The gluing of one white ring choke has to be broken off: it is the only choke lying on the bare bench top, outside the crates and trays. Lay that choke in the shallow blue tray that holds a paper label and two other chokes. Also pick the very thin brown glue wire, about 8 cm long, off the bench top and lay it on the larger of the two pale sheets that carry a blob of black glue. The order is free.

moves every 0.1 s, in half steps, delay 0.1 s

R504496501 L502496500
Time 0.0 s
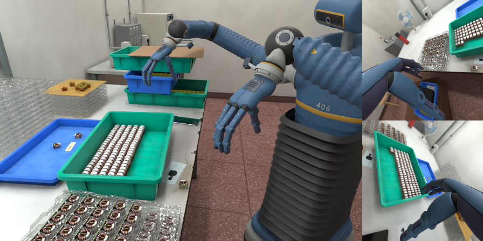C525 R477577523500600500419500441116t515473639i523611642m506611642r489611637e548534649 L536573384500600500581500559116t515527639i523389642m506389642r490388637e651560330

hold
Lr500512501
L504498499r499551491
Li501500500r500572464
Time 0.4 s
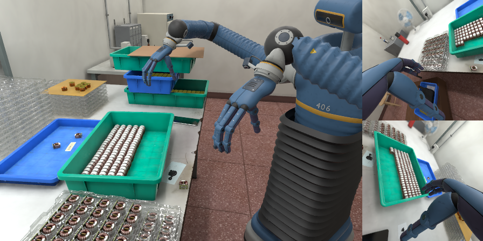C525 R477577523500600500419500441116t515473639i523611642m506611642r489611637e548534649 L536573385500600500581500559116t515527639i523389642m506389642r489397638e651560330

Lr502560437
Lr502527446
hold
hold
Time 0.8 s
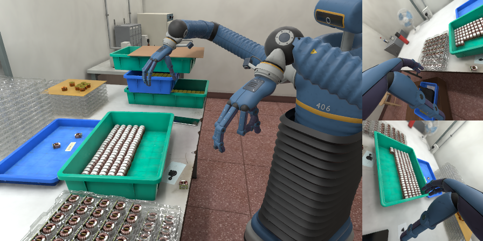C525 R477577523500600500419500441116t515473639i523611642m506611642r489611637e548534649 L536573384500600500581500559116t515527639i524389642m506389642r491469574e651560330

L502498502r500500498
L498504514500504502500t500497501i500504500m500504500
L494514528500508502500t500494502i500507500m500507500
L490524545500512502500t500491502i500510500m500510500
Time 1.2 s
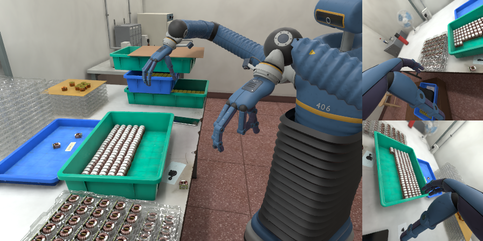C525 R477577523500600500419500441116t515473639i523611642m506611642r489611637e548534649 L535574386500600500582500558116t515526639i524392642m506391642r491469571e650561330

R502496500 L485530556500514502500t500489502i500510500m500510500
L482532564499516504500t500490503i500510500m500511500
L482534564499516504500t500490502i500510500m500511500e466516516
L484536564499516504500t500489500i500511500m500511500e463520517
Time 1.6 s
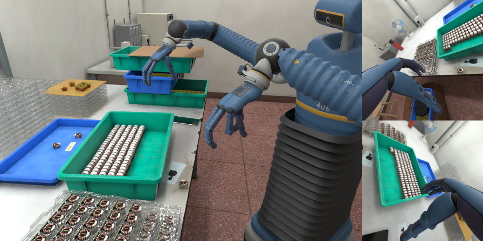C525 R477577523500600500419500441116t515473639i523611642m506611642r489611637e548534649 L531581398498600499587502549093t515513643i524405642m506405642r491469571e645565333

L484534562499516504500t500489499i500511500m500510500e463522519
L482538562499516504500i500511500m500510500
L482534562499516504500t499498500i500510500m500510500
L482538562499518504500t500497498i500510500m500511500
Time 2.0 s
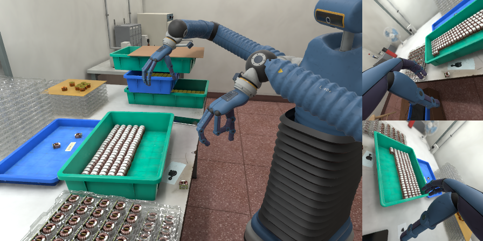C525 R477577523500600500419500441116t515473639i523611642m506611642r489611637e548534649 L527589411496600499592504539070t515504646i524419642m506419642r491469571e638568336

L480538560499518504500t500495498i500510500m500511500
L478540560499518504500t500495500i500511500m500511500e463526523
L478540558499518504500t500493501i500511500m500511500e465524524
L477540555499516504500t500491501i500511500m500511500e462526527
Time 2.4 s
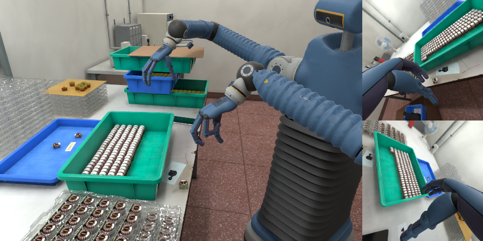C525 R477577523500600500419500441116t515473639i523611642m506611642r489611637e548534649 L522598424493600499596507526049t515498643i524433642m506433642r491469571e631574340

L477542553500514502500t500489501i500505500m500505500
L477544552500514502500t500489501i500505500m500505500
L476540547499512504500t500489500i500504500
L477536541499512504500t500489500i500503500
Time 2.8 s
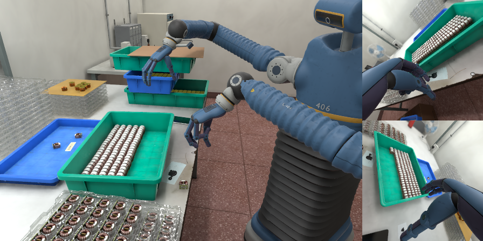C525 R477577523500600500419500441116t515473639i523611642m506611642r489611637e548534648 L516608435492600499598508516028t515485644i524442642m506442642r491469571e624579345

L480534534499512504500t500499500
L484528528500510502500t500493500i499504498m500504498r500499498e482518518
L487522523500508502500t500498500i499500500m501500500r500499500e484514514
L492514515500506502500t500495499i500499500e489510511
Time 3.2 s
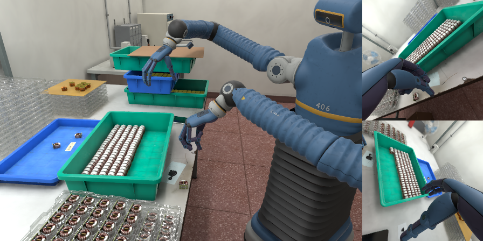C525 R477577523500600500419500441116t515473639i523611642m506611642r489611637e548534648 L511615442490600499599510508015t515476645i523446641m506446641r491468570e619584350

L494512511t500496500i500501500m500501500r500500501
L497502506t500488500i499505498m499505498r500500496
Lt500501500i500499500m500499500r500501500
Lt500503500m500497501
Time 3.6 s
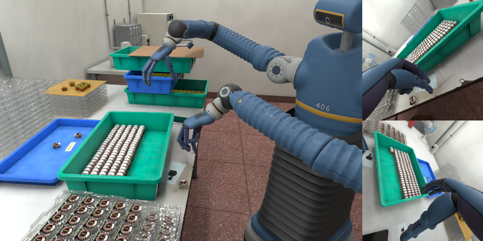C525 R477577523500600500419500441116t515473639i523611642m506611642r489611637e548534648 L510617444490599499599510506005t515467644i523448641m506448641r491468568e617585351

hold
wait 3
L504494501
L504492501
hold
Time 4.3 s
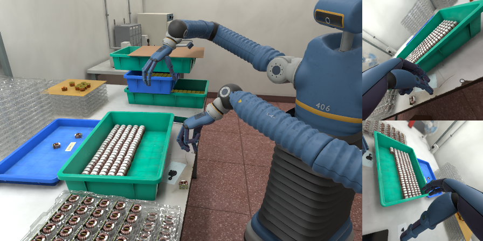C525 R477577523500600500419500441116t515473639i523611642m506611642r489611637e548534648 L510617444490599499599510506014t515473644i523444642m506444642r491469570e617585351

hold
hold
L499508510501500496500
L491518521501500490500
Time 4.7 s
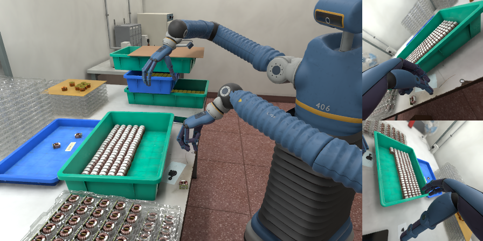C525 R477577523500600500419500441116t515473639i523611642m506611642r489611637e548534648 L510617445490599499599510506014t515473644i523444642m506444642r491469570e617585351

L486528528502498484500
L484530528502498482500
L486532526500498486500
L487530521499498490500
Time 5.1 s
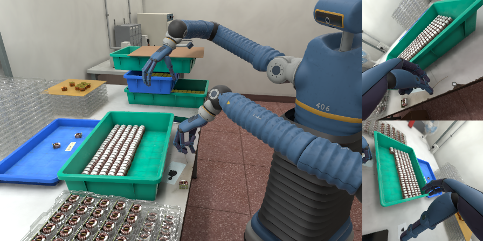C525 R477577523500600500419500441116t515473639i523611642m506611642r489611637e548534648 L507624450501600500600499507014t515473644i523444642m506444642r491469570e611587357

L490528513501498494500
L493524507e488512515
L496520503
L496516501
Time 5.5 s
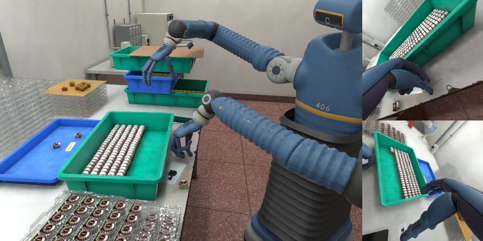C525 R477577523500600500419500441116t515473639i523611642m506611642r489611637e548534648 L505630453505600500600495508014t515473644i523444642m506444642r491469570e607589361

L498514502
L500510500
hold
Li501499501
hold
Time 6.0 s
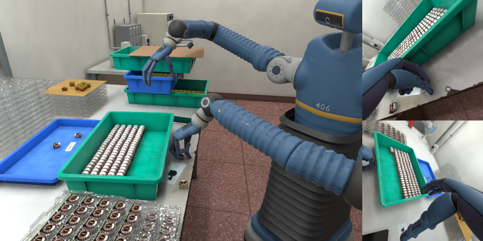C525 R477577523500600500419500441116t515473639i523611642m506611642r489611637e548534648 L504633453505600500600495508014t515473644i523445641m506444642r491469570e607591362

hold
L504502501t500496500i500501501m500503501
Lt500495500i500503501m500504501
L504502501i500504501m500505500
Lt500495500i500504501m500505500
Li500504501m500505500
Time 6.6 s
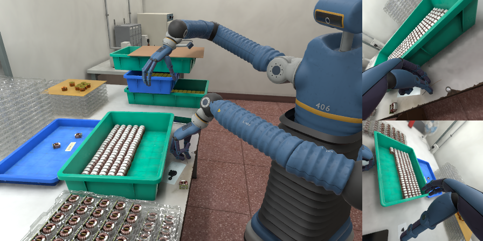C525 R477577523500600500419500441116t515473639i523611642m506611642r489611637e548534648 L504632453505600500600495508007t515471644i524448642m506448642r491469570e607591362

L504502499500502500500t500496499i500505500m500505500
L504502499500508500500t500496499
L506502499500514500500t500496499
L506502499500524500500t500499500i500499500
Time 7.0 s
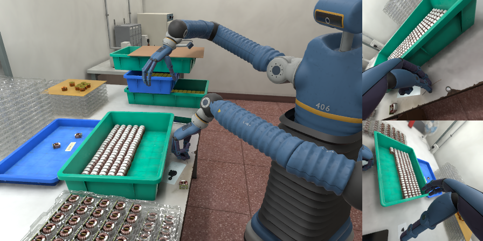C525 R477577523500600500419500441116t515473639i523611642m506611642r489611637e548534648 L504632453504600500600495506000t515467644i523455642m506454642r491469570e607591361

L508502499500534500500t500494500i499502499m500503498r500499499
L508502499500538500500t501487499i499506498m500506497r500499496e509498491
L508500499500538500500t501483498i498508497m500508496
L508500497500538500500r500499496
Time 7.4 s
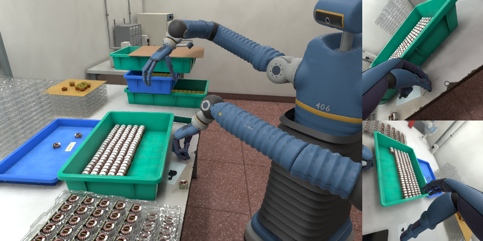C525 R477577523500600500419500441116t515473639i523611642m506611642r489611637e548534648 L505633453504600499599496485000t515464644i523455641m506455642r491468569e610591359

L510500497500538498500t501484498r500499496
L511500495500540498500t501484498
L511500495500540500500t501486499i498506498m499506497r500499497
L511500495500538500500t501488499m499505497r500499497
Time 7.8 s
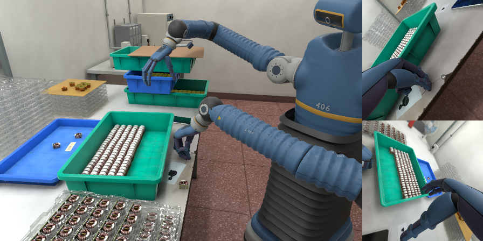C525 R477577523500600500419500441116t515473639i523611642m506611642r489611637e548533648 L506632453505600498591495458000t515463644i523455642m507456642r491467563e612591357

L511502495500538500500t500494499i499504498m499503498r500499497
L511502493500538500500t500492499r500499499
L509502491500538500500t501491499i499505498m499504498e500506502
L509500491500538500500t501489499r500500501
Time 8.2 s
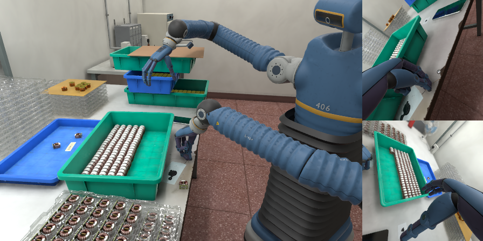C525 R477577523500600500419500441116t515473639i523611642m506611642r489611637e548534648 L508632452503600496576495435000t515464644i524455642m506456642r491466560e613592356

L509500491500538500500t501488499m500505498
L509502491500540498500t501487498i498506497m500505497r500500499
L507502491500540498500t501486498m500506496
L507502493500538500500t501485498i497507497r500499498
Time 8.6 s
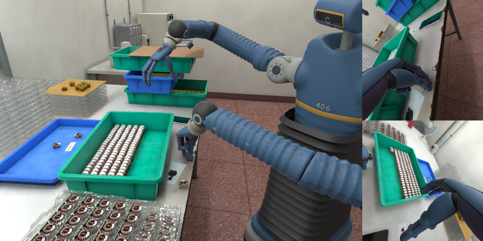C525 R477577523500600500419500441116t515473639i523611642m506611642r489611637e548533648 L509632450502600495556495417000t515462644i524455642m506456642r491466561e613593356

L507500491500538500500
L507500491500538500500m499507497e486506514
L505502491500538500500t501484498r500500499
L506502489500538500500
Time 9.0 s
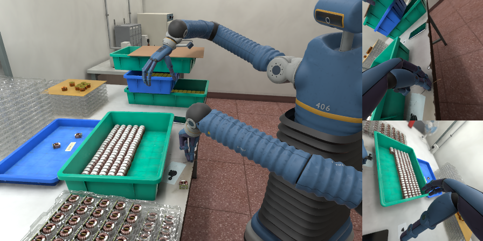C525 R477577523500600500419500441116t515473639i523611642m506611642r489611637e548534648 L510632449501600495531495405000t515462643i523455642m506455642r491465559e612595358

L504502488498538498500t501485498
L504502488498540500500
L503502490500538500500
L503502490500530500500
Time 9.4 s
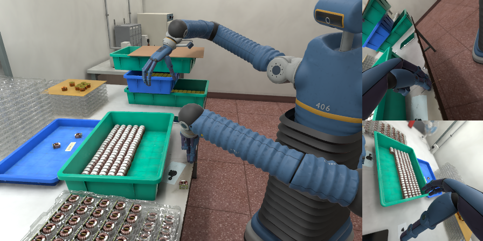C525 R477577523500600500419500441116t515473639i523611642m506611642r489611637e548533648 L510632447500600495504495400000t514462643i523455642m506456642r491465558e609596361

L503502492498522500500
L502502496498512500500e489496511
hold
L502502498500502500500
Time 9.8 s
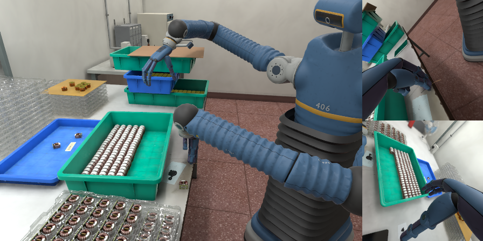C525 R477577523500600500419500441116t515473639i523611642m506611642r489611637e548534648 L510632446499600495488495401000t514462643i523455642m506456642r491465558e607596363

hold
Lt502486498
L502500498t501488499i499506498m500505497r500500501
L502496498t501497500i500499499m500499498r500502505
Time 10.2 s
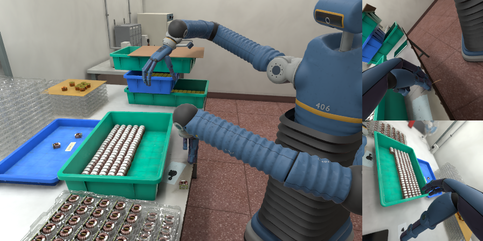C525 R477577523500600500419500441116t515473639i523611642m506611642r489611637e548534648 L510632446499600495487495401000t514462643i523455642m506456642r491465558e607595363

L502494498t500506501i501493500m500492500r500502506
L502492498t500510501i500490501m500490501r501504509
L508492499499502504500i501493500r500501507
L518494500502504512500t500506500i500497500r500501505
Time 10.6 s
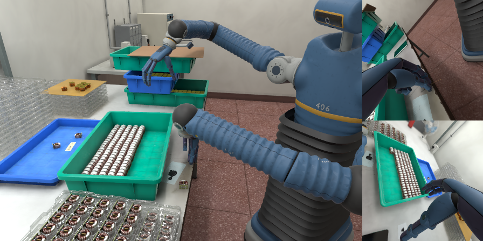C525 R477577523500600500419500441116t515473639i523611642m506611642r489611637e548534648 L510632446499600495487495401003t515467644i524449642m506449642r491468565e607595363

L528496500504506519500m500499500
L533496496503508521500
L533500498503508521500t500499500
L527508497504508519500
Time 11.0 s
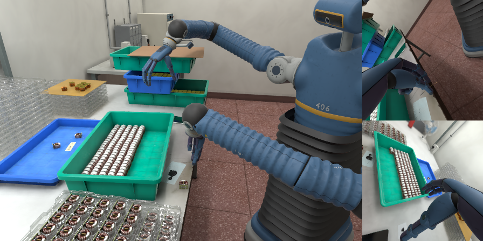C525 R477577523500600500419500441116t515473639i523611642m506611642r489611637e548534648 L514632446488599497483495402012t515473644i524445642m506445642r491469570e612597358

L518514500502506512500
L508518499
L504516501e500508502
L502510500
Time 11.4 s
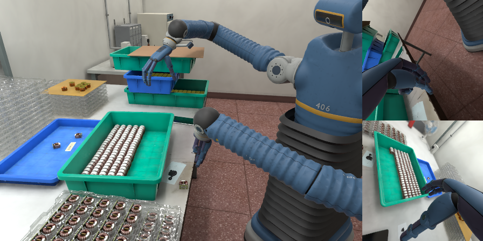C525 R477577523500600500419500441116t515473639i523611642m506611642r489611637e548534649 L517635446478598499480494402011t515472644i524445642m506445642r491469570e618602355

L502504500
hold
hold
hold
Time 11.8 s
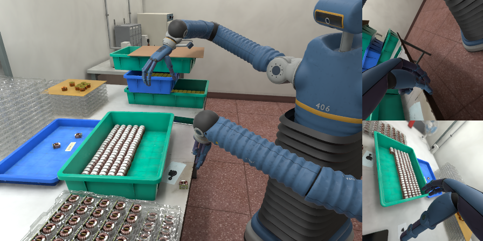C525 R477577523500600500419500441116t515473639i523611642m506611642r489611637e548534648 L517637446479598499480494402011t515472644i524445642m506445642r491469570e618602355

Lt500497500i500503500m500504500
L502498500t500495499i500505500m500505499
Li500505500m500506499
Lt500495499i500505500m500505500
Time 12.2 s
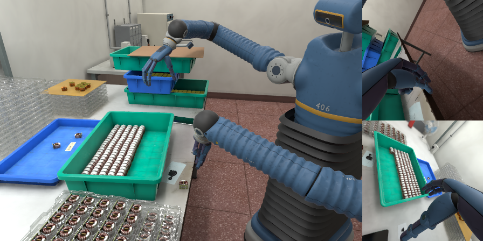C525 R477577523500600500419500441116t515473639i523611642m506611642r489611637e548534648 L517637446479598499480494402006t515469644i524448642m506448642r491469570e618602355

Lt500495499i500505500m500504500
Lt500498500i499501500m501500500
Lt500495500i499503499m500502499r500499498
Lr500499497
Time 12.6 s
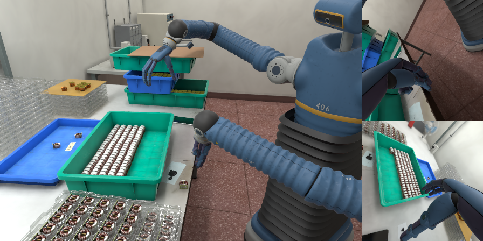C525 R477577523500600500419500441116t515473639i523611642m506611642r489611637e548534648 L517637446479598499480494402000t515463643i524453643m506452642r491469570e618602355

L502490498500498498500r500500496
L502480498501492494500r500499496
L496468501503486490500
L486460502504478484500
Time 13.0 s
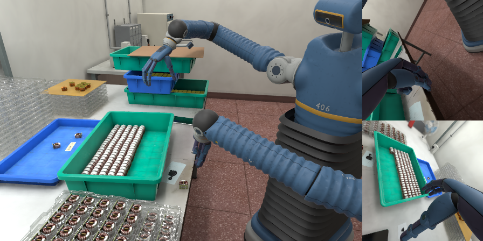C525 R477577523500600500419500441116t515473639i523611642m506611642r489611637e548534648 L517635446481598498482495402000t515463644i524453642m506453642r491468566e617601355

L473460503503476480500r500500499
L465468506503476480500
L463478505504478484500
L471484504504484488500
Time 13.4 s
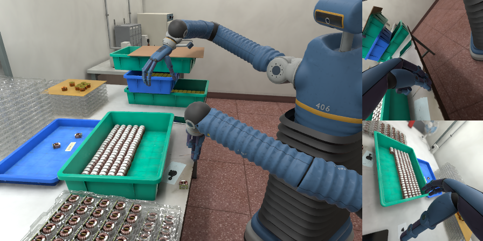C525 R477577523500600500419500441116t515473639i523611642m506611642r489611637e548534648 L512628447494600499498499400000t515463644i524453642m506453642r491467564e612597358

L484490502501490492500e482488518
L494494501
hold
hold
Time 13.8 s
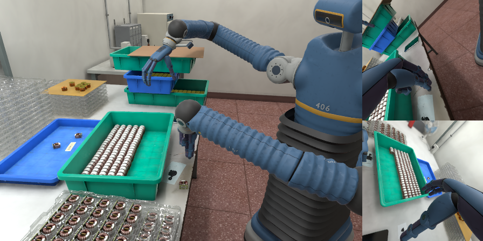C525 R477577523500600500419500441116t515473639i523611642m506611642r489611637e548533648 L508627447501600500506500400000t515463644i524453642m506453642r491467564e608594361

L502496498
hold
hold
L501494494506486501500
L498494488512472502500
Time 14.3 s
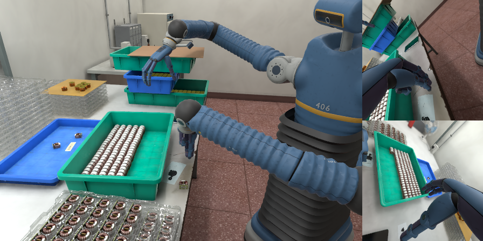C525 R477577523500600500419500441116t515473639i523611642m506611642r489611637e548534648 L508627447500600500506500400000t515463644i524453642m506453642r491467564e608594361

L496496483516464502500
L498496488516464500500
L496494485514464500500
L496492487514464502500e527514479
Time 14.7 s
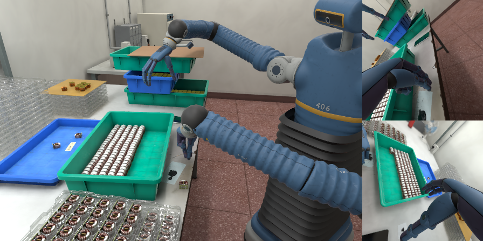C525 R477577523500600500419500441116t515473639i523611642m506611642r489611637e548534648 L507627445499600509529509405000t515463644i524453642m506453642r491467564e615599357

L496496485516464502500e531514478
L498496486516466502500
L498494486514464502500
L500494488514464502500
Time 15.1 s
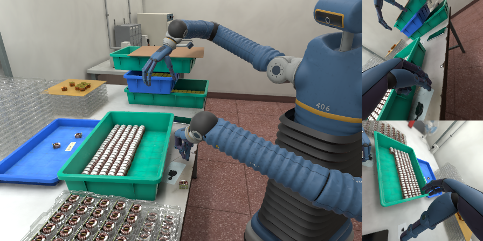C525 R477577523500600500419500441116t515473639i523611642m506611642r489611637e548534649 L505626443495598519552519417000t515463644i524453642m506453642r491467564e621601352

L498496488516464502500
L498496488516466500500
L500498488514466500500
L499498490514464502500
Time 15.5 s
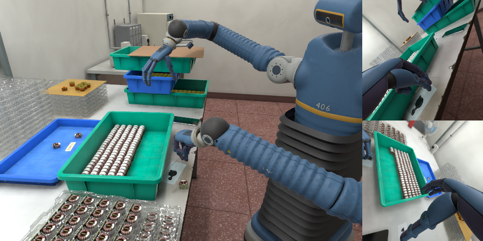C525 R477577523500600500419500441116t515473639i523611642m506611642r489611637e548534649 L504625440489596527571527435000t515463644i524453642m506453642r491467564e628604348

L499500492514464502500e522512489
L497500492514466502500e519514492
L493506491512474502500e510518499
L491512491508484501500
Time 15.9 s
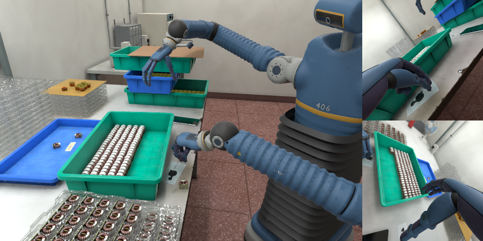C525 R477577523500600500419500441116t515473639i523611642m506611642r489611637e548534649 L502626439480592533585533458000t515463644i524453642m506453642r491467564e633606345

L491518495504492501500
L490518499
L494516501
L498512500
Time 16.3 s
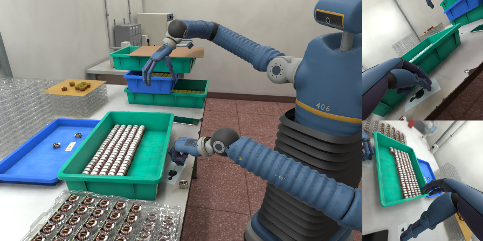C525 R477577523500600500419500441116t515473639i523611642m506611642r489611637e548534649 L500629438478591535588534467000t515463644i524453642m506453642r491467564e634609345

L500504500t500499500i499499500m500499500r500500502
Lt500506501i500494500m500494500r500501505
L502496500t500510501i501491500m500491500r500501506
Lt500510500i500493500r500501505
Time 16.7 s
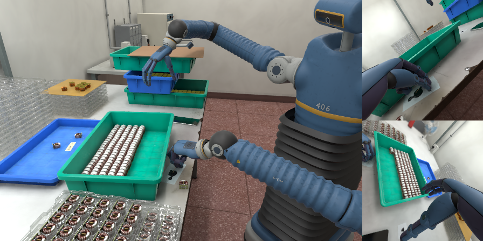C525 R477577523500600500419500441116t515473639i523611642m506611642r489611637e548534649 L499632438478591535588534466000t515464644i524451642m506451642r491467566e634610346

Lt500509500
Lt500508500
Lt500507500
Lt499507500m500498501
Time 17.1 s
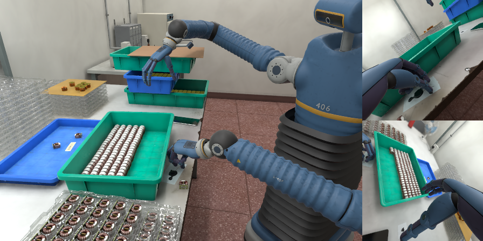C525 R477577523500600500419500441116t515473639i523611642m506611642r489611637e548534649 L499631438478591535588534466011t515470644i524444642m506445642r491468571e634610346

Lt499507500m500497501
Lt499508500
hold
Lm500497500
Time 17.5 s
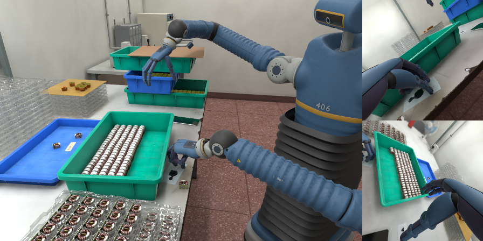C525 R477577523500600500419500441116t515473639i523611642m506611642r489611637e548534648 L499631438478591535588534466013t515472644i524444642m506445642r491468571e634610346

hold
L506494499498498500500m500496501
L512482498498496498500t498508500
L525462495496492498500m500496501
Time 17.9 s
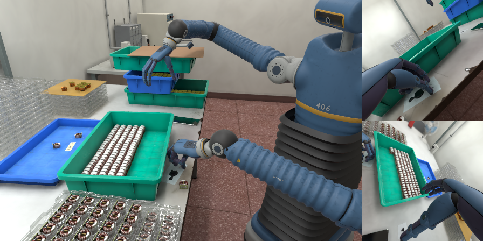C525 R477577523500600500419500441116t515473639i523611642m506611642r489611637e548534648 L499631438478591534588534467015t515474644i524444642m506444642r491468571e634610346

L539438491497488496500t500498500
L547424478495484493500t501494500m501500500
L550422460493482491500m500502500e520442470
L548430440491480489500m500503500
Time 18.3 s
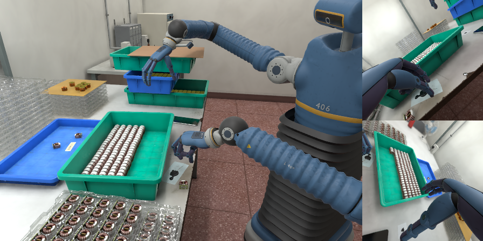C525 R477577523500600500419500441116t515473639i523611642m506611642r489611637e548534649 L506620435478593530591530473019t514477644i524444642m506441643r491468571e637604342

L540442425491480489500
L535454414493482489500m500501499
L530460405493482489500
L530462405493482491500e542458475
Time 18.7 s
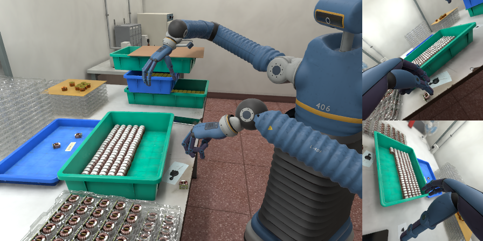C525 R477577523500600500419500441116t515473639i523611642m506611642r489611637e548534649 L515609420481596522596522485015t515474644i524444642m506444642r491468571e645593335

L528464405491482491500
L528462405491482491500
L528466405493482489500
L528464405493482491500
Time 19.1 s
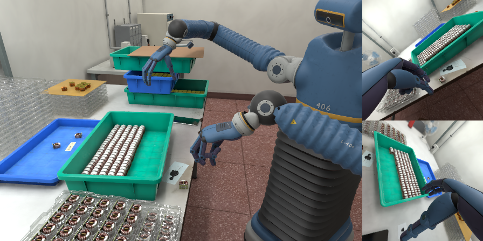C525 R477577523500600500419500441116t515473639i523611642m506611642r489611637e548534649 L521602400486598514599515497015t515474644i524444642m506444642r491468571e654585330

L529462403493482491500e534464484
L528462405493482491500e532462486
L528462405491482491500e530466488
L528464405491482491500e525472491
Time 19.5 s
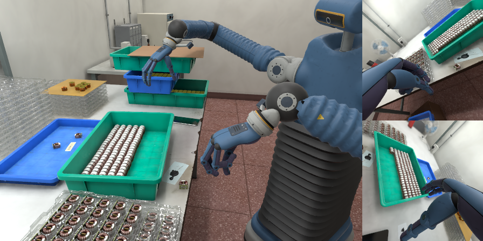C525 R477577523500600500419500441116t515473639i523611642m506611642r489611637e548534649 L527595379491599509599508510015t515474644i524444642m506444642r491468571e663578326

L528466407493484491500e523474493
L525466413493484491500e519474494
L524472424493486493500e515480496
L520478442495488495500e510486497
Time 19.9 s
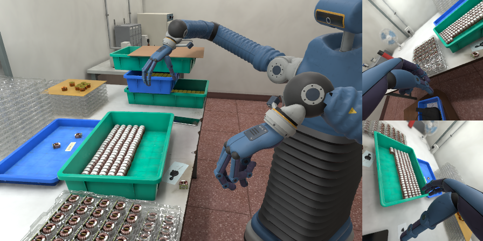C525 R477577523500600500419500441116t515473639i523611642m506611642r489611637e548534649 L532588360497600503598503522015t515474644i524444642m506444642r491468571e669572324

L514482457497492496500
L509488475
L505494491
hold
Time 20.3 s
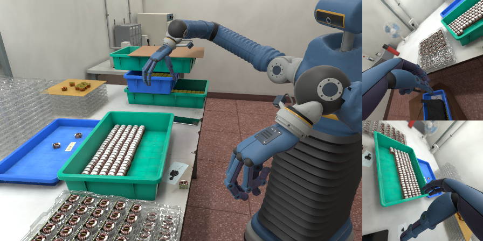C525 R477577523500600500419500441116t515473639i523611642m506611642r489611637e548534649 L535585350500600500596500527015t515474644i524444642m506444642r491468571e672569323

hold
R504494501 L502494500
R504484501e498484498 L502484500e487512504
R506468501500500502500e502466498 L504468501e483516510
R506452501e504446499 L506452501500498502500e482508514
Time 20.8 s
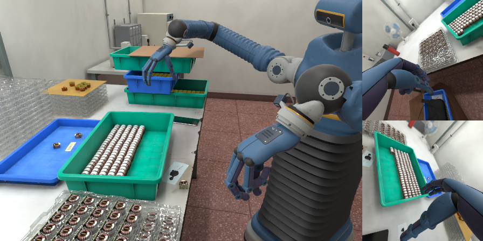C525 R477576523500600500419500441116t515473639i523611642m506611642r489611637e548534649 L535584350500600500596500527015t515474644i524444642m506444642r491468571e671570324

R506444503e504432497 L506444501e482500516
R504438502e505424495 L504438501e477492519
R502442500e505426493 L502444500e480486518
R502456498e503436494 L500456498e486482514
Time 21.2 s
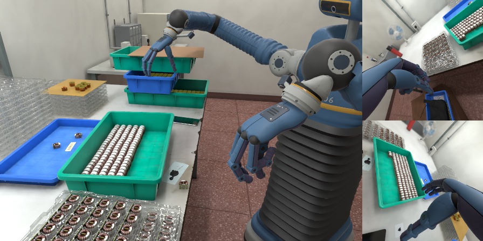C525 R478565523499600500419499441116t515473639i523611642m506611642r489611637e550522649 L536573350499600500596501528015t515474644i524444642m506444642r491468571e668569326

R502462498e501444494 L502466500e488484513
R502462500e501446496 L502464498e490482513
R502456500e503442494 L502458498e488480515
R504458501e501444494 L502460498e488482515
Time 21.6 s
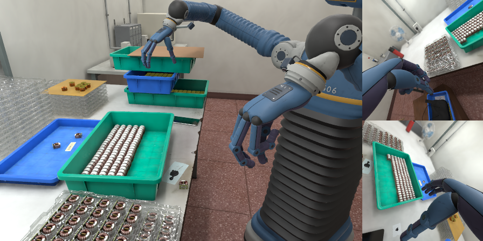C525 R477556523499600500419499441116t515473639i523611642m506611642r489611637e551510648 L535564350499600500596501528015t515474644i524444642m506444642r491468571e666565329

R504460499e499444494 L502464500e486486514
R502464498e499446494 L502464500e486488516
R500468498e497446494 L502472500e486494518
R502482500e495462493 L502486498500500498500e486506516
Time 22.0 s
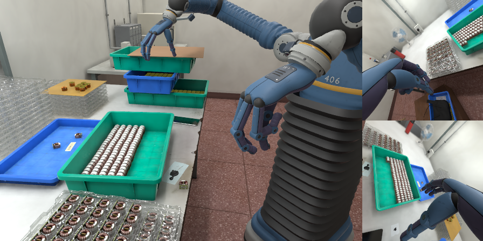C525 R477548523499600500419499441116t515473639i523611642m506611642r489612637e552499648 L535556350499600500596501528015t515474644i524444642m506444642r491468571e665561332

R502492500500500500500e495482493 L502496498e486514512
L502502498
hold
hold
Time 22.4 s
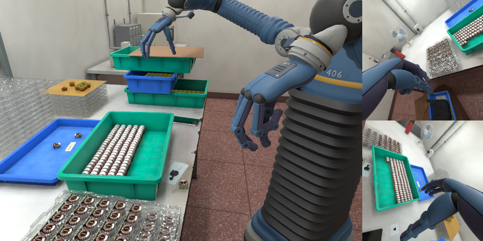C525 R477547523500600500419500441116t515473639i523611642m506611642r489612637e551494648 L535556350500600500596500528015t515474644i524444642m506444642r491468571e663563334

R506492501
hold
hold
R502496502
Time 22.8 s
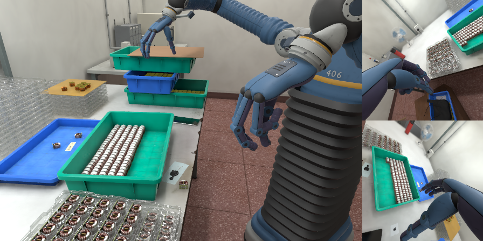C525 R477547523500600500419500441116t515473639i523611642m506611642r489612637e552495648 L535555350500600500596500528015t515474644i524444642m506444642r491468571e663563334

R501496504
R503496508
R505498511500498498500e502500500
R504500513e502498500
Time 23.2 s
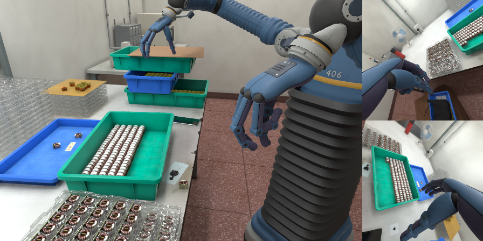C525 R477547524500600500419500441116t515473639i523611642m506611642r489612637e552496648 L535555350500600500596500528015t515474644i524444642m506444642r491468571e663563334

R502498514e504500502
R502500518502498498500e503506506
R503504521e503510506
R503502521502496498500e505510509
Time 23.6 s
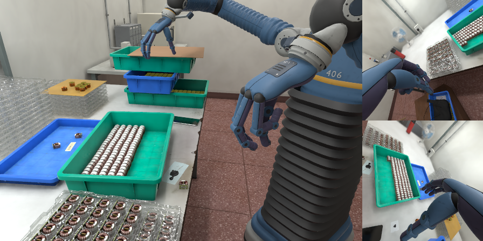C525 R477548527501600501420501439116t515473639i523611642m506611642r489612637e553497650 L535555350500600500596500528015t515474644i524444642m506444642r491468571e663563334

R503502521e503516508
R505506523500496498500e505518511
R505508523500494498500e505518511
R505506523500494498500e507516511
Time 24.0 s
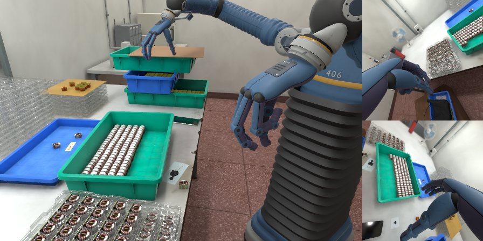C525 R477550532503600501422503437116t515473639i523611642m506611642r489612637e555501653 L535555350500600500596500528015t515474644i524444642m506444642r491468571e663563334

R505508521501494496500e503520508
R506510519501492496500e501528510
R508512519501492496500e499530508
R508514517500492498500e499532508
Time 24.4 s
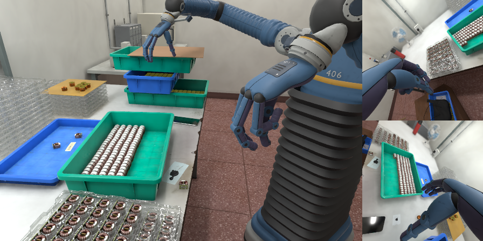C525 R478553536505600501426504433116t515473639i523611642m506611642r489612637e556506656 L535555350500600500596500528015t515474644i524444642m506444642r491468571e663563334

R510514515500490498500e497540508
R511514511501488496500e495542507
R511516509501488496500e493542505
R511518506499486496500e492544503
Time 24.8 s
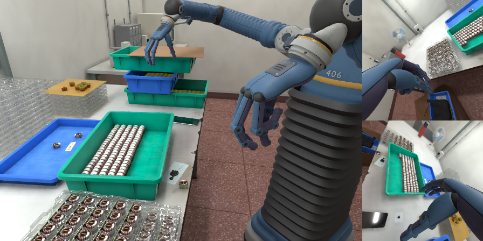C525 R479557539507600502431506428116t515473639i523611642m506611642r489612637e557512658 L535555350500600500596500528015t515474644i524444642m506444642r491468571e663563334

R512516502499484496500e488548500
R512516498498484498500e484554498
R513516496498484498500e484548496
R513516492498482498500e481546491
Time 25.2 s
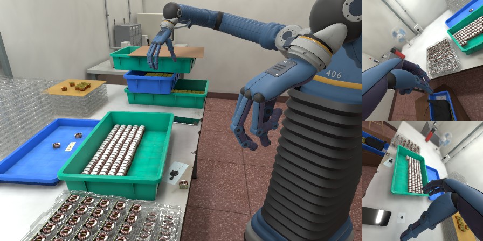C525 R481561539509600501440506421116t515473639i523611642m506611642r489612637e557520659 L535555350500600500596500528015t515474644i524444642m506444642r491468571e663563334

R514516488500482498500e477548489
R512512481498480498500e475546487
R514512482498480498500e477538487
R515514480498480498500e476538485
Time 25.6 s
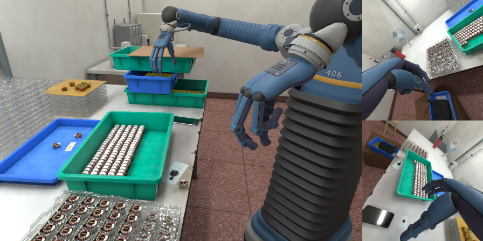C525 R483565536511599501452507413116t515473639i523611642m506611642r489612637e554527658 L535555350500600500596500528015t515474644i524444642m506444642r491468571e663562334

R513508475498478500500e476534483
R514508474498478500500e474532481
R515506474498478500500e474528481
R516504472498478502500e473528478
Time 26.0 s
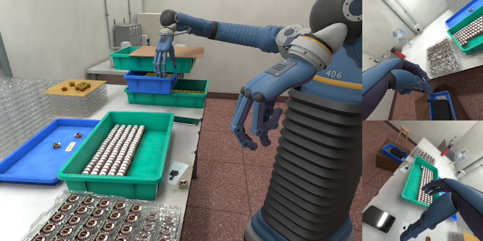C525 R486568531511599502466506406116t515473639i523611642m506611642r489612637e550533656 L535555350500600500596500528015t515474644i524444642m506444642r491468571e663563334

R514502470498478502500e473522476 Le496502501
R516502468498478502500e471520474
R517498466500474502500e467516474
R517498464500474502500e466516469
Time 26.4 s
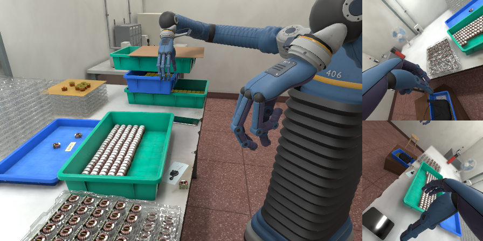C525 R488569525510600502481504402116t515473639i523611642m506611642r489612637e546537652 L535555350500600500596500528015t515474644i524444642m506444642r491468571e663563334

R514498468500478502500e471512474
R516498470499480504500e473508474
R514492472499480504500e477502479
R514492474499480504500e477500477
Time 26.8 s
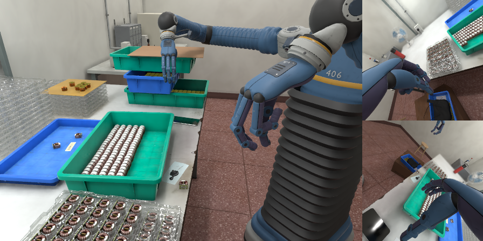C525 R491570519507600504497504400116t515473639i523611642m506611642r489612637e540539647 L535555350500600500596500528015t515474644i524444642m506444642r491468571e663563334

R514492474499480504500e477500477
R513492475499482504500e477498475
R511492477500484502500e479498477
R511490479500484502500e480496479
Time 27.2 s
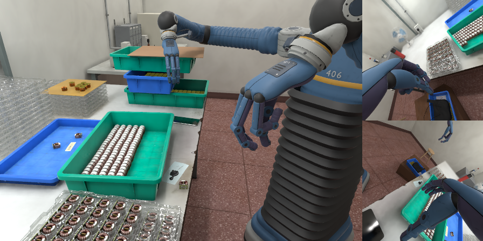C525 R492569514504600504511504401116t515473639i523611642m506611642r489612637e536539643 L535555350500600500596500528015t515474644i524444642m506444642r491468571e663563334

R510490481499486504500e482494480
R510490483499488504500e484492482
R510490483500488502500e486494484
R510492485500488502500e486496484
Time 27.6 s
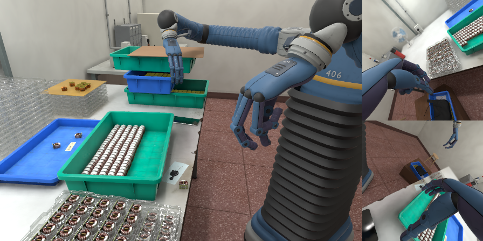C525 R494568510501600505521504402116t515473639i523611642m506611642r489612637e533537640 L535555350500600500596500528015t515474644i524444642m506444642r491468571e663563334

R508492487500490502500e488494486
R507492491502492502500
R507492491502494502500
R507494493500494502500
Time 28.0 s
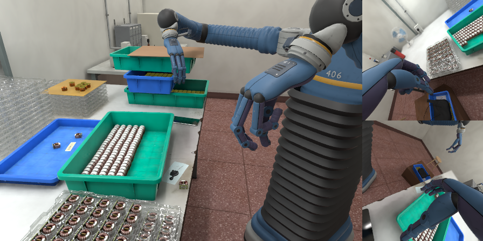C525 R495567507500600505528505404116t515473639i523611642m506611642r489612637e531536637 L535555350500600500596500528015t515474644i524444642m506444642r491468571e663563334

R505494495500496502500
hold
hold
R504496499
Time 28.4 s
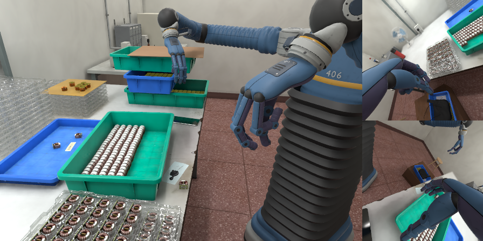C525 R495566506499600505530505405116t515473639i523611642m506611642r489612637e530536636 L535555350500600500596500528015t515474644i524444642m506444642r491468571e663563334

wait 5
R504494501
R506492501
hold
hold
R502498496500498500500
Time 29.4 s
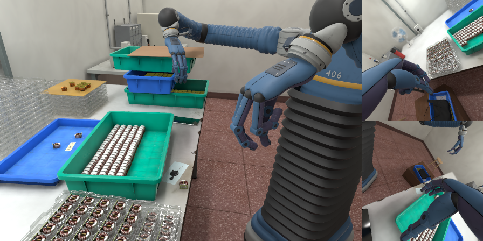C525 R496566506499600505530505405116t515473639i523611642m506611642r489612637e530536636 L535555350500600500596500528015t515474644i524444642m506444642r491468571e663563334

R504502482500494500500t500503501i500496500m500496500r500496500
R507506465500490500500t500506502i500493500m500493500r500493500
R510514441500482500500t500509502i500490500m500490500r500490500e461502447
R510520421500476500500t500510501i500490500m500490500r500490500e451500429
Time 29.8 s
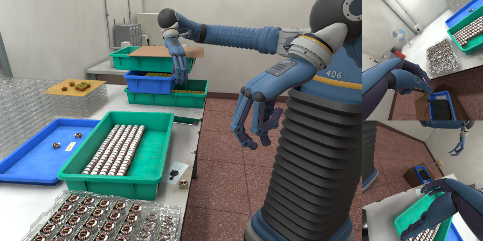C525 R496567503498600505533505406116t515476640i523607642m506607642r490607637e528536633 L535555350500600500596500528015t515474644i524444642m506444642r491468571e663563334

R512526407500472500500t500509503i500490500m500489500r500490500 L504498499
R513528399500470502500t500509501i500490500m500489500r500490500
R516532395500468502500t500511500i500490500m500489500r500489500
R514528395500468500500t500512500i500489500m500490500r500489500
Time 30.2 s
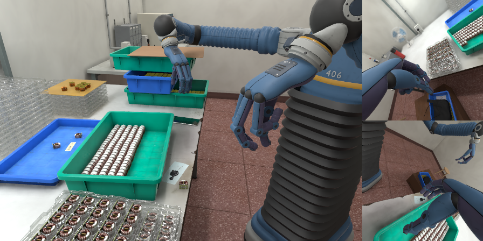C525 R498573484498600505551505414090t515488643i523593642m506593642r490594637e517537616 L535555350500600500596500528015t515474644i524444642m506444642r491468571e663563334

R514528395500468500500t500505500i500489500m500490500r500489500e454514385
R513530397500468502500t500503500i500489500m500490500r500490500e461512384 L502496500
R513528397498468502500t500504498i500495500m500495500r500495500e465514379
R516530395498470500500t500506499i500495500m500495500r500495500e471518379
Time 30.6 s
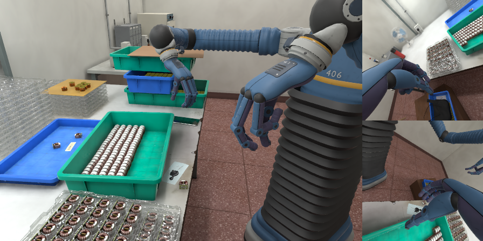C525 R500580462496600504570506428069t515495644i523579642m506580642r490580637e508540593 L535555350500600500596500528015t515474644i524444642m506444642r491468571e663563334

R514528395500470500500t500506501
R514528395500468502500m500497500
R513530397500468502500t500504500 L504496501
R513532399500468502500t500504500e497520370
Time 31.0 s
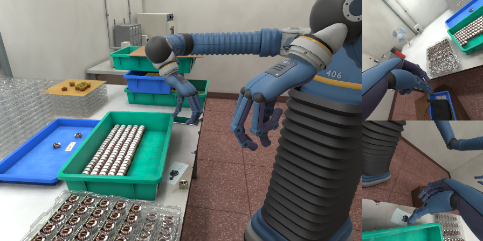C525 R502587440496600503584505446056t515503644i523574642m506575642r490575637e502543568 L535555349500600500596500528015t515474644i524444642m506444642r491468571e663563334

R513538403498466502500t500504500e503518371
R514548411498466500500i500498500m500499500e509524380
R511560431500468500500t500502500i500499500m501500500
R506566452500470502500i500501500m500501500
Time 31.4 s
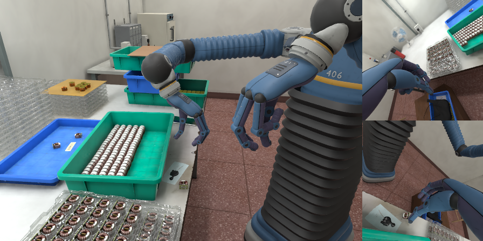C525 R504596420496600502595505468051t515508644i523574642m506574642r490575637e503547543 L535555349500600500596500528015t515474644i524444642m506444642r491468571e663563334

R503566474500474502500i500501500m500501500
R504560488498478502500e511532463
R502552496498484502500e508524473
R500542502500488500500e507520479
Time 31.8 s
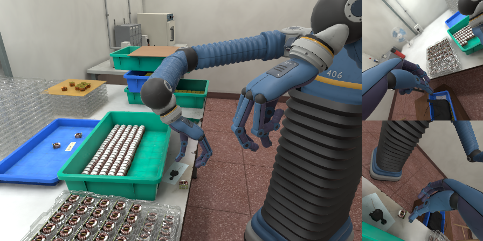C525 R505610412495600501599505487050t515510644i523574642m506574642r490575637e505554531 L535555349500600500596500528015t515474644i524444642m506444642r491468571e663563334

R502530502500490500500
R502520502500492500500
R502508502
hold
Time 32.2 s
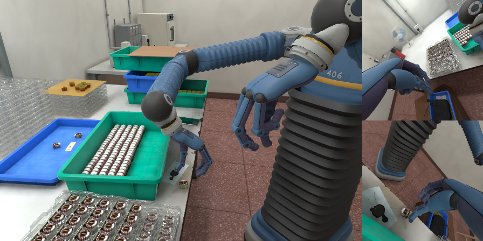C525 R505617412495600500600505495050t515510644i523574642m506574642r490575637e506557529 L535555349500600500596500528015t515474644i524444642m506444642r491468571e663563334

R500496502
hold
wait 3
R499496504
hold
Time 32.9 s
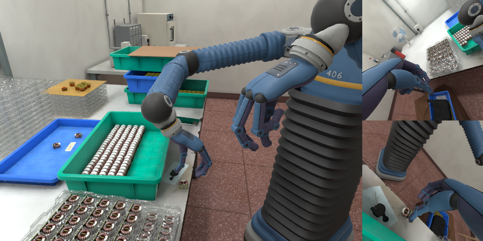C525 R505618412495600501600505495050t515510644i523574642m506574642r490575637e506557528 L535555349500600500596500528015t515474644i524444642m506444642r491468571e663563334

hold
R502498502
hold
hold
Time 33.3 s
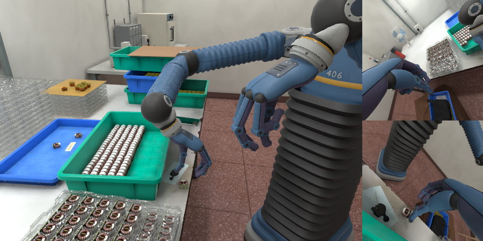C525 R505618412495600501600505495050t515510644i523574642m506574642r490575637e506557529 L535555349500600500596500528015t515474644i524444642m506444642r491468571e663563334

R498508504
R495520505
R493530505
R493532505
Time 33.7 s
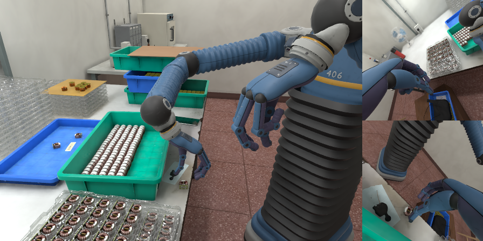C525 R504621413495600501600505495050t515510644i523574642m506574642r490575637e506559529 L535555349500600500596500528015t515474644i524444642m506444642r491468571e663563334

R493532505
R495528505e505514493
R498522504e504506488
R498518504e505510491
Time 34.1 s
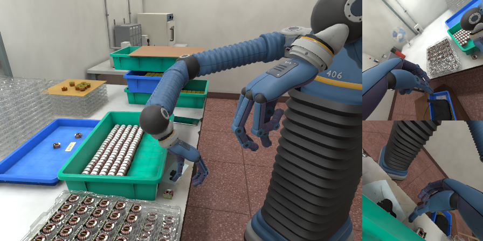C525 R502628413495600501600505495050t515510644i523574642m506574642r490575637e507562529 L535555349500600500596500528015t515474644i524444642m506444642r491468571e663563334

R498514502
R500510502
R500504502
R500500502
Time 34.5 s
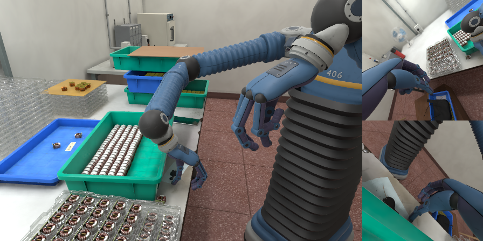C525 R502632413495600501600505495050t515510644i523574642m506574642r490575637e507563528 L535555349500600500596500528015t515474644i524444642m506444642r491468571e663563334

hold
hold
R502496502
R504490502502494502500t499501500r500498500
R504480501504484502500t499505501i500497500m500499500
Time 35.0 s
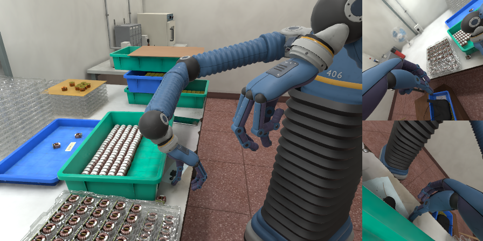C525 R502632413495600501600505496049t515510644i523574642m506574642r490575637e507564528 L535555349500600500596500528015t515474644i524444642m506444642r491468571e663563334

R504470499505474505500t500501500i500498500r500499500
R504470497507470505500t500502500r500499500
R503472492509470505500t500498500m500498500
R499476490509470505500t500499500e511476443
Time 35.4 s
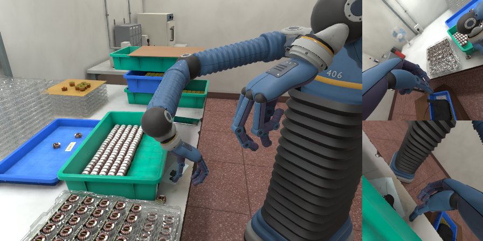C525 R502627413492600504599508514045t515512644i523572642m506574642r490573637e508560523 L535555349500600500596500528015t515474644i524444642m506444642r491468571e663563334

R498480486509470505500
R496482483509470505500
R494488481509470505500
R491490479507470505500e523480434
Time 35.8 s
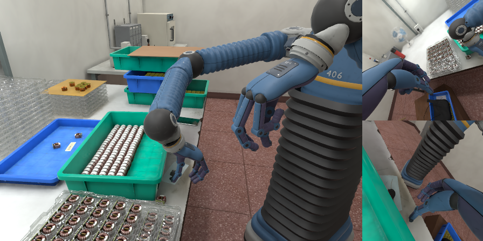C525 R501624409487599508593509536046t515511644i523572642m506572642r490573637e510555513 L535555349500600500596500528015t515474644i524444642m506444642r491468571e663563334

R489496478507470505500e523466428
R489496476507470505500e526460425
R487496474509470505500e532464423
R487494476509470505500e534474426
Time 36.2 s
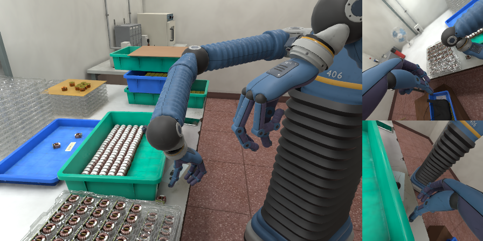C525 R498623404482598510582509556046t515511644i523572642m506572642r490573637e514548501 L536555349500600500596500528015t515474644i524444642m506444642r491468571e663563334

R487496476507470505500e535484434
R487496476507470505500
R487498476507468507500
R487498474507468507500
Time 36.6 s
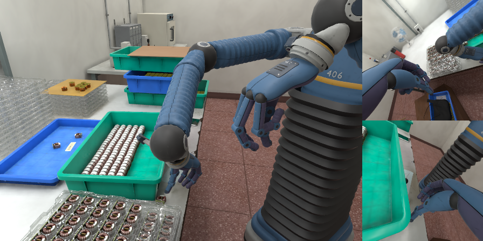C525 R495623399477597512568507573046t515511644i523572642m506572642r490573637e520543489 L536555349500600500596500528015t515474644i524444642m506444642r491468571e663563334

R489496476507472505500
R490496481505478505500
R495496489503484504500
R498496498
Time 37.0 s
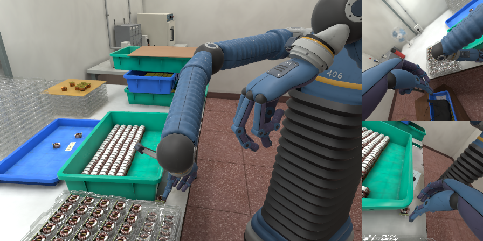C525 R492623394472595512553505585046t515511644i523572642m506572642r490573637e525543480 L536555349500600500596500528015t515474644i524444642m506444642r491468571e663563334

hold
R499498504500500500500
hold
hold
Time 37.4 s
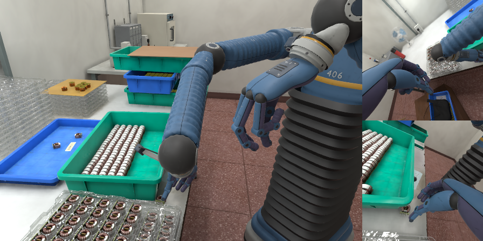C525 R492623393471595512551505586046t515511644i523572642m506572642r490573637e526543479 L535555349500600500596500528015t515474644i524444642m506444642r491468571e663563334

R491504505502496498500
R481512508504490497500
R475520507506488497500
R477520507506488499500
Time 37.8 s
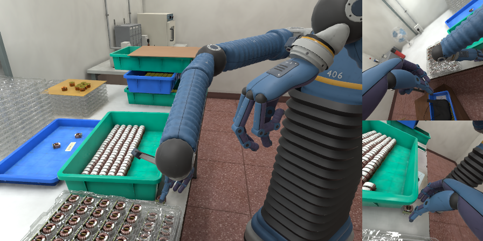C525 R489625394472595513547502588046t515511644i523572642m506572642r490573637e527544478 L536555349500600500596500528015t515474644i524444642m506444642r491468571e663563334

R483520506
R487518508500498500500
R491516509
R495510507e514512484
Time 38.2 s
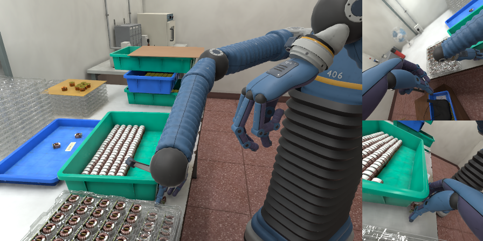C525 R486630395472595514543500590046t515511644i523572642m506572642r490573637e529547476 L535555349500600500596500528015t515474644i524444642m506444642r491468571e663563334

R497504506
hold
R499500504
hold
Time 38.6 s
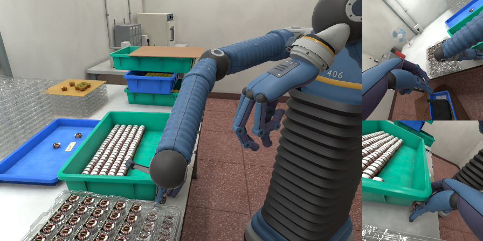C525 R485631395472595514543500590046t515511644i523572642m506572642r490572637e529547475 L536555349500600500596500528015t515474644i524444642m506444642r491468571e663562334

hold
Rt500503500i500496500m500497500r500497500
Rt500504500i500495500m500495500r500496500
Rt500505500i500495500m500495500r500496500
Rt501505500i500495500m500495500r500496500
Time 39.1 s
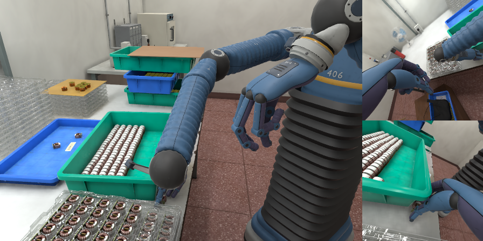C525 R485631395472595514543500590041t514513644i523568642m506569642r490571637e530547475 L535555349500600500596500528015t515474644i524444642m506444642r491468571e663562334

Rt501505500i500495500m500495500r500496501
Rt501505500i500495500m500495500r500496501
Rt501505500i500495500m500495500r500496501
Rt501500500i500500499m500499500r499495500
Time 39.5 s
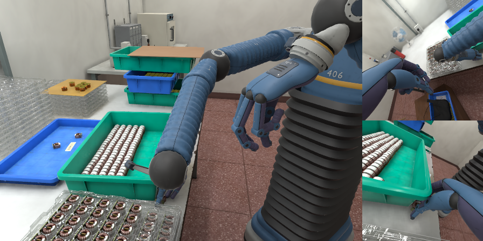C525 R485631395472595514543499590031t514517644i523563643m506563642r490567637e530548474 L535555349500600500596500528015t515474644i524444642m506444642r491468571e663562334

Rt501505501i499497499r499493500
Rt501511501i499494498m500498499
Rt501516501i499492498m500497499r500497501
Ri499492497m500496498r500500501
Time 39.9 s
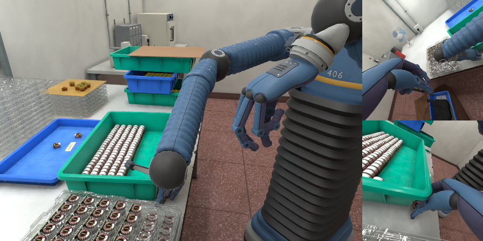C525 R485631395472595514543499590029t514518645i523562642m506562642r489560637e530548474 L535555349500600500596500528015t515474644i524444642m506444642r491468571e663562334

R505494505498502500500
R514488502498508500500t502513500i499491497
R524476499498514500500
R531464498498520500500t502507500i499494498m500497499r500498500
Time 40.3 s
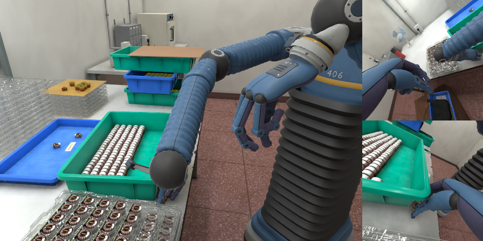C525 R486631395472595515545499589027t514520645i523562642m506562642r489559638e529547475 L535555349500600500596500528015t515474644i524444642m506444642r491468571e663563334

R529456498498528500500e510488485
R520454499500534500500e519476476 L501496504
R512452500500536500500t501510500e520474472
R506448499500536500500t501512500i499493498e521476477
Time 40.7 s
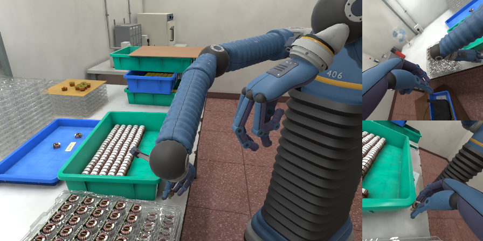C525 R492623394475595519561500579028t514519645i523562642m506562642r489557638e529543474 L536555349500600500596500528015t515474644i524444642m506444642r491468571e663563334

R506450501500536498500t501513501e519484478
R506448501500536500500i499492498e517484480
R504454502500534500500t501510501i499492498e514490486
R504458502498530500500t501506500i499494498e508494487
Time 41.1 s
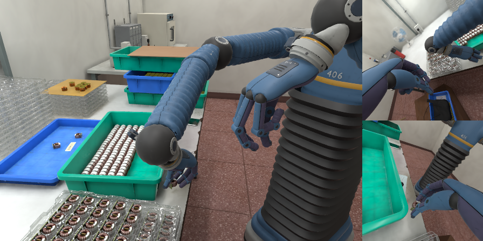C525 R493614394481595525580500560027t514521645i523563642m506562642r489557638e531536473 L535555349500600500596500528015t515474644i524444642m506444642r491468571e663563334

R503474504498520498500e507506489
R501484504500510498500t501507500
R501492504500502500500m500498499
hold
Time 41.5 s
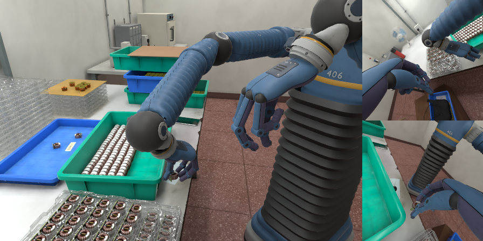C525 R494608393486595527588500547028t514519645i523562642m506562642r489557638e530533473 L535555349500600500596500528015t515474644i524444642m506444642r491468571e663563334

L502496502
hold
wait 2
R501498504
hold
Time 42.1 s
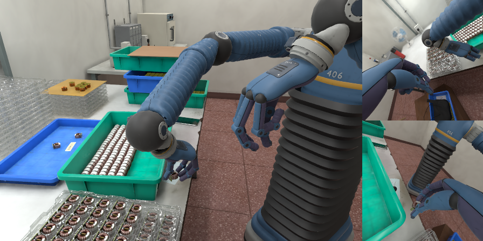C525 R494608394485595527588500548028t514519645i523562642m506562642r489557638e530532474 L536555349500600500596500528015t515474644i524444642m506444642r491468571e663563334

hold
hold
R501478504500512500500
R499462504500522500500
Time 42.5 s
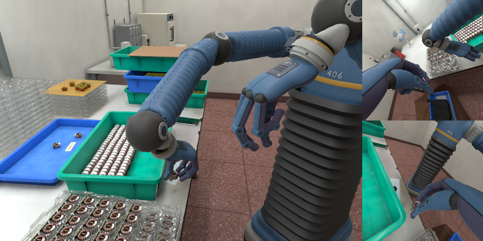C525 R494608394486595528588500547028t514519645i523562642m506562642r489557638e530532474 L536555349500600500596500528015t515474644i524444642m506444642r491468571e663563334

R493450507500530500500
R489450511500536500500e502496502
R476454517500538500500 L499496504
R469464520498538500500
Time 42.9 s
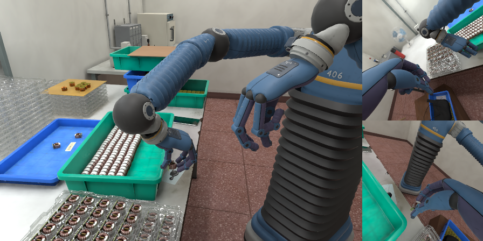C525 R492598395492595530597500525028t514519645i523562642m506562642r489557638e528530476 L536555349500600500596500528015t515474644i524444642m506444642r491468571e663563334

R467478520498540500500
R467484522500540500500
R465488524500538500500
R460490525500538500500e495516507
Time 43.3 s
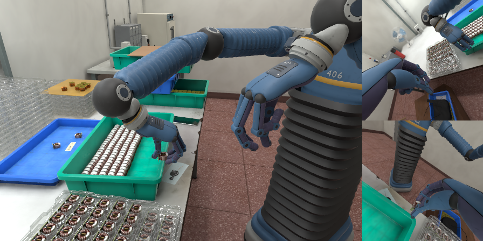C525 R486594398501595531600500497028t514519645i523562642m506562642r489557638e524529482 L535555349500600500596500528015t515474644i524444642m506444642r491468571e663563334

R456492527500538500500e497516506
R456492529498538500500
R454494530498538500500 L502496502
R451498532500538500500t500509500e490534515
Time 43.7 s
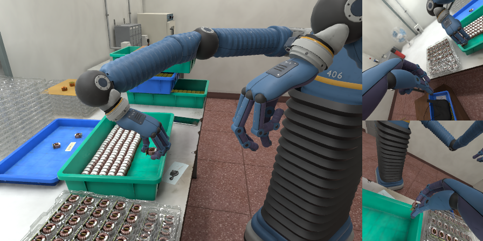C525 R476593403510595529595500469028t514519645i523562642m506562642r489557638e520530488 L535555349500600500596500528015t515474644i524444642m506444642r491468571e663563334

R451498532500538500500
R451498532500538500500
R451496532498538502500
R454496530498538502500
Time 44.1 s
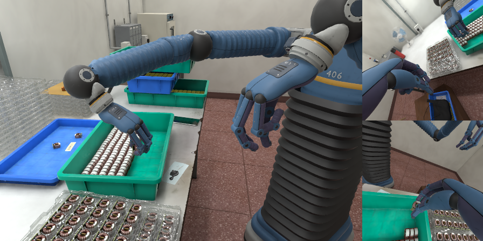C525 R466593408518595526583500445028t514520644i523562642m506562642r489557638e516533495 L535555349500600500596500528015t515474644i524444642m506444642r491468571e663563334

R451496534500538500500
R451496532500538500500
R452498530500538500500t501507500
R453496532498538500500e488522529
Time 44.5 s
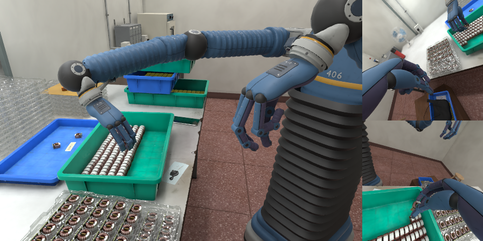C525 R456593414524595521565500424028t514520644i523562642m506563642r489557638e512534504 L535555349500600500596500528015t515474644i524444642m506444642r491468571e663563334

R455496533498538502500e485526534
R451496534500538502500e490520531
R453496532500538500500
R454498530500540500500
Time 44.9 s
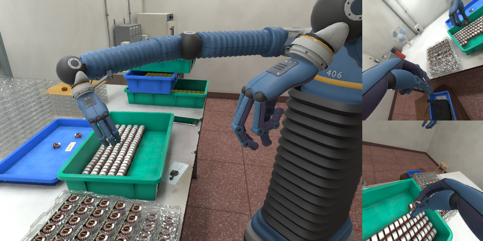C525 R446593420528595513541500409028t514520644i523563642m506563642r489557638e508536515 L535555350500600500596500528015t515474644i524444642m506444642r491468571e663562334

R452494530500540502500
R451494532500538502500
R449496534498538500500t502509501m500497499
R449496534498538500500t502508500e496502518
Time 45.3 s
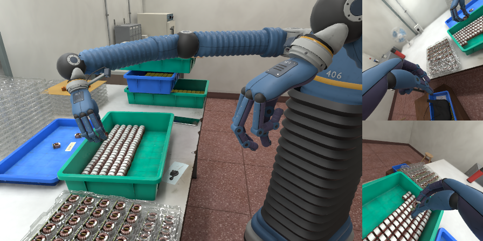C525 R435593425531595505514500401028t514520644i523563642m506563642r489557638e505536524 L535555349500600500596500528015t515474644i524444642m506444642r491468571e663563334

R449498534500538502500
R451494532500538502500t501509500i500493498
R451496532500538502500t500510501i499492498m500496499
R450496532500538502500t500509501i499493498
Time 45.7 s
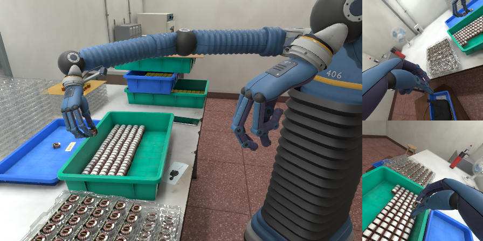C525 R424593432531595496486500401027t515520644i523563642m506563642r489557638e504535533 L535555350500600500596500528015t515474644i524444642m506444642r491468571e663563334

R451496532500538502500t500506500i499494498m500497499
R451494532500540500500t501508500
R451494532500538500500t501510500i499493498m500496498e501496504
R451494532500538502500t501509501i499494499m500497499
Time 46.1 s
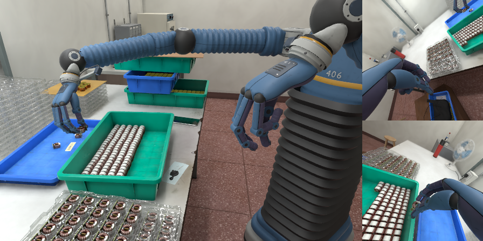C525 R412593438529595488459501409028t514520644i523562642m506562642r489557638e503535540 L535555350500600500596500528015t515474644i524444642m506444642r491468571e663563334

R454494530500538502500t501510501i499493498
R454496530500538502500t502512501m499496499
R456498529500538502500i499492497
R460498525500540502500t501509500i499493497
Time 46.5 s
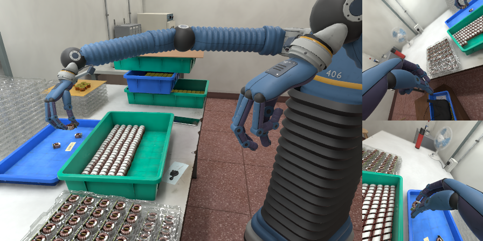C525 R401594444524595480436500423027t514521645i523563643m506562642r489557638e502532544 L535555350500600500596500528015t515474644i524444642m506444642r491468571e663563334

R465498524500540500500t501510500i499492497
R469500522500538500500e501488490
R465516524502534502500t501509500i499494498m501498499
R461532523502532502500t501507500i499495499
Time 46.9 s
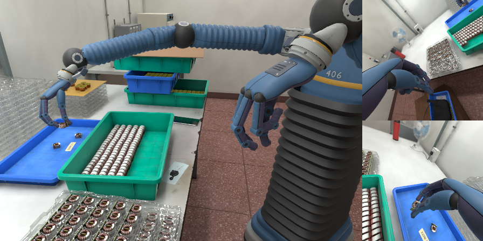C525 R393595448518595474417501444027t514520645i524562642m505562642r489557638e502529547 L535555350500600500596500528015t515474644i524444642m506444642r491468571e663563334

R474556517500526500500t501508501i499494499
R489572511500518502500t501510501i499493498m500497499
R497572506t501508501
R499568504t501506500i499494498m500498499e503554464
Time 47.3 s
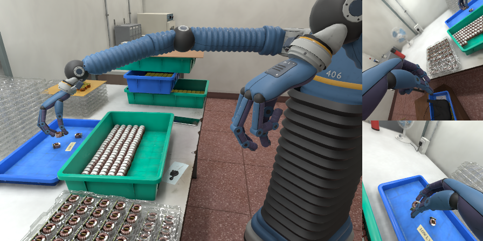C525 R387608452513595472409500458027t514521645i524563643m506562642r489557638e502533545 L535555350500600500596500528015t515474644i524444642m506444642r491468571e663563334

R500560502
R500552502t501507500
R501546504
R502540502
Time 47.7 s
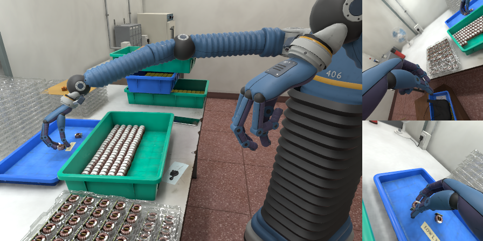C525 R386621452513595471409500458027t514520645i524562643m506562642r489557638e502542541 L535555350500600500596500528015t515474644i524444642m506444642r491468571e663563334

R504534502
R504526501500502500500
R504518502
R504510501
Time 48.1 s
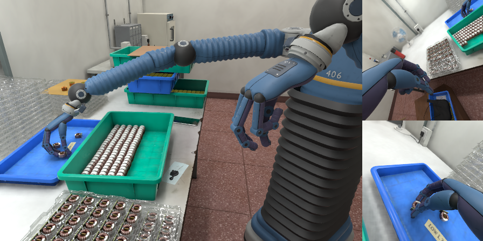C525 R385629452513595471409500459027t514520645i524562643m506562642r489557638e503548538 L535555350500600500596500528015t515474644i524444642m506444642r491468571e663563334

R504504501
hold
Rt501509500m500498499
Rt501511500i498493498m500497499
R506496501t501512500i498492497
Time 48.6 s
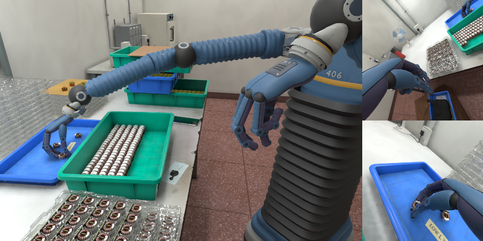C525 R385630452513595472409500459027t514520645i524562643m506562642r489557637e503550537 L535555350500600500596500528015t515474644i524444642m506444642r491468571e663563334

Rt501506501i499496499m500498500
Rt500499500i501500500m500499500
Rm500501500r500501500
Rt500499500i500501500
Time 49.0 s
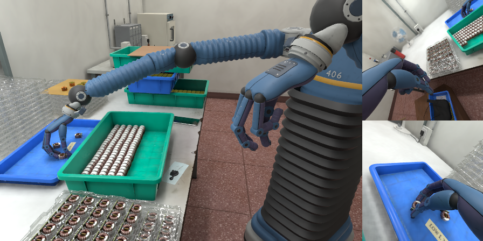C525 R385630452513595472409500459029t514519644i524563643m506562642r489557637e503550537 L535555350500600500596500528015t515474644i524444642m506444642r491468571e663563334

Rt500499500i500501500m500502500r500502500
Rt500499500i500502500m500502500r500503500
Rt500495500i500505500m500506500r500507500
Rt500491499i499508499m500510500r500515501
Rt501493499m500511500r500515501
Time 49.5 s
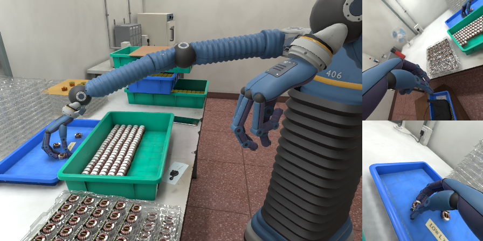C525 R385630452513595472409500459037t514515644i524568643m506567642r489561637e503550537 L535555350500600500596500528015t515474644i524444642m506444642r491468571e663563334

Rt501497500m500508500r500515500
Rm500501500r500511500
Rm500497500
R506490501i500499500r500503501
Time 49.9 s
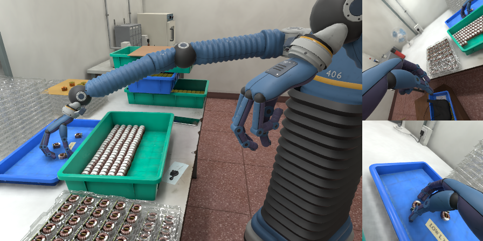C525 R385630452513595472409500459048t515510644i523573642m506575642r490578637e503550537 L535555350500600500596500528015t515474644i524444642m506444642r491468571e663563334

R506478501m500497501r500501501
R506460501r500497501
R506444501r500494500e497476490
R508430501m500500499r500494500
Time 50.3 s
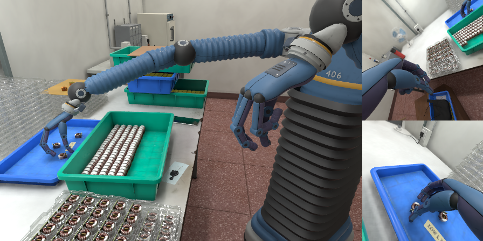C525 R385626452513595472409500459046t515510644i523572642m506571643r490578638e503548539 L535555350500600500596500528015t515474644i524444642m506444642r491468571e663563334

R512414500
R520406501m500501500
R533400498e498434530
R542408499e500428532
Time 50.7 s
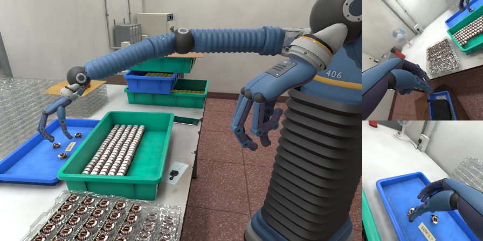C525 R388609452512595471409500459046t515510644i523572642m506572642r490573638e502535545 L535555350500600500596500528015t515474644i524444642m506444642r491468571e663563334

R549418498
R544438500
R534456498
R522474499
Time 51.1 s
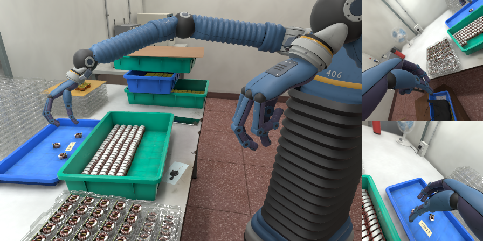C525 R396595452512595471409499459047t515510644i523572642m506572642r490573638e503519555 L535555350500600500596500528015t515474644i524444642m506444642r491468571e663563334

hold
hold
hold
hold
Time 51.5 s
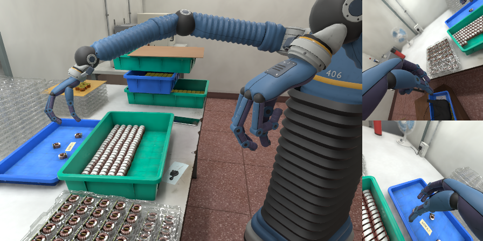C525 R398593452513595472409500459047t515510644i523572642m506572642r490573638e503517557 L535555350500600500596500528015t515474644i524444642m506444642r491468571e663563334

hold
hold
R504494499
R505492495
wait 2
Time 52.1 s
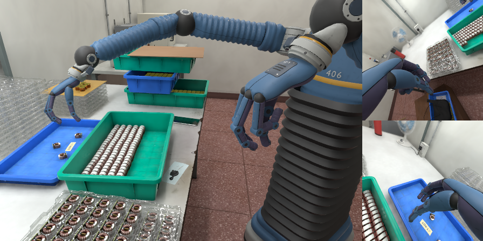C525 R398593451513595471409500459047t515510644i523572642m506572642r490573638e503517557 L535555350500600500596500528015t515474644i524444642m506444642r491468571e663563334

hold
hold
hold
hold
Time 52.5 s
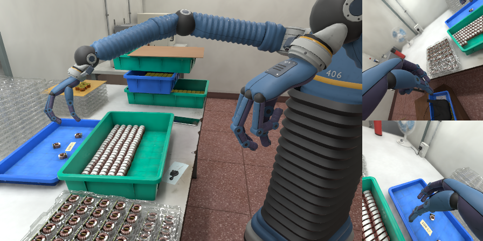C525 R398593451513595471409500459047t515510644i523572642m506572642r490573638e503517557 L535555350500600500596500528015t515474644i524444642m506444642r491468571e663563334

hold
hold
hold
hold
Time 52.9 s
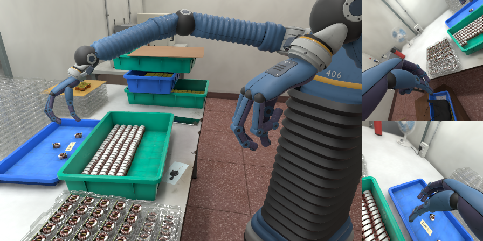C525 R398593451513595471409500459047t515510644i523572642m506572642r490573638e503517557 L535555350500600500596500528015t515474644i524444642m506444642r491468571e663563334

done
